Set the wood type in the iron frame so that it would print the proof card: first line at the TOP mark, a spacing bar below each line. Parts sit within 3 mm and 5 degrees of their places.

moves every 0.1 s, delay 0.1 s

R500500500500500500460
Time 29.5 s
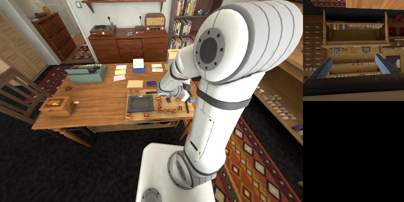C552 R570618353591537517480505598110e532521291

R501501499502503503460
R503503499506508509460
R503506500510513516460
R502509501514518522460
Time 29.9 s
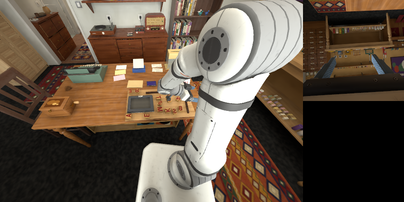C552 R571620353586549509494493600079e534521289

R500514505518523526460
R497517511520526529460
R495521517521528530460
R493523522521529530464
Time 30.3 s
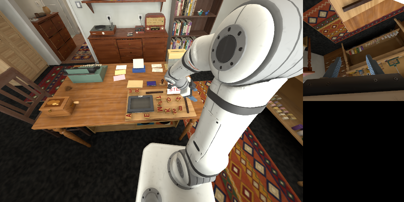C552 R570626357565576500532473591055e538520288

R495525525520529528500
R496527527519530527500
R500531527517531525500
R505535528516533523500
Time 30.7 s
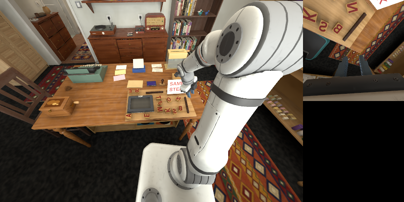C552 R569639369529596503581474553028e544522295

R510540526514533521500
R513545522511533518500
R515547515508530515500
R514548509504525512500
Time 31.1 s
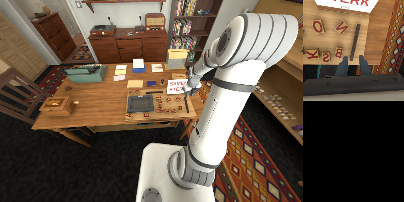C552 R574655377509599508599490513028e553529309

R511542502501518508500
R505533496498510505500
R501520495498505502500
hold
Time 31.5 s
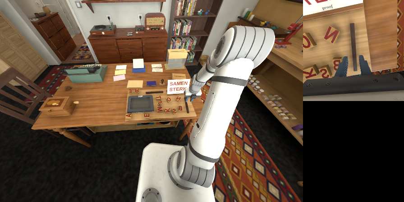C552 R577669377502600507600498495028e559536319

R500501499500500500500
hold
hold
R499499499500500500540
R496494494503500499540
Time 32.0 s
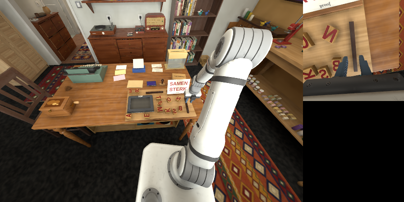C552 R577670377502600507600498495028e559536319

R494488488506500498540
R490481481513500496540
R488478476517500496540
R486477472514500497540
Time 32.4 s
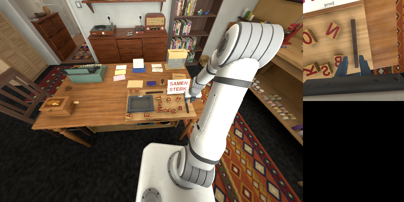C552 R573663370507597522600495494038e554528307

R486477473507500499540
R488482478502499500540
R491488483500499500533
R495494491
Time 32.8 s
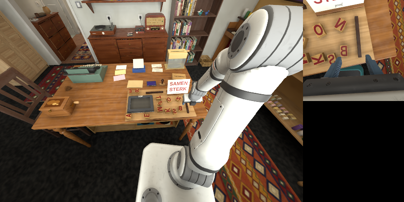C552 R568656361508595529600494494070e550522293

hold
R500500500
hold
R501501501500501500460
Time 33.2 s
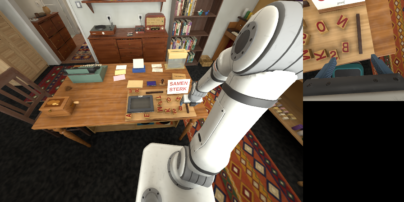C552 R568655360508596529600494495089e549522292

R506507508500501500460
R511515517499500500460
R517524525491500502460
R520528529484500504460
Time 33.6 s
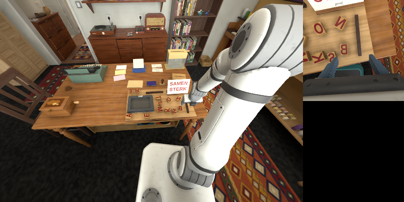C552 R572660366507597524600495494065e553526302

R517527525484500504463
R511522516488500503500
R505512506
R502504502498500501500
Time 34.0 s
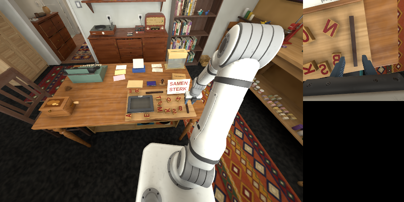C552 R577669373502600507600498495034e559535317

R500500500
hold
hold
hold
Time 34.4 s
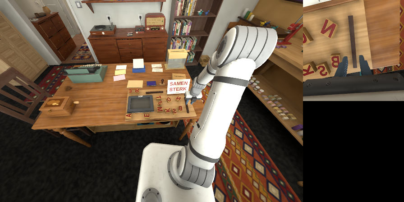C552 R577670373502600506600499495028e559535317

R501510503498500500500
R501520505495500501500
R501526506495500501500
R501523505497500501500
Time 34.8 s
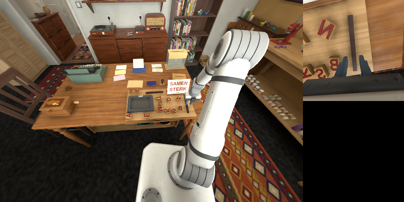C552 R577676374501600501600499495028e561540323

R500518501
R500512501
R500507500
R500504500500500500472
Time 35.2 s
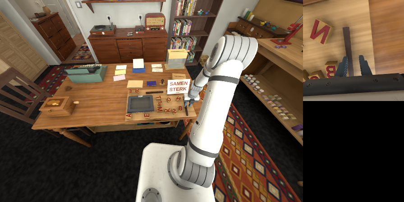C552 R577681376500600501600500495028e562544328

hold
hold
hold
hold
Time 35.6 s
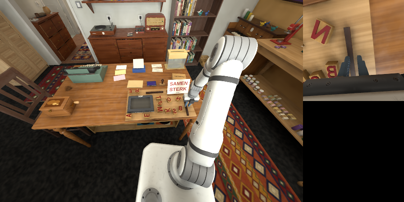C552 R577681376499600501600501495009e562544328

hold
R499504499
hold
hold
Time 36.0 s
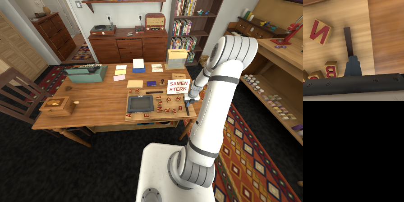C552 R578681376500600501600500495000e562544327

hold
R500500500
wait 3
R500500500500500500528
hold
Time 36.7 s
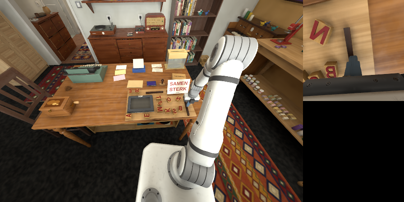C552 R578681375500600500600500495000e562544327

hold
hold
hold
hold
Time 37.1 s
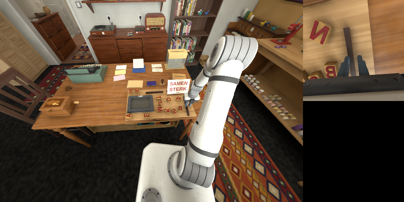C552 R578681375500600500600500495028e562544327

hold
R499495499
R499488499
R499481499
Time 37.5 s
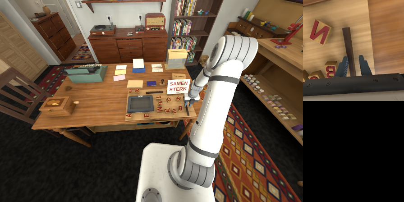C552 R577679375500600500600500495028e561542326

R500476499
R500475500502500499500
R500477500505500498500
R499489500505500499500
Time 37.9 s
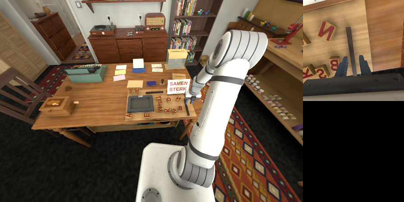C552 R577670375501600502600499495028e559536319

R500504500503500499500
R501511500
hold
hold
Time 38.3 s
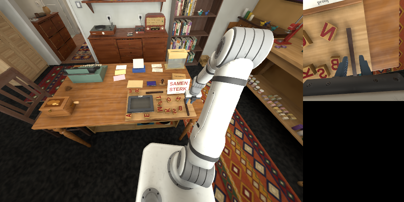C552 R577671375502600506600498495028e559537319

hold
R498498493500499500500
R497496485500498500500
R497498483500498500500
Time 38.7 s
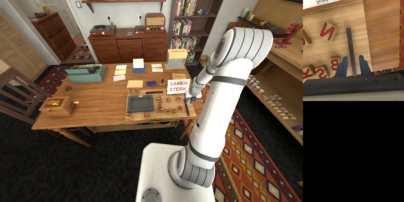C552 R577671373502600506600498496028e559535317

R498502487500498500500
R498504493500498500500
hold
hold
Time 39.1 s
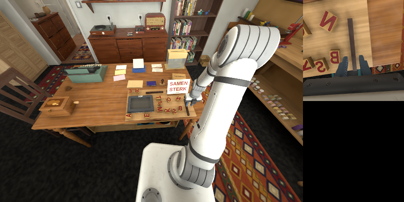C552 R576671369502600507600498499028e559534316

hold
R500509501497500501500
R500518501495500502500
R500523502495500502500
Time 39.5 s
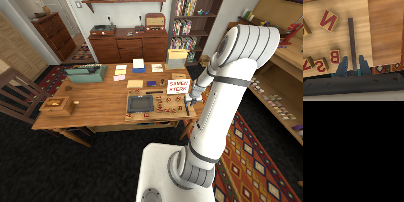C552 R576673369501600504600499499028e560537320

R501521502497500501500
R500516500
R500511500
R500506500
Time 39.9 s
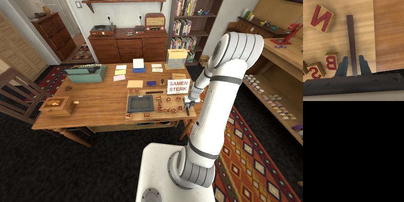C552 R576681369500600500600500499028e561542325

hold
hold
R500499500500500500472
hold
hold
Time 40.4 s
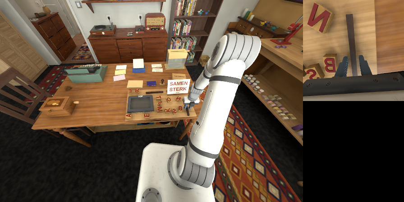C552 R576682370500600500600500499028e562542325

hold
hold
hold
hold
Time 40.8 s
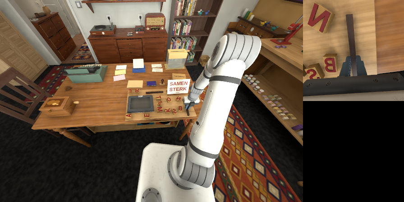C552 R576682370500600500600500499013e562542325

hold
R500491500
R498481500
R491472500501497500500
R480470500504493499500
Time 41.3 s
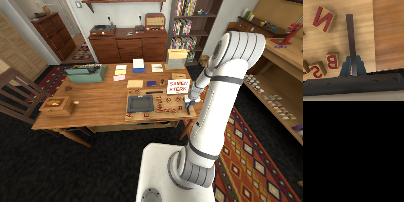C552 R575676370500600501600500500013e559538321

R462474501512485497500
R447479501519478495500
R440485502520472495500
R438489503515469496500
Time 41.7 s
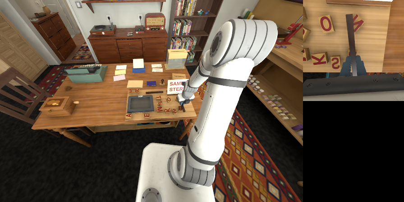C552 R556666371503597523596491527013e548529310

R439493503509467497500
R438494503504465496500
R436494503502463495500
R434495504501461494500
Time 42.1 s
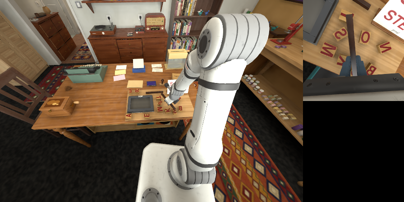C552 R531664372496595531571481568013e537527307

R434497504502462495500
R435498503501463495500
R436500503495466495500
R437502503488468494500
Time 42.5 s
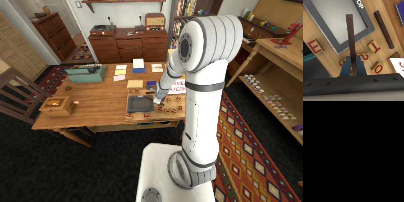C552 R504663373489596526527478594013e526529308

R442507504484473494500
R450511503484479494500
R464516502488486495500
R478518501493492497500
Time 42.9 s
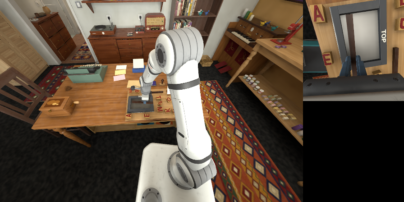C552 R484667374493600503495497600013e514538317

R491512500
R497504500
R500500500
hold
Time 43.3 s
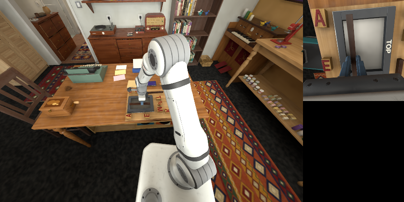C552 R481670374494600500493499600013e512541320

hold
hold
R500508499
R500517499499501500500
R501519500
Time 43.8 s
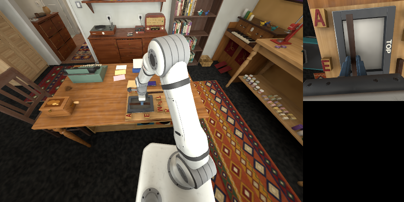C552 R481673374494600500493500600013e511542322

R501514501
R503507500
R503503500
R503503500501500499500
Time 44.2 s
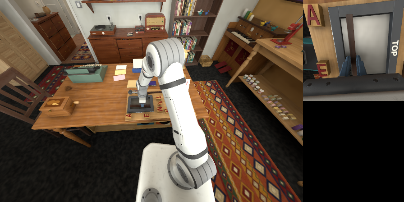C552 R482678374493600499493500600013e511545324

R502504500501500498500
R502506499500500497500
R502507500500500496500
R502508500500500496500
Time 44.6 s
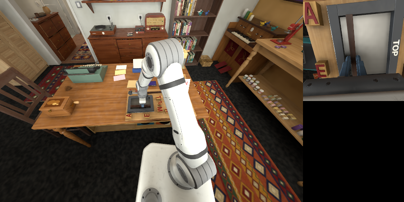C552 R482679374496600500494500600013e509546325

R501507500
R501505499500500499500
hold
hold
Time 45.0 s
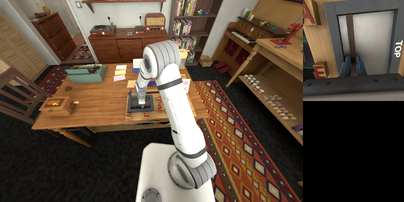C552 R482681375499600501494499600013e508547325

R501502499
R501501499499500499510
R501501499499500499506
hold
hold
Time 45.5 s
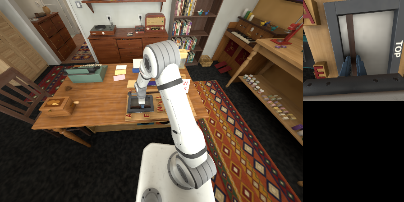C552 R482681374499600500494500600019e508547325

R500498500
R500492500
R499487501
R493488509
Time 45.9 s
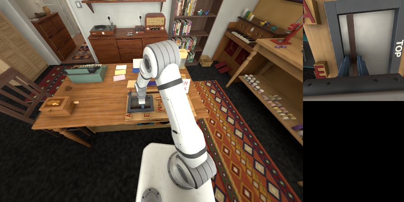C552 R482679374500600500494500600019e508546324

R487494517
R486501518
R490505513
R495509506
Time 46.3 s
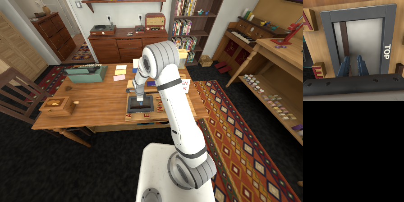C552 R477678380500600500494500600019e506549326

R498512501
R500510495
R501505491
R501501490
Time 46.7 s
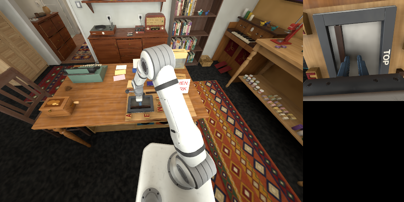C552 R477682380500600500494500600019e505550327

R501500491
R500499494
hold
R500500499
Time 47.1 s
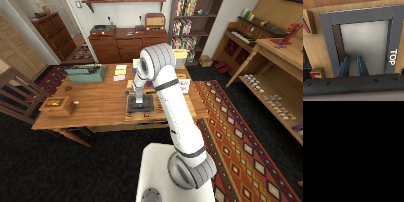C552 R477682377500600500494500600019e505549326

hold
hold
hold
R500491502
R502483503501500500500
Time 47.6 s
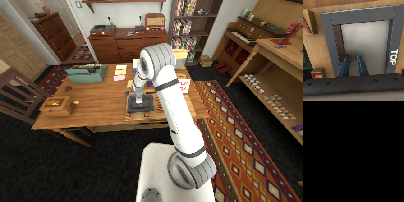C552 R477681377500600500494500600019e505549326

R511477501503500501500
R524478496505499503500
R541482491513499506500
R555487487520498508539
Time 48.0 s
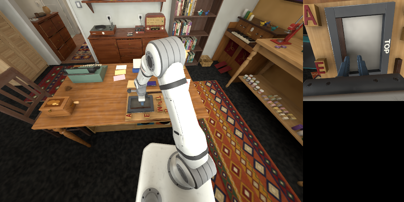C552 R486672376495599509493491599019e514540319

R562491484519498505500
R563493485512498500500
R563494486505498496500
R565494486501497495500
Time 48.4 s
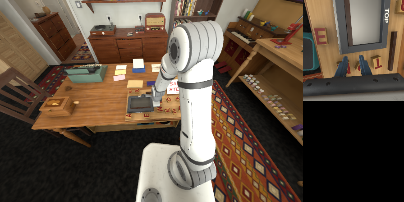C552 R512669369492596528490472595037e528530310

R566494485497498494500
R565495486494498493500
R559498487493498494500
R552502489493499496500
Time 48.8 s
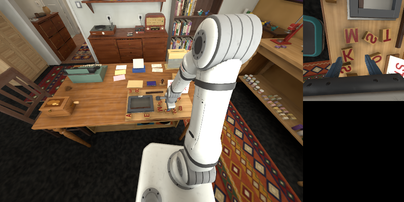C552 R538667364499597522485478596058e540527307

R537510492495499497500
R522515496497499498500
R509512499498500499500
R503505500
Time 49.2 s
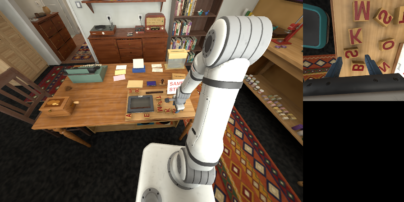C552 R548672361501598517484483597058e545529310

hold
hold
R500507501493500500500
R499514501487500501500
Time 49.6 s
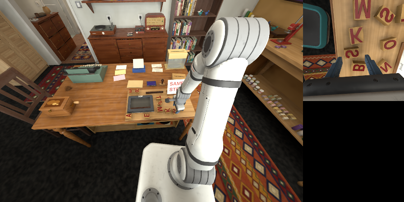C552 R548672361501599514484486598058e545530313

R499518501487501501500
R499517500491501501500
R500513499
R500509500498500500500
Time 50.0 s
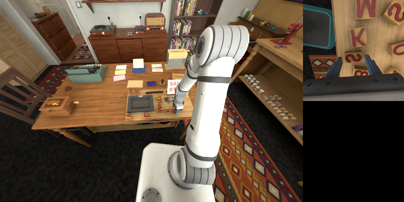C552 R548680361500600500485500599058e545536321

R500505500
hold
hold
R500499500500500500476
hold
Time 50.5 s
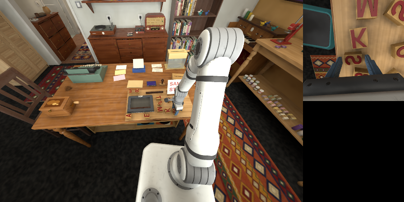C552 R548681361500600500485500599058e545537322

hold
hold
hold
hold
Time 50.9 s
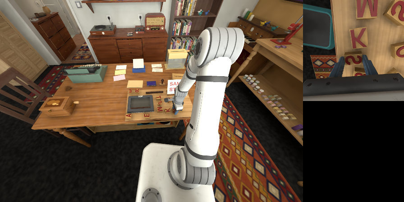C552 R548681361500600500485500599045e545537322

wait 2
R500491500
R499481500501500500500
R492472502502500500500
R482470505504501500500
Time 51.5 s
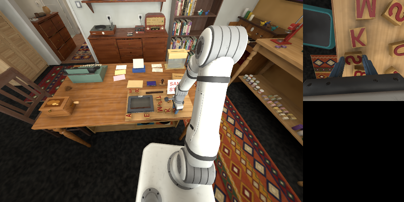C552 R547674362500600501485499599045e544533317

R465476512511501501500
R450485516518502502500
R441491518520503504500
R438494519516503505500
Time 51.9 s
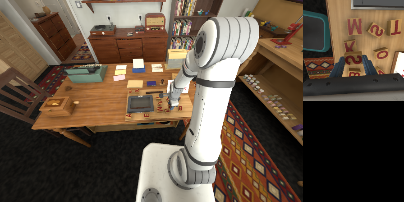C552 R532667367499598518487482598045e535528309

R438494520507503504500
R437495520498503502500
R441498519492503500500
R449503516490502498500
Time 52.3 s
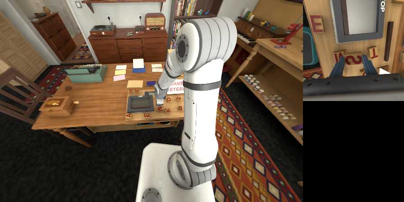C552 R507665375496597525493475597045e524531311

R465511511492501498500
R480516506
R492512502499500500500
R498505501
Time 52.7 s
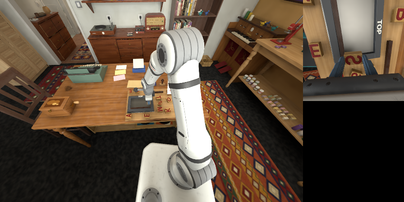C552 R494669379499599516493484599045e517537317

hold
hold
R500506500496500500500
R499514500492500500500
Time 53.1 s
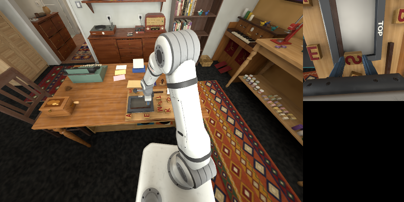C552 R494670379499599515493485599045e516538319

R499518502489500499500
R500517501489500499500
R503512499493500500500
R505508497
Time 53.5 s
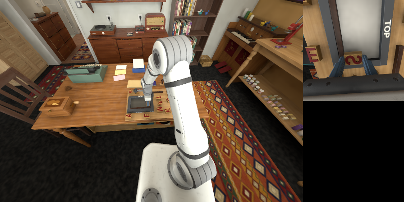C552 R494677379500600500493500600045e515545326

R504506497
R502506498
hold
hold
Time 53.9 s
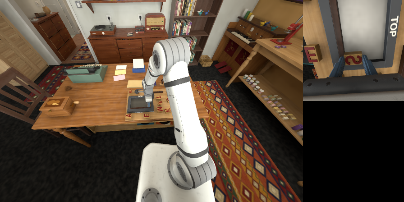C552 R495679378499600500494500600045e515545327

R501501500500500499510
R501501500500500499506
hold
hold
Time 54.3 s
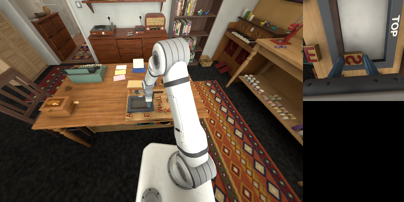C552 R495680378500600500494500600055e515546327

R499498500
R499491500
R501482501500501501500
R505476504502507502500
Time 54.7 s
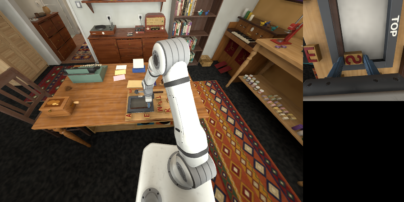C552 R495676379500600500494500600051e516544325

R510476508506516503500
R516482513512527506500
R521489517517536510507
R523493519516541512500
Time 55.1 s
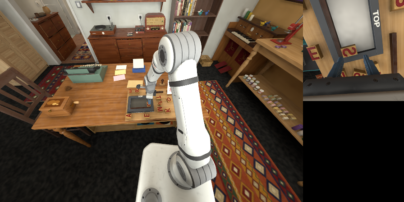C552 R500669383495599512522489597051e522537320

R523494519513542513500
R523494519505544512500
R524495520498544511500
R523497521494541510500
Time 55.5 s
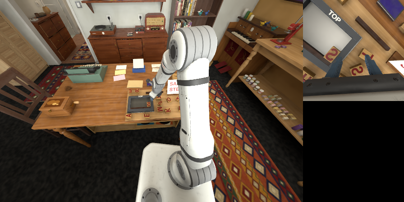C552 R509666390492595530576486564058e528536319

R521502519494535508500
R515509512495525506500
R509516506496515503500
R504513502498507501500
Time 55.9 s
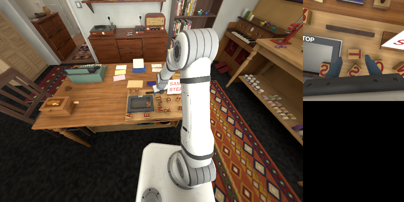C552 R517669397494596526597499526058e530540325

R501505501
hold
hold
R499507501500500500500
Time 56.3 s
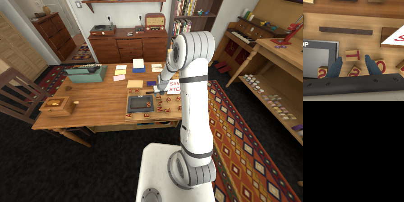C552 R517671397494597525598500522058e530541326

R498514501
R498518501
R499517502
R500513500
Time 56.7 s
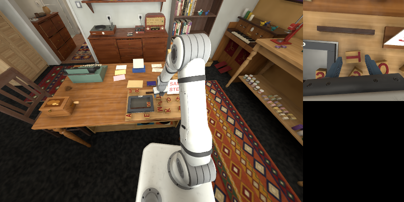C552 R517677398494597525598500522058e529544330

R500509500
hold
R500502500
R500500500
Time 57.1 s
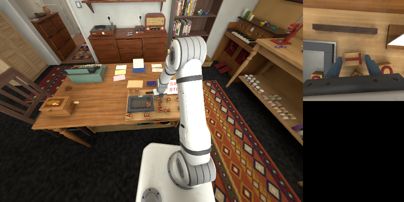C552 R517680398494597525598500522058e529546331

R500500500500501500476
hold
hold
hold
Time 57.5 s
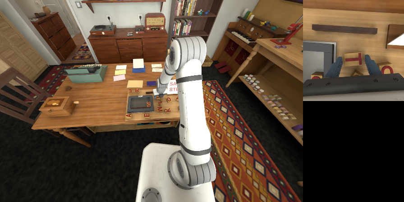C552 R517680398495597525598500521049e529546331

hold
hold
hold
hold
R500490500
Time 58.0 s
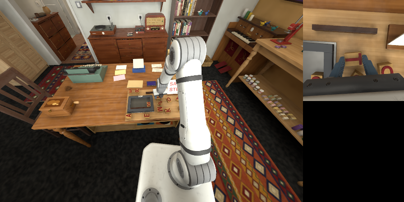C552 R517680398495597525598500521045e529546331

R499480499500499500500
R495471496501493499500
R489470492502486497500
R479476486505474495500
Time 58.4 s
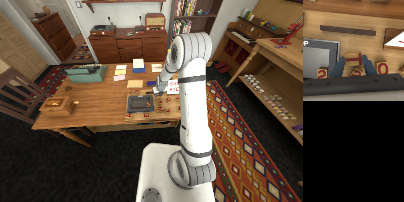C552 R515670396494596526595498531045e529540325

R470485481507463494500
R466492479507457495500
R467494480506456496500
R469495481503456497500
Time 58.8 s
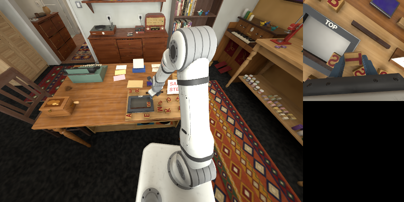C552 R502665388486595529564486576045e525535317

R469495481501456497500
R469497481499459498500
R469500481499462499500
R475507484499471499500
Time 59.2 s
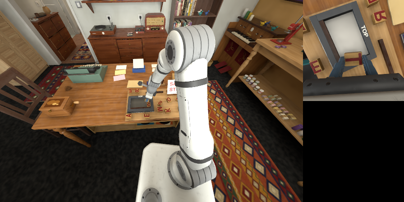C552 R489664381475595518511485598045e522535316

R484515490500481499500
R493514496501491500500
R498507499
hold
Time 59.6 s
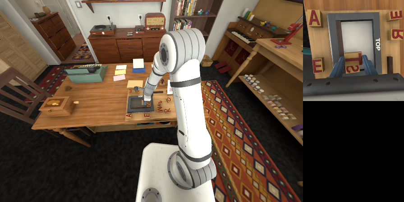C552 R485669378473595514494484599045e520537319

R500499500500500500500
R500500500
hold
R501505500497500500500
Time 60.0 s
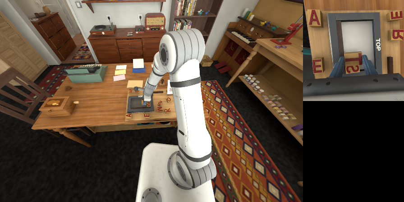C552 R485669378473595514494484599045e520537319

R502512501493500499500
R502517502490500499500
R501517502489500499500
R502513500491500499500
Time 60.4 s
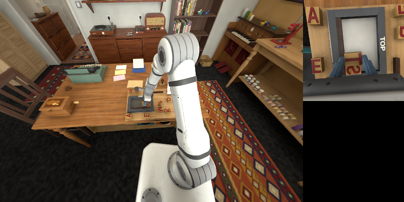C552 R485675379474597502493496600045e519543325

R504510498
R504507497
R502505497
R500504499
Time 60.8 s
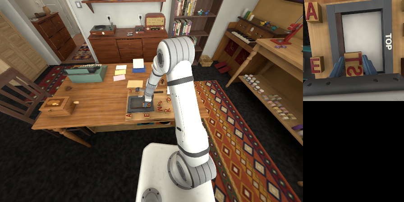C552 R487678378475597498494500600045e519545328

hold
hold
R500500500500500500510
R500500500500500500506
hold
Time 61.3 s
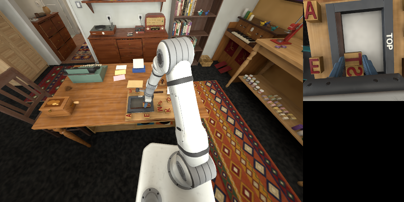C552 R487679378475597499494500600051e518545328

hold
R500497500
R500490500
R500482498500503500500
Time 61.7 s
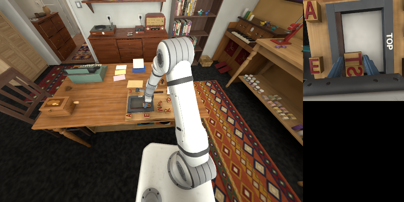C552 R487677378475597498494500600051e519544327

R501476492500511500500
R503477484500522500500
R505483476502536500500
R506491472503545501507
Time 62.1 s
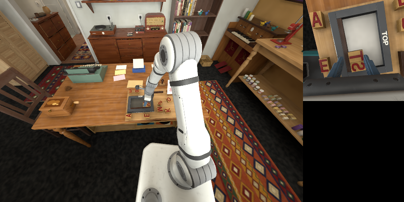C552 R487670374475597504515500599051e521536317

R505495473502546501500
R505496476500543501500
R505497479497538501500
R505497481494534502500
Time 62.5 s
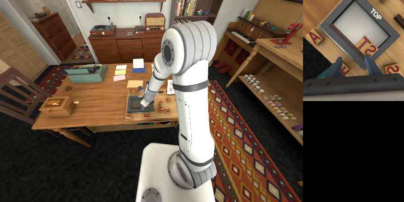C552 R489667363482596521571498571058e520530307

R505497483493532502500
R504499480492533501500
R504501477492535501500
R504508479493531501500
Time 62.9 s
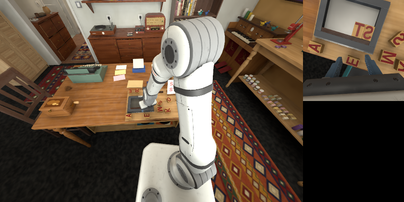C552 R491666355488598518595506531058e519528303

R503515487495523501500
R502515494497513501500
R501508498
hold
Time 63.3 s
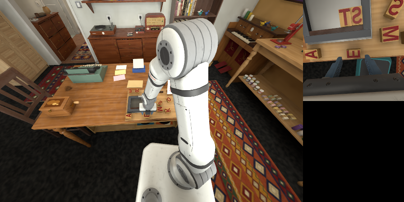C552 R492671350491598515600508503058e517530305

hold
R499501500499500499500
R499507502494500496500
R498514503489499494500
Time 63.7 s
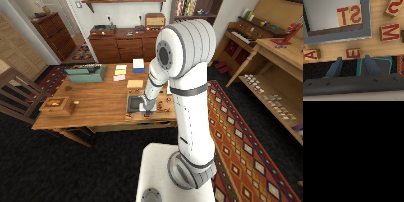C552 R492672350492599514600507503058e516531307

R497518504489499494500
R498517503492500496500
R499513501496500498500
R500509501
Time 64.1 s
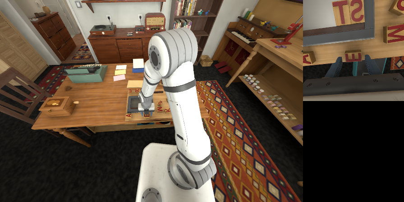C552 R491679351499600500600501503058e512537315

R500505500
hold
hold
R500499500500500500476
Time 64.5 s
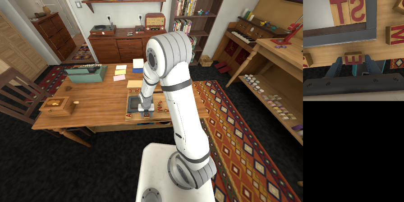C552 R491681351500600500600500503058e511538316

hold
hold
R500500500
hold
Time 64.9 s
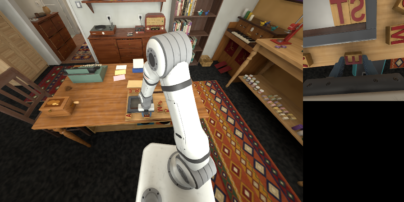C552 R491680351500600500600500503045e511538316

hold
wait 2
R500491500
R500481501500499500500
R498472504502492501500
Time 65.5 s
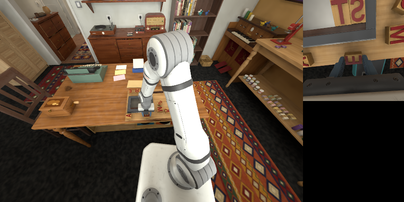C552 R491677351500600500600500504045e513536313

R495470509505482502500
R491476517512469503500
R487485524518458503500
R485492527520452500500
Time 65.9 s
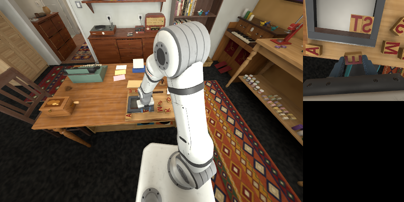C552 R488667358493599514590500543045e516530306

R485494528519451497500
R485494528512451491500
R486495528505452485500
R485497527498455483500
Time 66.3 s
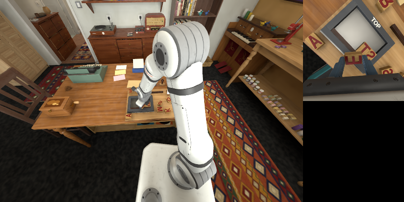C552 R481665371491597524533480592045e514532308

R486501525495461484500
R490509519495472488500
R494516511496482493500
R498513504498491497500
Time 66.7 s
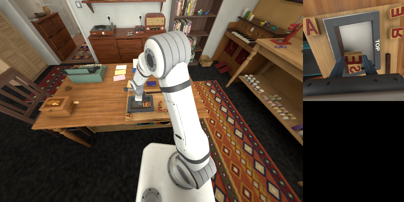C552 R477668377499599516496484599045e509539316

R500505501
hold
hold
R500507500496500500500
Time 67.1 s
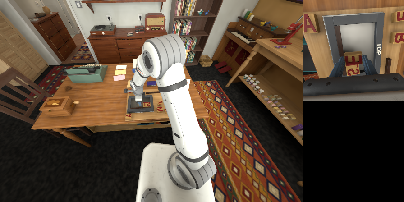C552 R477670378499599515493485599045e508540317

R500514500492500499500
R500518501489500499500
R500517501489500500500
R502512499493500500500
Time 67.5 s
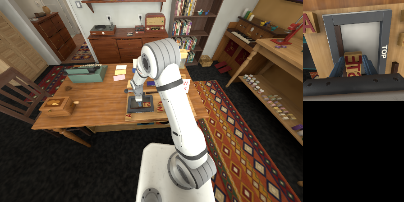C552 R477676378500600502493498600045e507546324

R504509497
R503506497
R502505499
R501503500
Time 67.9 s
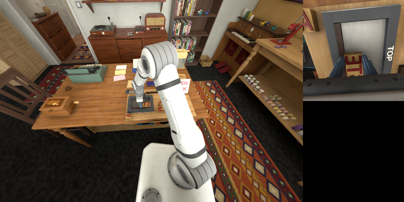C552 R478679377500600500493500600045e506548325

hold
hold
R500501500499500500510
R500501500499500500506
hold
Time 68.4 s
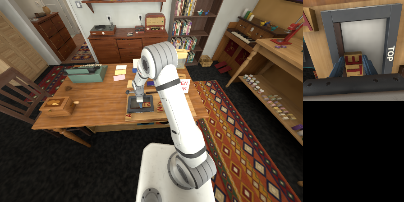C552 R478679377500600499493501600052e506548326

hold
R500494499
R500486499
R498479505502500501500
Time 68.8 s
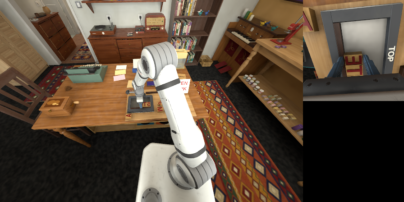C552 R479678377500600499493501600051e507547324

R496475516505501502500
R491478530511501507500
R487486544519501514500
R485491555518501515507
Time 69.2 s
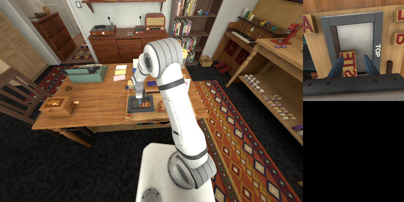C552 R476669386493599510495490599051e510543322

R484492561508501512500
R483494560495501506500
R485498552485500501500
R489503540482499498500
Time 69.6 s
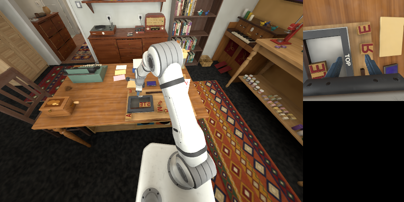C552 R470666409481597516498484599058e510555334

R494512526487499498500
R497515513493500499500
R498510504
hold
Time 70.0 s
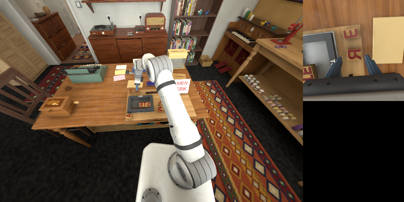C552 R467671419483598499497501600058e508569343

hold
hold
hold
R500507500500501500500
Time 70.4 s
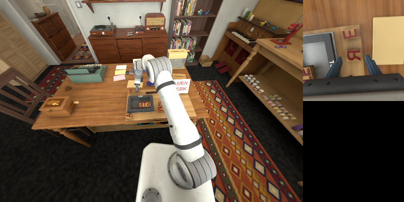C552 R467671419483598499497501600058e508569343

R500514500500503500500
R500518501500503500500
R500517501500502500500
R500513500
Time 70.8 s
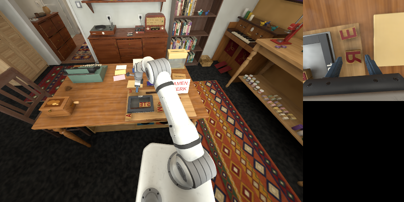C552 R467678419483598499501501600058e507572345

R500509500
R500504499
hold
hold
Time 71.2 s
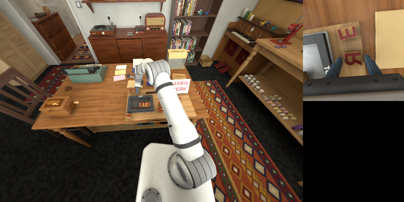C552 R467680419483598499501501600058e507573345

R500500500500500500476
hold
hold
hold
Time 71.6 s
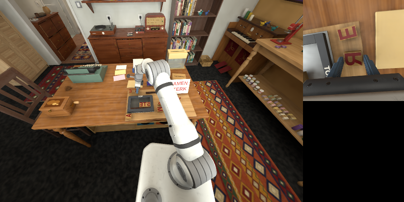C552 R467680419483598499501501600046e507574345

hold
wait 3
R500490500
R500481499500502500500
R500473496500508500500
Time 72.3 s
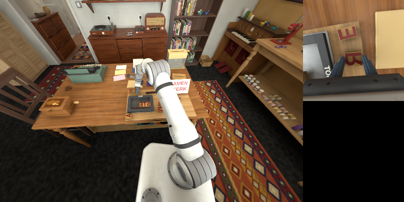C552 R467678419483598500501501600045e507571344

R500473490500517501500
R501478483500531502500
R502485476501543503500
R502491474502549505500
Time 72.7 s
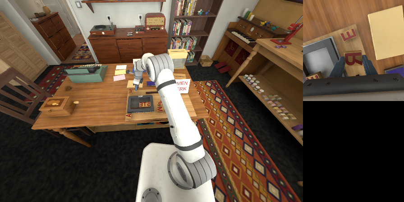C552 R467668414481598506533501594045e509559337

R502495475503551506500
R502497477503550508500
R502497478502549509500
R502497480501547510500
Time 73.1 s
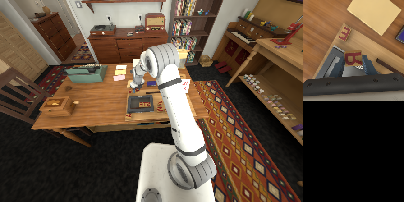C552 R468666403482595525590506543045e509547326

R501497481499545510500
R501498482497544509500
R501498481495544507500
R502498481494545506500
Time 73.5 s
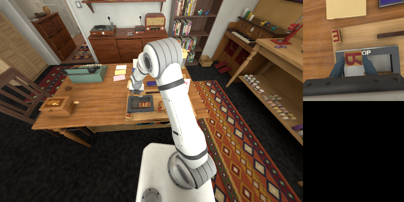C552 R468665396487594532598517489045e507543320

R502497480493547505500
R502497479494548503500
R501497477494549502500
R501499476495549501500
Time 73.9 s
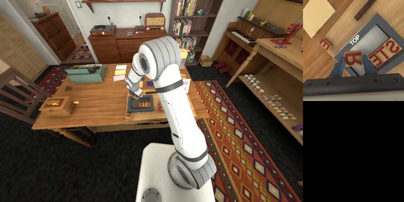C552 R469664388501596527569519430045e504542316

R502502476497546500500
R502506478498539499500
R501512484499528499500
R500515491500517500500
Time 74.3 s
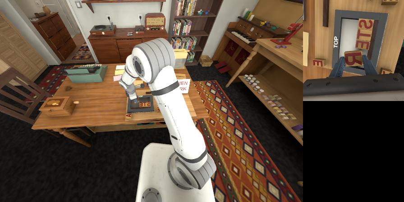C552 R470666379515597518517515403045e500543316

R500511496
hold
R501499500500501500500
hold
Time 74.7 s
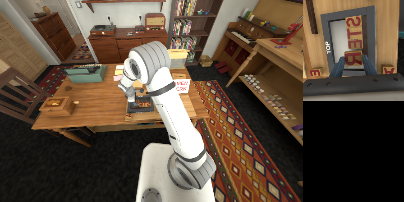C552 R469669377516597517507516402045e499544316

hold
R498507499496500500500
R496515499493500500500
R497519501490500500500
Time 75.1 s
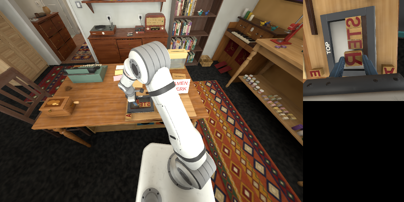C552 R469671377517598513506512401045e498547319

R499517501489500500500
R503512499492500500500
R505509497
R504506497
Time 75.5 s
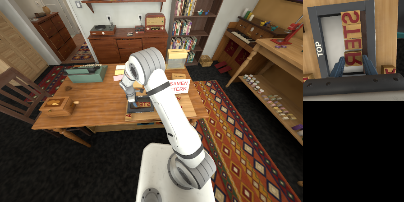C552 R470678377517599501506500400045e497552324

R502505498
hold
hold
R500502499499500500510
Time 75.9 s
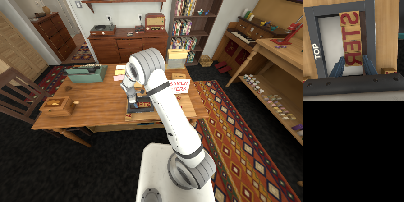C552 R470679377517599502506501400045e497552324

R500502499499500499506
hold
R500500500500500500500
R500498500
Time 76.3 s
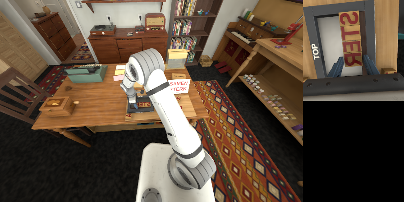C552 R470679376518598501506500400051e496553324

R500491500
R502483500500499500500
R513477498502493502500
R526477495504486505500
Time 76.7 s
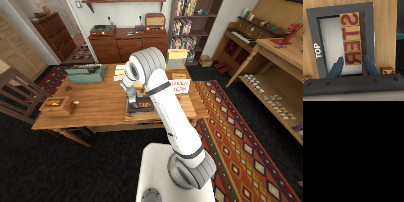C552 R471675376517599502508501400051e499548321

R541483492510474508500
R550490491516464510503
R553494489516457506500
R552495489512456500500
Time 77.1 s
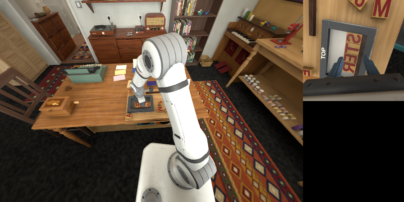C552 R488669373501598522545519413053e515534312

R547496490506457493500
R545497491502459489500
R542497492499463488500
R538497493497467489500
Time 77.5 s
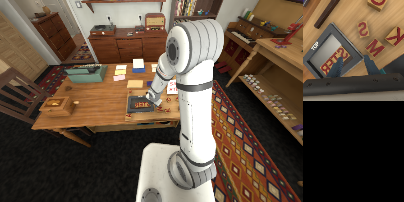C552 R510667369495596528591516461054e526529308

R536497493497469490500
R538498493496470490500
R544501492495469491500
R541507493495473492500
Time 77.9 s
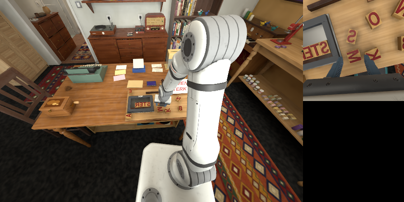C552 R523666366497597522600504497054e534528308

R529514494496482495500
R515515496498490497500
R506509499
hold
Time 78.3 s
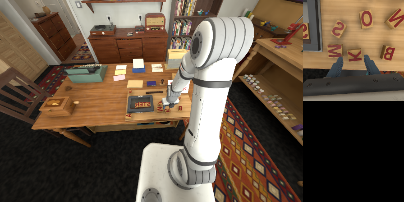C552 R534671364498599517598498520054e538530312

hold
hold
hold
R500507500493500499500
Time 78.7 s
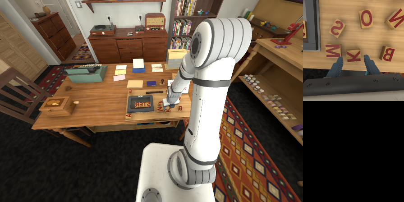C552 R534672364499598517598498521054e538530312

R500514500487500499500
R500518501487500499500
R501517500491500500500
R500513499495500500500
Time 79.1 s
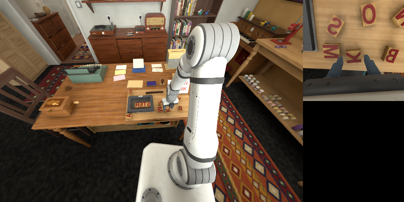C552 R534677364500600503598500521054e537536320

R500510500
hold
hold
hold
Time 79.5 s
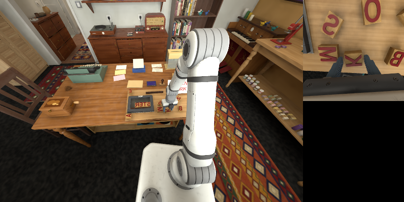C552 R534681364500600500598500521054e537538323

R500500500500500500480
hold
hold
hold
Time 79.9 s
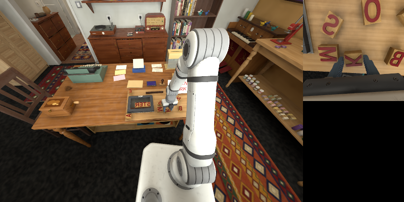C552 R534681364500600500598500521045e537538323

hold
hold
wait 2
R500490500
R499481500
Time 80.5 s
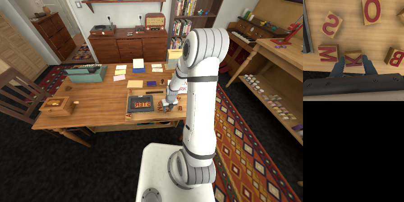C552 R534679364500600500598500521045e537537322

R492473500501497500500
R482472502504493500500
R465478506511485501500
R451485508517477501500
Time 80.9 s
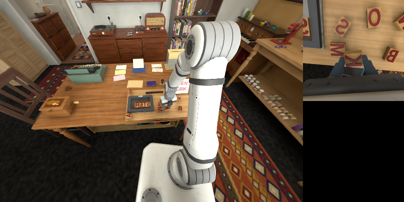C552 R527669365499600507595499531045e534531313

R444492508519471501500
R444495509518468500500
R444496509513466497500
R444496509508465495500
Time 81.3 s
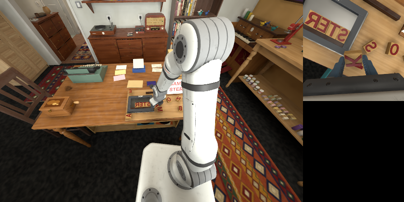C552 R504666369492596528573486567045e524529308

R443497509505465493500
R443497509504465492500
R442497510500466490500
R442497509496468488500
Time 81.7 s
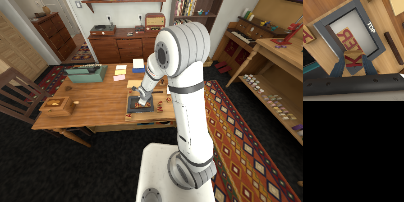C552 R480665373490595528530476592045e514533309

R446500509493473488500
R453504507492479489500
R467511505494487492500
R480515503497493496500
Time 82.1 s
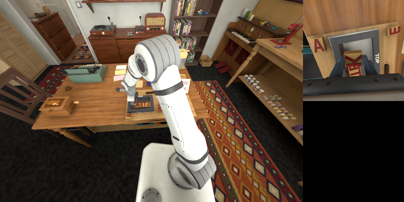C552 R461667376498599517497483599045e501541314

R492511501499497499500
R498504501
R500500501500500500500
hold
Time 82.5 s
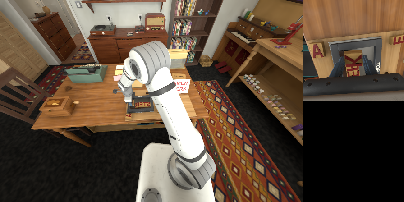C552 R459670376499599515494485599045e499544316

hold
R500506500496500500500
R500511500492500500500
R501513501491500499500
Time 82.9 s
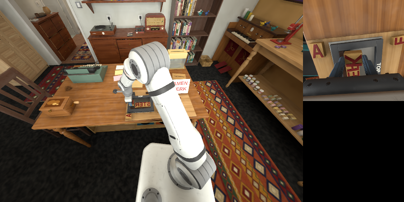C552 R459673377499600508494492599045e498546318

R501509501493499499500
R503505500495500500500
R505502501496500500500
R505502500497500500500
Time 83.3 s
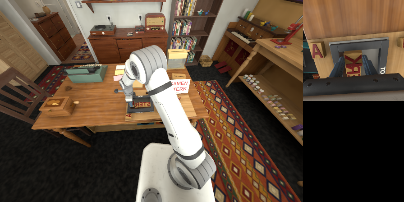C552 R460675377500600502493498600045e498549322

R502503500498500500500
R500505500
R500507500
R500507498
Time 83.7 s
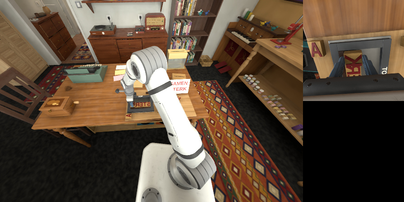C552 R461677377500600500493500600045e498551323

R500507496
R500506497
R499505499
hold
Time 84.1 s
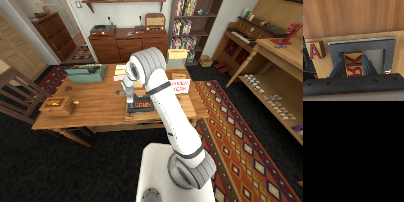C552 R461679376500600500493500600045e497552324

hold
hold
R500500500500500500510
R500500500500500500506
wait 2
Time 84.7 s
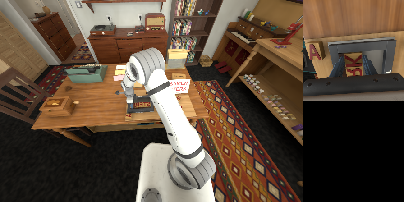C552 R460679376500600500493500600051e497552324

R500499499
R500491499
R502483501
R511477508502500502500
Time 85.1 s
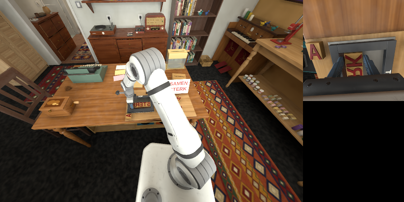C552 R460677376500600500493500600051e498550323

R523477518507500504500
R538483530516500508500
R548490538524500511477
R555493543521500508500
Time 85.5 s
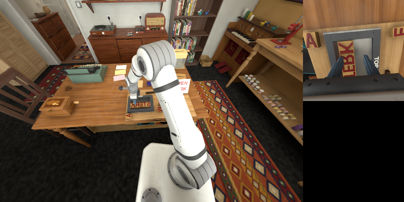C552 R472670385492599515494484599051e510542321

R557494545513500503500
R557495547503501497500
R557497545494501493500
R552498542486501492500
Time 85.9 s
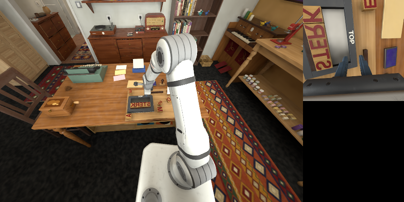C552 R495667403490595529495471595028e521544327

R546502536482500493500
R532510525486500495500
R519517514492500497500
R508513506
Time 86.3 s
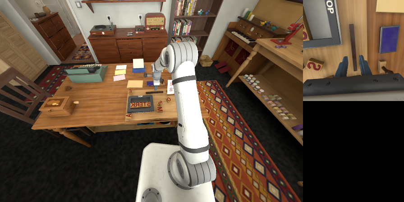C552 R511670416498600509493491599028e526555339

R503505502499500499500
R500500500
hold
R499501500
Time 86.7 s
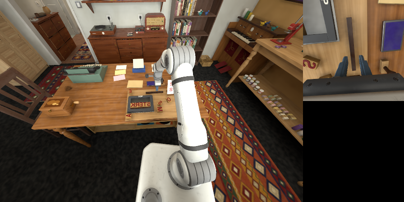C552 R513672417499600507493493600028e526556340

R500508500497500500500
R500517499495500499500
R500522500495500499500
R499521500497500500500
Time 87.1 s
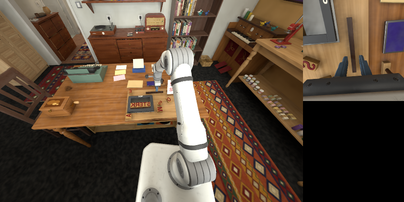C552 R513678417500600501493499600028e526561343

R500516499
R500512499
R500505500500500500500
hold
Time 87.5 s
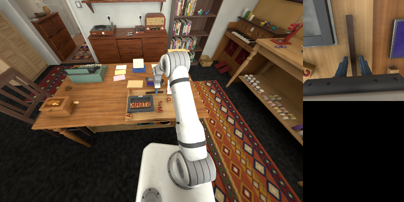C552 R513683417499600500493500600028e525565346

hold
R500500500500500500472
hold
hold
hold
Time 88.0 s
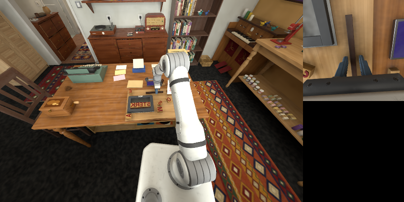C552 R513683417500600500493500600019e525565346

hold
hold
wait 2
R500490500
R499480499
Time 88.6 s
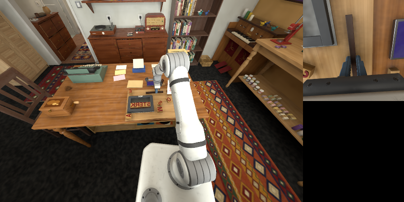C552 R513683417500600500493500600013e526564346

R494471494503500500500
R487469488507500501500
R472474476516500505500
R460483465523500509500
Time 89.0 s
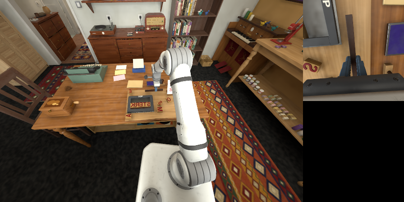C552 R509672414498600507493493600013e524552336

R453488457515500509500
R451490457500500506500
R454495462486500501500
R460500467479499497500
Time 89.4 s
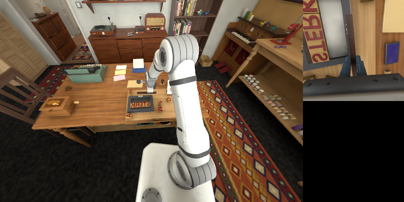C552 R490667397489597521495478598013e517542324

R473508477482499496500
R485516487489499497500
R494514494495500499500
hold
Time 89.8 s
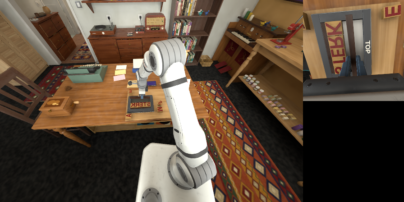C552 R480671388493600500494500600013e511547327

hold
hold
R500507501
R500514501
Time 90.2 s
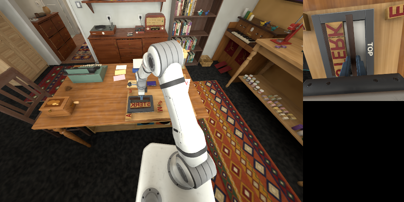C552 R479672389493600500494500600013e511548328

R501516501
R501513501
R503508500
R504504500
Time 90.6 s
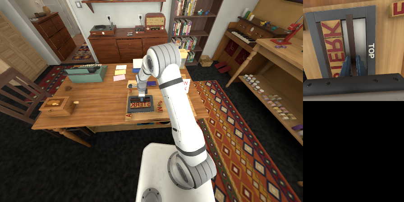C552 R480678389493600500494500600013e510551331

R503502500500500499500
R501503500500500497500
R500505500500500496500
R500507500500500496500
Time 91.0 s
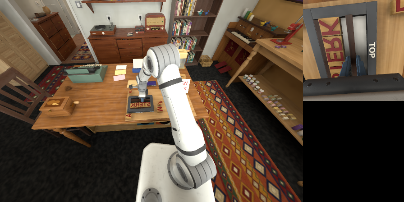C552 R481679389496600500494500600013e509552331

R499507500501500497500
R499506500501500498500
hold
R500501500
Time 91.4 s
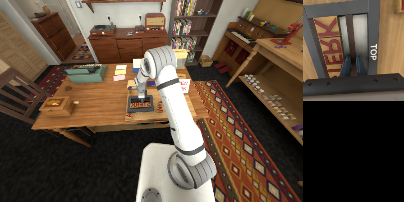C552 R480682389499600500494500600013e507554332

hold
hold
R500501500500500500510
R500501500500500500506
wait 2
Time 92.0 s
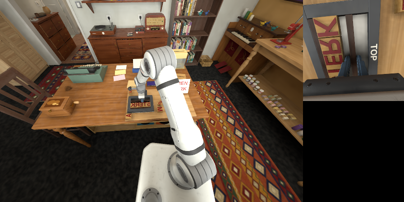C552 R481682389499600500494500600022e507554332

R500495500
R500487500
R497485503
R491490509
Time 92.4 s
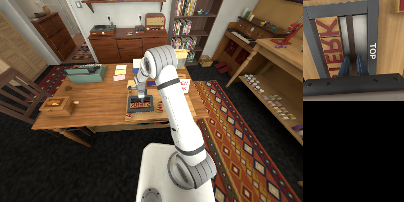C552 R480678389499600501494499600019e508552331

R488498513
R489503513
R493503508
R497502503
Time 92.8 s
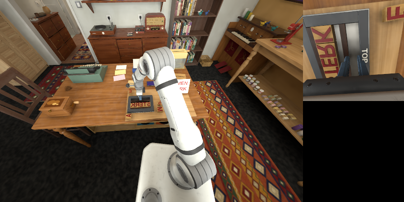C552 R476678394499600500494500600019e506555333

hold
hold
R500500500500500500488
R500500500
hold
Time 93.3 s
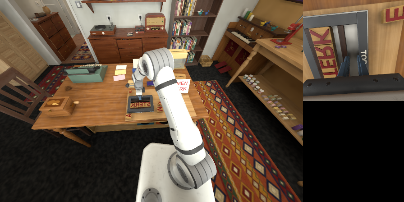C552 R476679394499600500494500600015e506556333

hold
hold
hold
R500503500
R500509499
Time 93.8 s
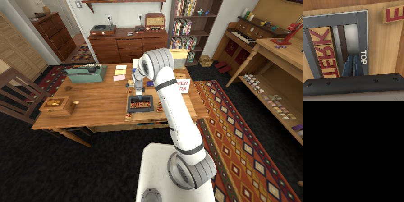C552 R476679394499600500494500600004e506556333

R500511497
R501507492
R501502490
R501500490
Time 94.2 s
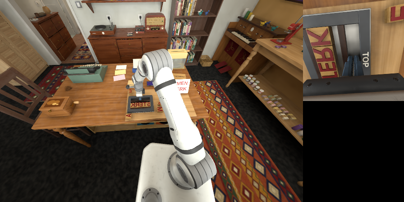C552 R476682392499600500494500600003e505556333

R500500493
R500500496
R500499497
hold
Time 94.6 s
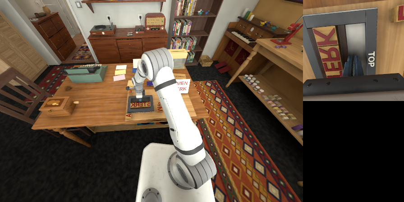C552 R476682390499600500494500600003e505555332

hold
hold
R500492502
R502483505
R511476505502502501500
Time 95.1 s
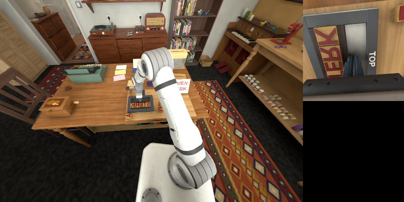C552 R476679390499600500494500600004e506554331

R524475502505504503500
R540477502514507508500
R553481502520511511540
R562485502518514511540
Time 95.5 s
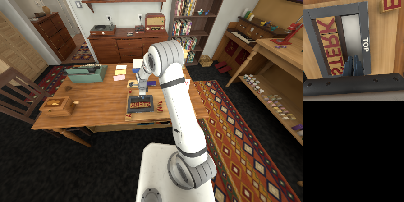C552 R488671391492599514502486599004e518542324

R564487503512515510540
R564490504505516508540
R565492504500518506540
R565494504497518505535
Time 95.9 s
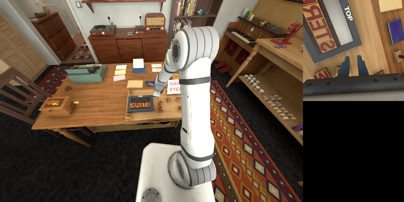C552 R518665393485594531530475592032e533535319

R566496503497517506500
R566498503495516508500
R565500503493514510500
R559504504491511510500
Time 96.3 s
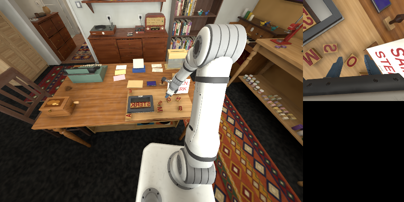C552 R542664394482594529550483585058e548536320

R551509503491508510500
R535515502493505507500
R521518501496502504500
R509512500
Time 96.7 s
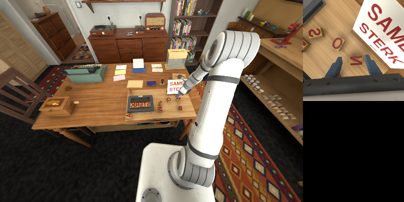C552 R560669395473594521559499580058e560542326

hold
R500500500
hold
hold
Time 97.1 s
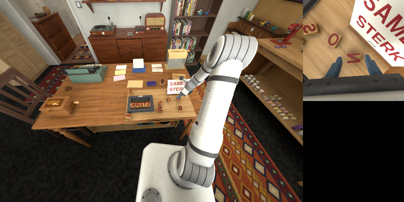C552 R562671395473594520559500580058e561543327

hold
R501507499500501500500
R501514499
R501518499
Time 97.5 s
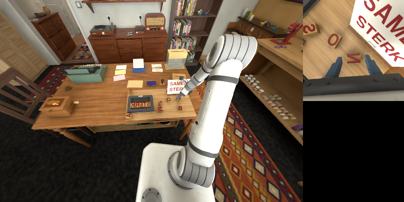C552 R562673395473594520560500580058e561544328

R501517499
R501514499
R500509500
R500504500
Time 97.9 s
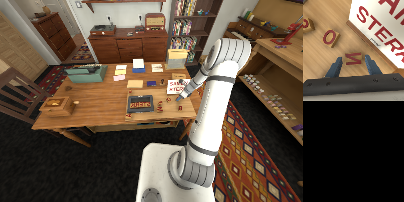C552 R562679394473594520560500580058e562548331

hold
hold
R500500500500501500476
hold
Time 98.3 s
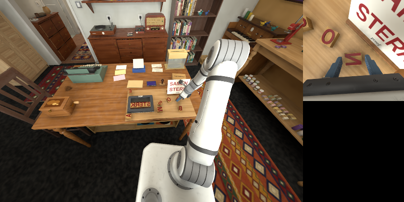C552 R562680394473594520560500580058e562548331

R500500500500500500500
hold
hold
hold
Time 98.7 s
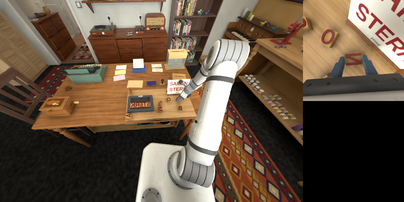C552 R562680394473594520560500580045e562548331

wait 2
R500490499
R498481499
R490473499501499499500
R478473499502497498500
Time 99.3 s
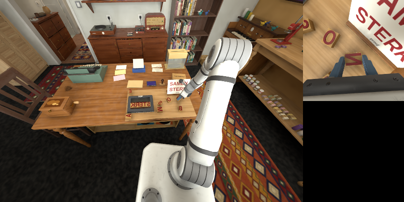C552 R561675394473594521561500580045e560544328

R459478499506495494500
R443485498509493491500
R434491497508489492500
R432494497506487495500
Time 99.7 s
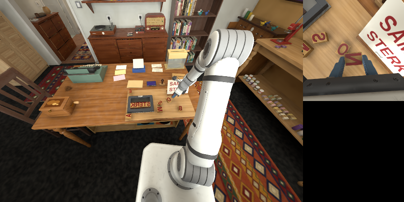C552 R543667394480594527553487584045e546536322

R433497498503485497500
R433497498502484498500
R434496498501483499500
R434496498502483499500
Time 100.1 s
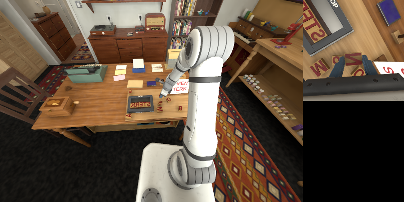C552 R516665393479594527533481592045e533536321

R433496498502484499500
R433496498502484500500
R433497498499484502500
R434498498497485503500
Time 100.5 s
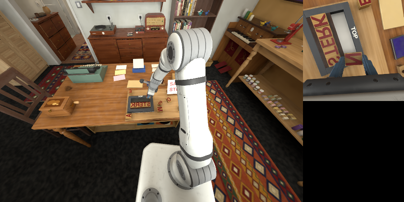C552 R488664392474594524511478597045e520539321

R438501498496488504500
R447504498496490505500
R463510499497493504500
R478515500
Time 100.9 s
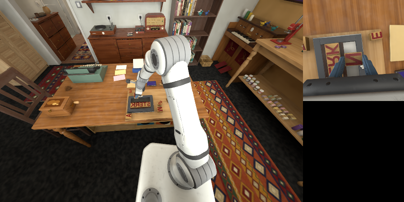C552 R464665391466593514495484599045e511545324

R490512500
R497504500500500501500
hold
hold
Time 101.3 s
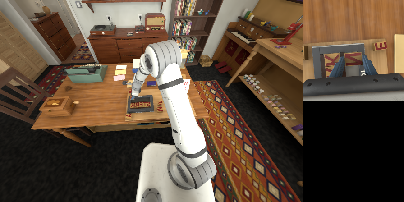C552 R460669391465593513494484599045e509547326

R501507500499500500500
R502514500498500499500
R501516500
R499512500
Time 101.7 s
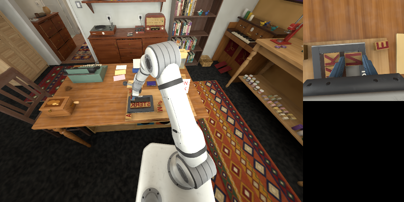C552 R460672391466593511494486599045e508549328

R498506497
R497503496499500500500
R497502498495500500500
R498503501491500500500
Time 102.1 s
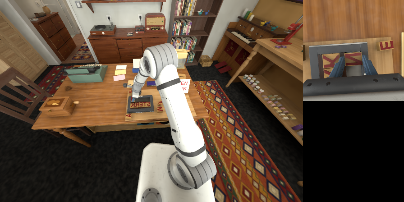C552 R459675391466593510494487599045e507551329

R499506502490500500500
R499507501492500500500
R499507501
R499506501
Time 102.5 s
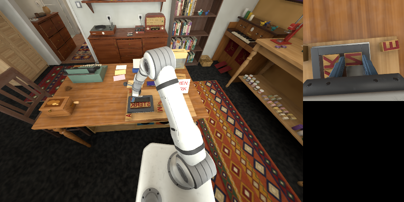C552 R459677391466594498494500600045e507556333

R499504500500500500500
hold
hold
R500500500
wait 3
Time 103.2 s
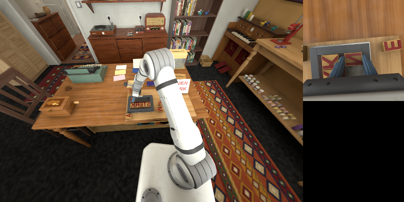C552 R459679391466594498494500600045e507556334

R500500500500500500510
R500500500500500500506
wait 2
R500499500
R500493500
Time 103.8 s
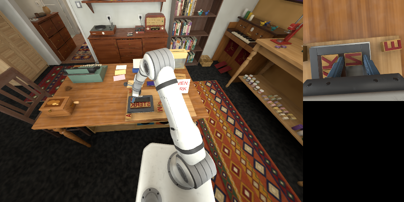C552 R459679391466594498494500600051e507556334

R499485501
R497478507503500500500
R495475515506500500500
R490478530512499499500
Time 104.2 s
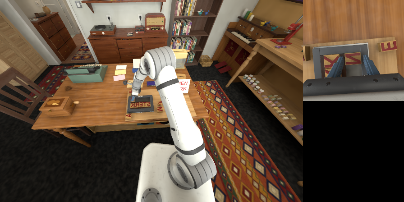C552 R458672393466594500494498600051e508553331

R484484545517498499507
R482491549507496500500
R484496545491495500500
R491505534485495500500
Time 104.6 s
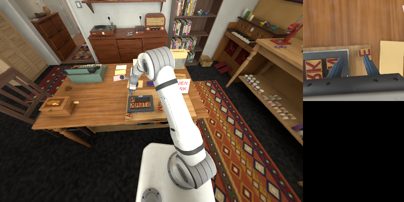C552 R453666411466594510490486598056e505561338

R495515518489496500500
R498514506494498501500
R499507501
hold
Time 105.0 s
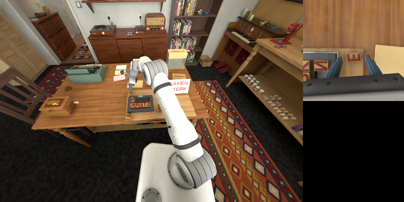C552 R451671417466594494485500599058e504574344

hold
hold
hold
R500507500
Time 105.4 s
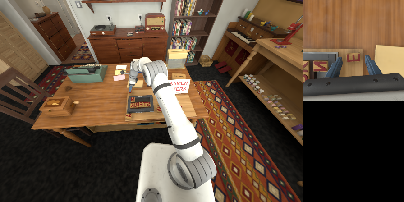C552 R450671417466594495485500599058e504574344

R501514500
R501519500500501500500
R500517500
R500513499
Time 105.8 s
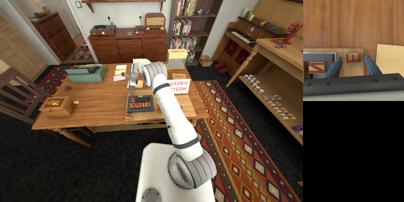C552 R451677417466594495486500599058e503577346

R500509500
R500505500
hold
hold
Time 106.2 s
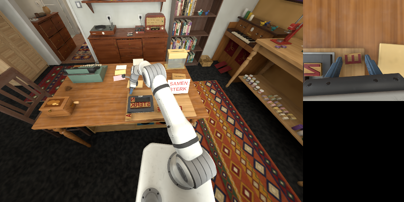C552 R451680417466594495486500599058e503578346

R500499499500500500476
hold
hold
hold
hold
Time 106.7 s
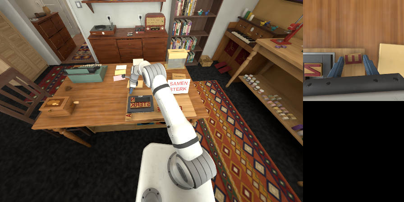C552 R451680417466594495486500599045e503578346

hold
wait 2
R500491500
R501481499
R504470494503501500500
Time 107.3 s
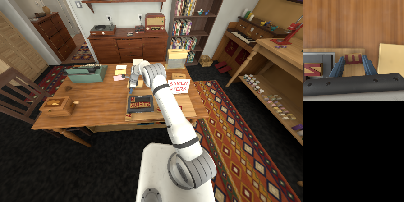C552 R451678417466594495486500599045e504576345

R509467487507502499500
R517473475512503499500
R525483464517505498500
R530490458515505499500
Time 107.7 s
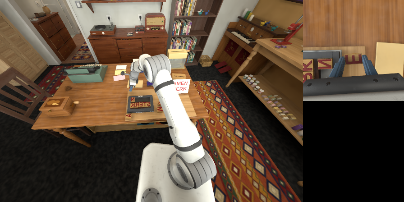C552 R455667410467594508489488599045e508555333

R532493455504503501500
R528501462495501502500
R518513475493500502500
R508517487
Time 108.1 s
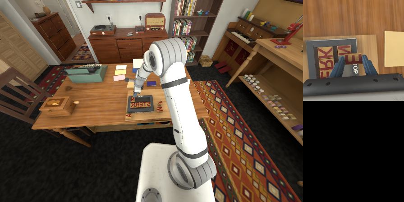C552 R467665394466593515494482598045e513544325

R502512495498500501500
hold
hold
hold
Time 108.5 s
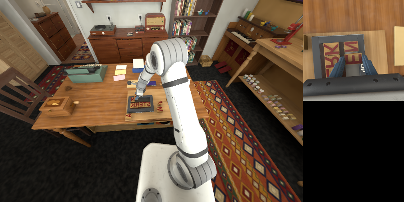C552 R468669392465593512494485599045e513546326

R501507501499500500500
R501513500498500500500
R501515500
R500512500
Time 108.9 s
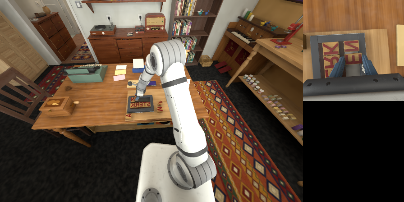C552 R468673392465593510494487599045e513548329

R498506498
R496503496
R496502497495499500500
R498503500491499499500
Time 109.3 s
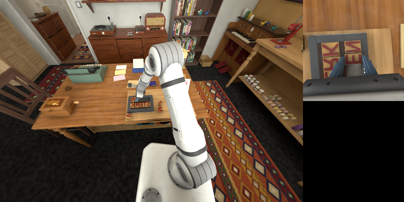C552 R467675391465593507493491599045e512550330

R499506502490500499500
R499508501492500499500
R500507500495500500500
R500506501
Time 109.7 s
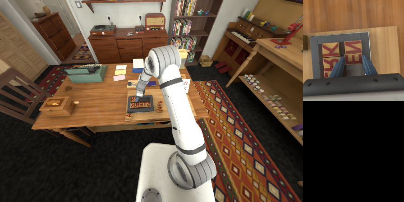C552 R467678392466594498493500600045e511554334

R500504500
hold
hold
R500500500
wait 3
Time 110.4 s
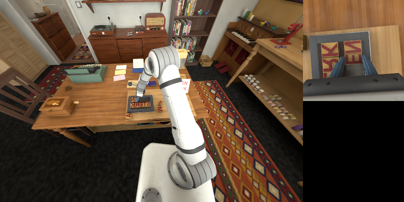C552 R467678392466594497493500600045e511555334

R500500500500500500510
R500500500500500500506
hold
hold
R500497500
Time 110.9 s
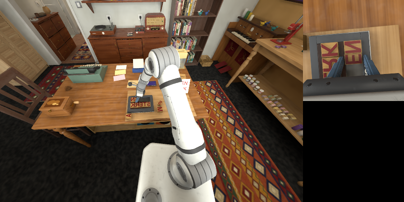C552 R467679392466594497493500600051e511555334

R500490500
R503482499500502500500
R512477494500507499500
R524478488500515499500
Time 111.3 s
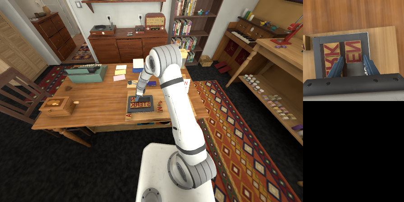C552 R469672391466594499498500600051e513550331

R537485482503527498500
R544492478505536497507
R545495477505540496500
R543496478503542497500
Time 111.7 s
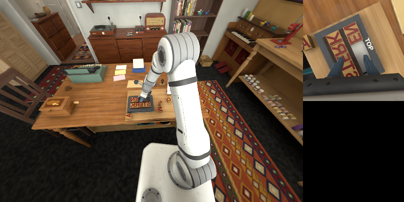C552 R485668383473595518542495591054e520538319

R543497479498542499500
R542498479494541500500
R539498482492536499500
R535498483492532497500
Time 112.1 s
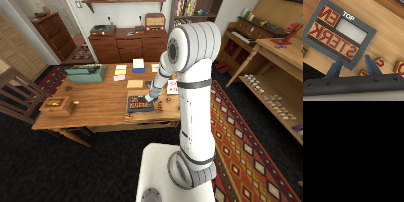C552 R504666374488596524587499550058e525531312

R536500483492530497500
R538503482492528499500
R532508485494523500500
R521515490496515500500
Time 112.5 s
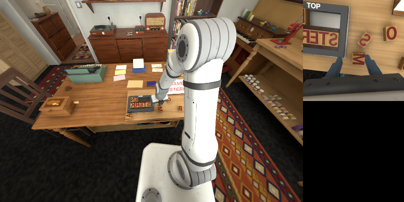C552 R517668367496598518599501516058e529530310

R510515495498507500500
R504508498
hold
hold
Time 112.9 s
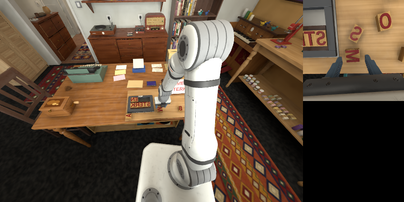C552 R519671366496599517599502512058e530531313

R500501500499500499500
R499507500494500498500
R497514500488500498500
R497518501488499498500
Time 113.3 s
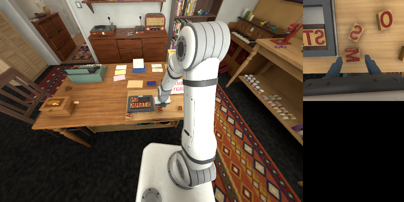C552 R518674366498600508599501512058e529534317

R498517500491500498500
R499513499495500499500
R500509500
R501505500
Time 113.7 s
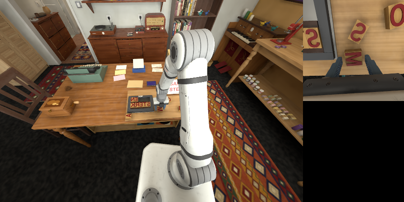C552 R518680366500600499599500512058e527539323

hold
hold
R500499500500500500476
hold
hold
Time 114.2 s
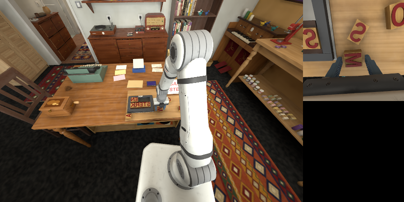C552 R518680366500600499599500512057e527539323

hold
hold
hold
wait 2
R500491500
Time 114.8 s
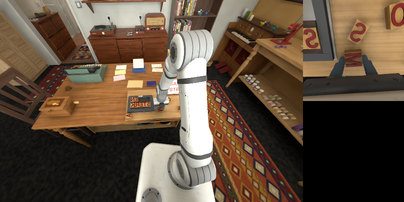C552 R518680366500600499599500512045e527539323

R499481500501499500500
R494473503502495500500
R487471508503489500500
R476477516509478501500
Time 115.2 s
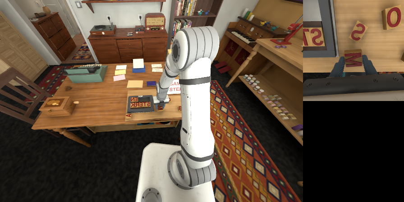C552 R516671368500600502598500520045e528534317

R467485521516468502500
R464491523519463500500
R465494523519461498500
R465495522514460495500
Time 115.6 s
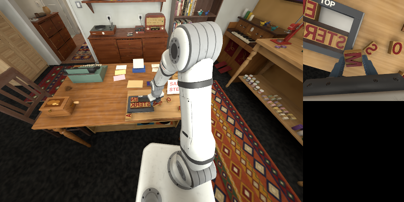C552 R504666375495598521581492558045e523532313

R464496522509459492500
R463495523502459488500
R463496524496461486500
R465498523493465487500
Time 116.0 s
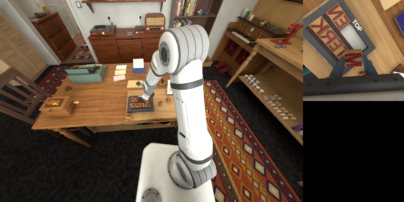C552 R489665385493596526534478591045e516537316

R468503521493471489500
R477510515495480493500
R486516509497488496500
R494512503
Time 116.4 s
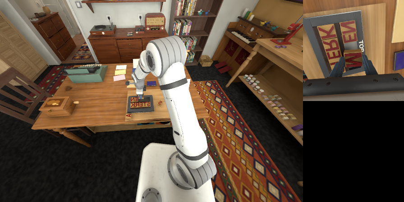C552 R477668392499599515495485599045e509545324

hold
R500499500
hold
R500501500
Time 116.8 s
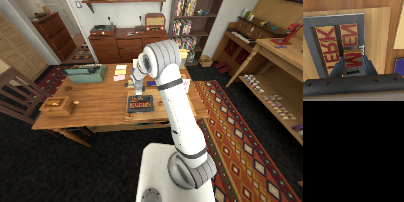C552 R476669393499599515494485599045e508546324

R501507499499500500500
R501513499
R501515500499500500500
R500512500
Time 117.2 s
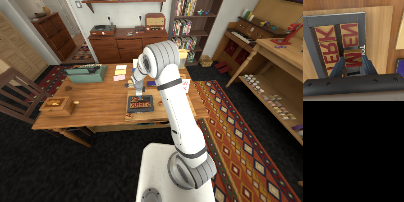C552 R477673392499599514494486599045e507548326

R498506498
R496502496499500500500
R496502497495500499500
R498503500491500499500
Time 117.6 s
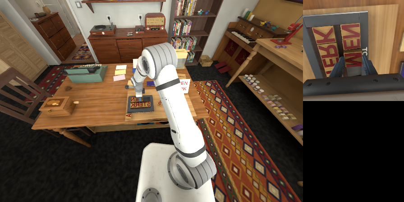C552 R476675392499599513494487599045e506550328

R499506501490500499500
R500507501492500500500
R500508500495500500500
R500507501
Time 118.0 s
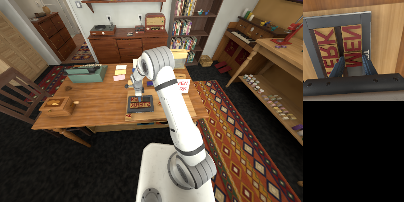C552 R475678392501600500494500600045e505555332

hold
hold
R500501500500500500510
R500501500500500500506
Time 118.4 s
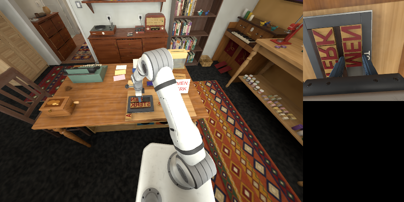C552 R475679392501600499494501600045e505556333

hold
hold
R500498500
R500491501
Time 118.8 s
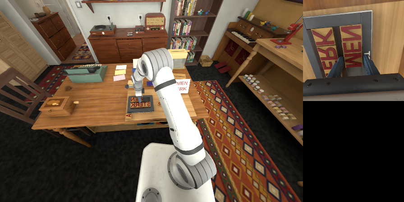C552 R475680392501600499494501600051e505556333

R499482500501499500500
R496476493502494501500
R492477483505487502500
R488483473511476504500
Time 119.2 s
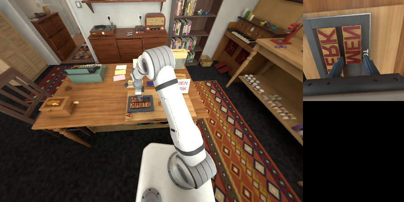C552 R474672391500600502488498599051e506549327

R484489467517468504507
R484493465520463502500
R484495466519462499500
R484496467515461494500
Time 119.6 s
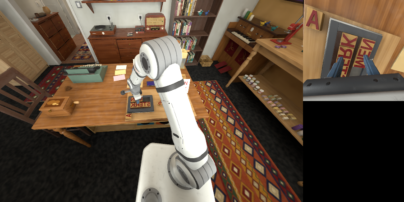C552 R467668376490596526441473576058e506538313

R484495467511461488500
R483495466508461484500
R483496466506463481500
R483499466504467482500
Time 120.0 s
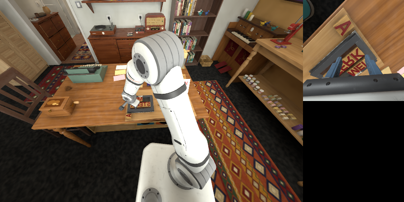C552 R461666364491594532409480535058e502535303

R484503468502472484500
R489510477501481489500
R494516487501489493500
R498513495
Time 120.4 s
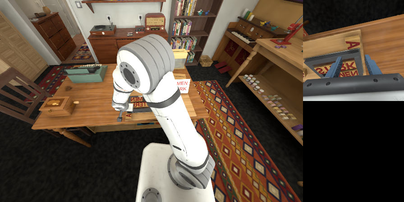C552 R455668352499594534400499501058e495536299

hold
hold
R500500500
R500502500
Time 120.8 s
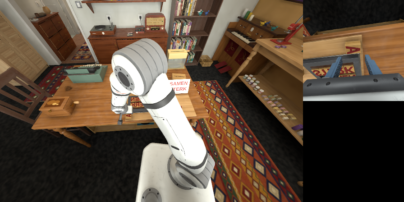C552 R455671351500594534400500499058e494537300

R500507499500499500500
R500513498
R499517498
R500517499
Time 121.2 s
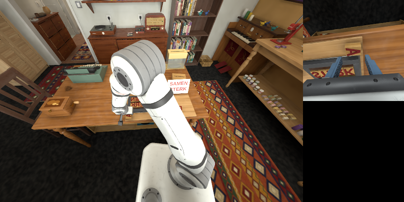C552 R455674351499594534400500498058e492539301

R500514500
R500509500
R500504500
R500501500
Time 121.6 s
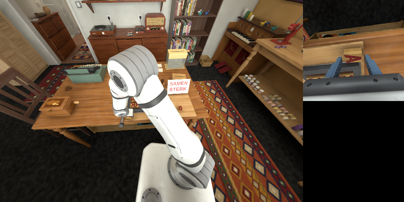C552 R455680351499594534400500498058e489542303

hold
R500500500500500500476
hold
hold
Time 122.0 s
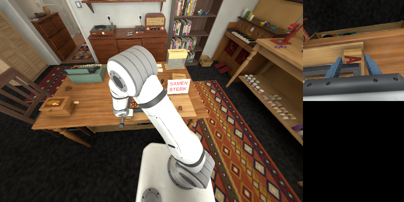C552 R455680351499594534400500498051e489542303

hold
hold
hold
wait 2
R500491500
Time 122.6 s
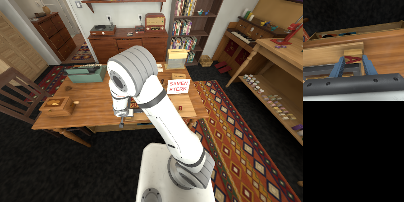C552 R455680351499594534400500498045e489542303

R501481501
R504472505500504502500
R509471512499510505500
R518477524499521509500
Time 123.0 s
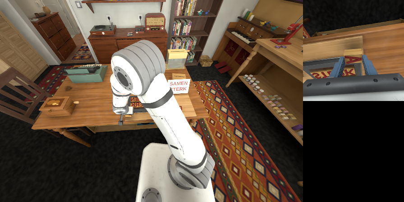C552 R457670353498594534400497504045e496536300

R526485535499531513500
R529492539499539514500
R528494539500542513500
R527495536501543510500
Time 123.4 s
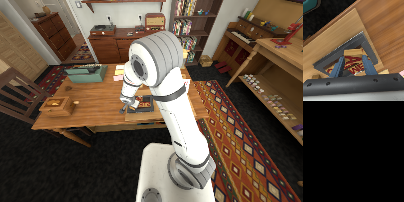C552 R469665370499594534422478558045e504535306

R526495536500542506500
R526496536498542499500
R526496536497542493500
R525499534497537490500
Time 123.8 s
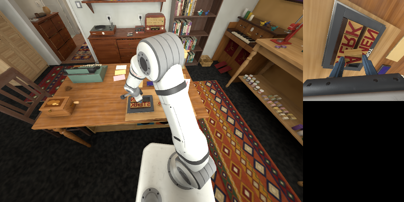C552 R479664383516595528462480590045e505540314

R523503531497531491500
R517511523499521493500
R510516514500512496500
R504512506501505498500
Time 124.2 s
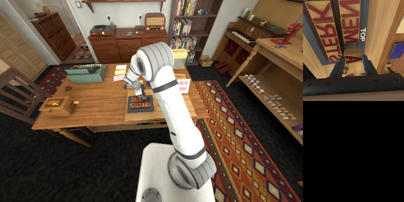C552 R486669393533593517493485599045e502549324

hold
hold
R500499499
R500501499
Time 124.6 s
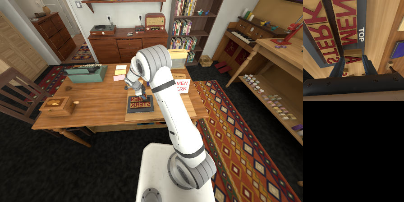C552 R486669393533593517493484599045e502550325

R500507500499500500500
R499513500498500500500
R499514500
R499511499
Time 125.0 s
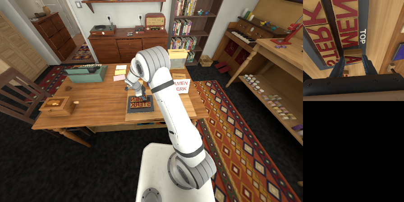C552 R486673393533593515493486599045e501553327

R498506497
R497503495499500500500
R497502497495500500500
R498503500491500500500
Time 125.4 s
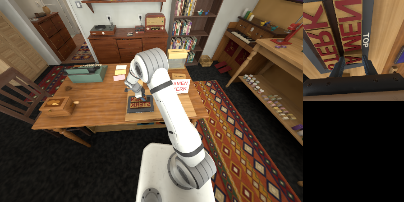C552 R485675392534593513493488599045e500554328

R499506501489500500500
R499508501492500500500
R499508501496500500500
R499506500
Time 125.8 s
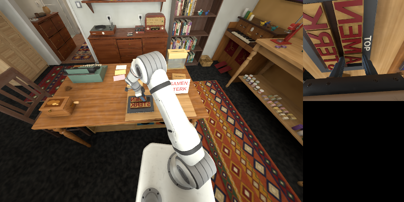C552 R485678393534594502493500600045e499559332

R499504500500500500500
hold
hold
R500500500
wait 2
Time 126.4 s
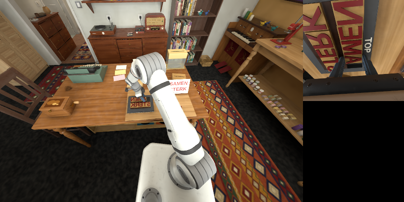C552 R485679393534594502493500600045e499559332

hold
R500500500500500500510
R500500500500500500506
hold
hold
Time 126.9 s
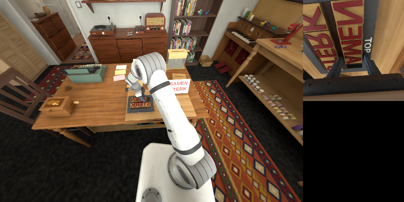C552 R485679393534594502493500600053e499560332

hold
hold
R500496500
R499489501
R503481500502501501500
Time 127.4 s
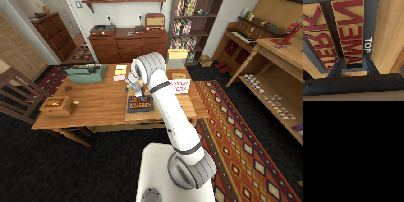C552 R485678393534594502493500600051e500559332

R512477497506503504500
R523478494512506510500
R534485491520509520500
R541491488523513527507
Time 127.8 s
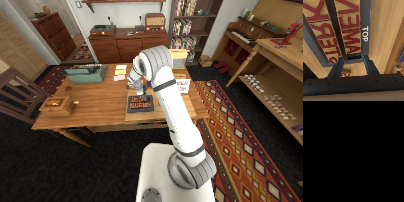C552 R493669391521596516502483599051e510545324

R546493484516518527500
R547494485505520521500
R547497487495519513500
R540503489489516507500
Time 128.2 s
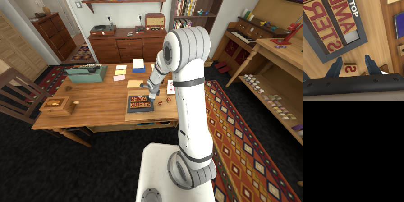C552 R510667386498596527531475592058e527534317

R526513492490511503500
R512517496495506501500
R504511499498502500500
hold
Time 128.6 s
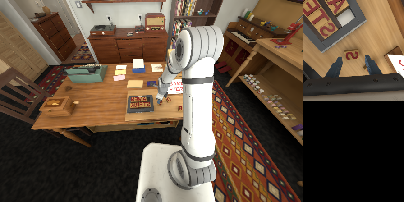C552 R520672383497598517544486589058e531537321

hold
R500500500
R500503500498500499500
R500509499491500498500
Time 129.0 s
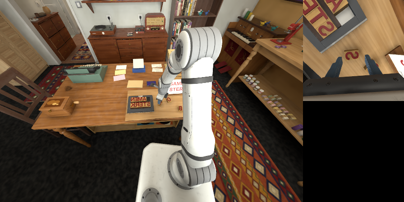C552 R520672383497599517544486589058e530537321

R500515500487500498500
R500518501488500498500
R500516500493500499500
R500512499497500499500
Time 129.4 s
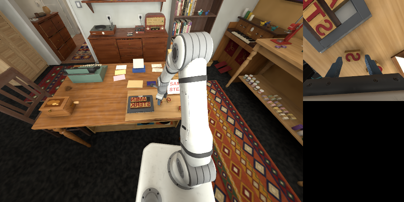C552 R520678383500600501544499590058e529544329

R500508500
hold
hold
R500499499500500500476
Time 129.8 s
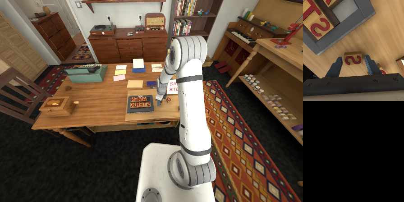C552 R520681383500600500544500590058e529545331

hold
R500500500
hold
hold
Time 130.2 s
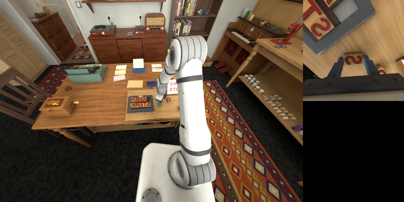C552 R520681383500600500544500590046e529545331

hold
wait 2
R500491500
R499481500501499500500
R494470502504496501500
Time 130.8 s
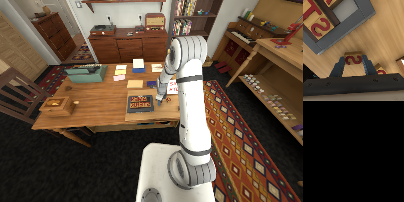C552 R520678383500600500544500590045e529543328

R486467505509491502500
R471473513520482502500
R457483518526475501500
R450490520514472498500
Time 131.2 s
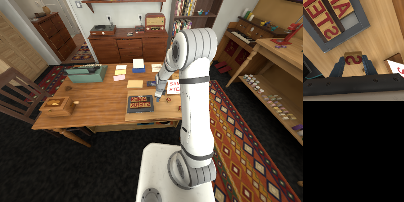C552 R511667387497598519527483595045e526536319

R453495519497475493500
R466506515490482492500
R481516508492490495500
R493514502497496498500
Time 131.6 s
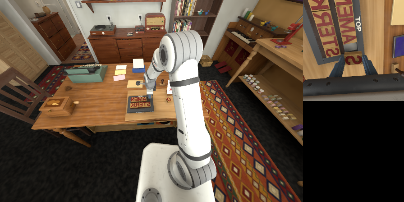C552 R495667393499599517495483598045e518542324

hold
hold
hold
R500506501499500500500
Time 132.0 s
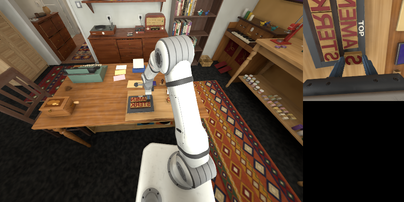C552 R494670394499599516494484599045e517543325

R500511500498500500500
R500511500
R499507500499500500500
R498504500
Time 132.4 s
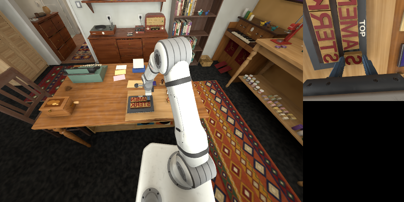C552 R494673394499599514493486599045e516546327

R496502500
R497501500
R499502499
R500503499
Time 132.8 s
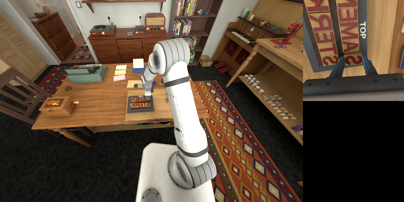C552 R493674394499599514493486599045e515546328

R500504499
R500502498
R500501497
R500502498495500500500
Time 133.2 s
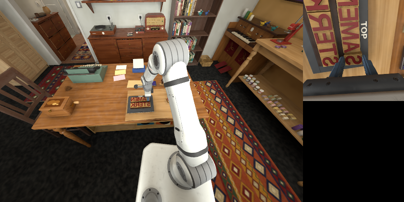C552 R493676393499599514493486599045e515547328

R499503500491500499500
R499506501490500499500
R499507501492500500500
R500508500
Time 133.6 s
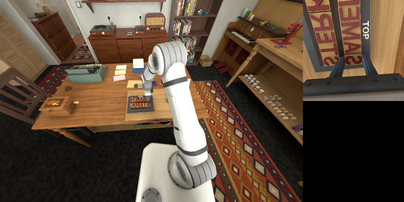C552 R493677393501600503493497600045e515551332

R500507501498500500500
R500504500
hold
hold
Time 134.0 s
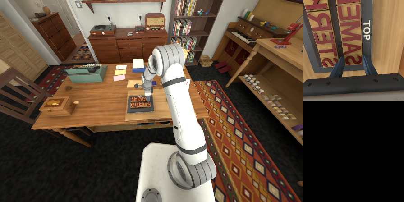C552 R493679393500600500493500600045e514552334

R500500500
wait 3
R500500500500500500510
R500500500500500500506
hold
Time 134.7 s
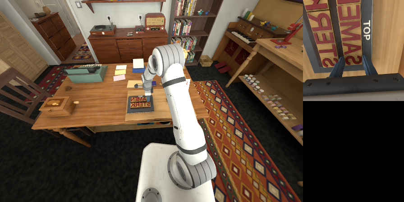C552 R493679393500600500493500600050e514552334

hold
hold
hold
R500497500
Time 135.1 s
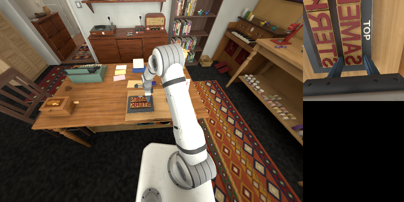C552 R493679393500600500493500600051e514552334

R500489501
R500480500502500501500
R498473497506500502500
R496469491513500505500
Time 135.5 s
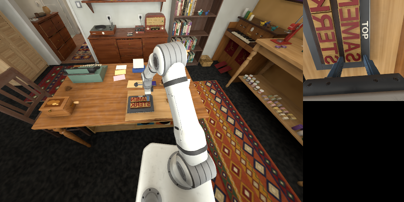C552 R492671393498600505493495600051e516547329

R492467483522500509500
R489465477524500511529
R488465474514500508500
R488468476504499504500
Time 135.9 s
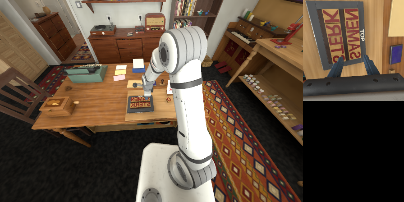C552 R488657384487594530496469595051e520532311

R490476481
R493484486
R496492493
hold
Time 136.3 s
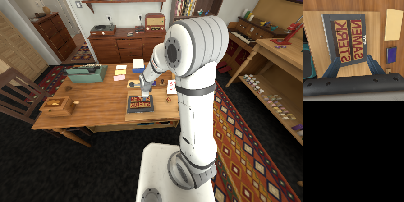C552 R486651379486594530495469595076e521528303

hold
hold
hold
hold
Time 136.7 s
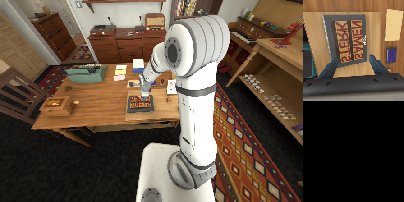C552 R485651379486594529495470595080e521528303

hold
hold
hold
hold
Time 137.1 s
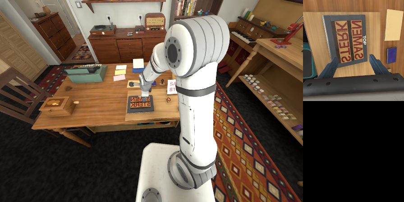C552 R485651379486595529495470595080e521528303

done
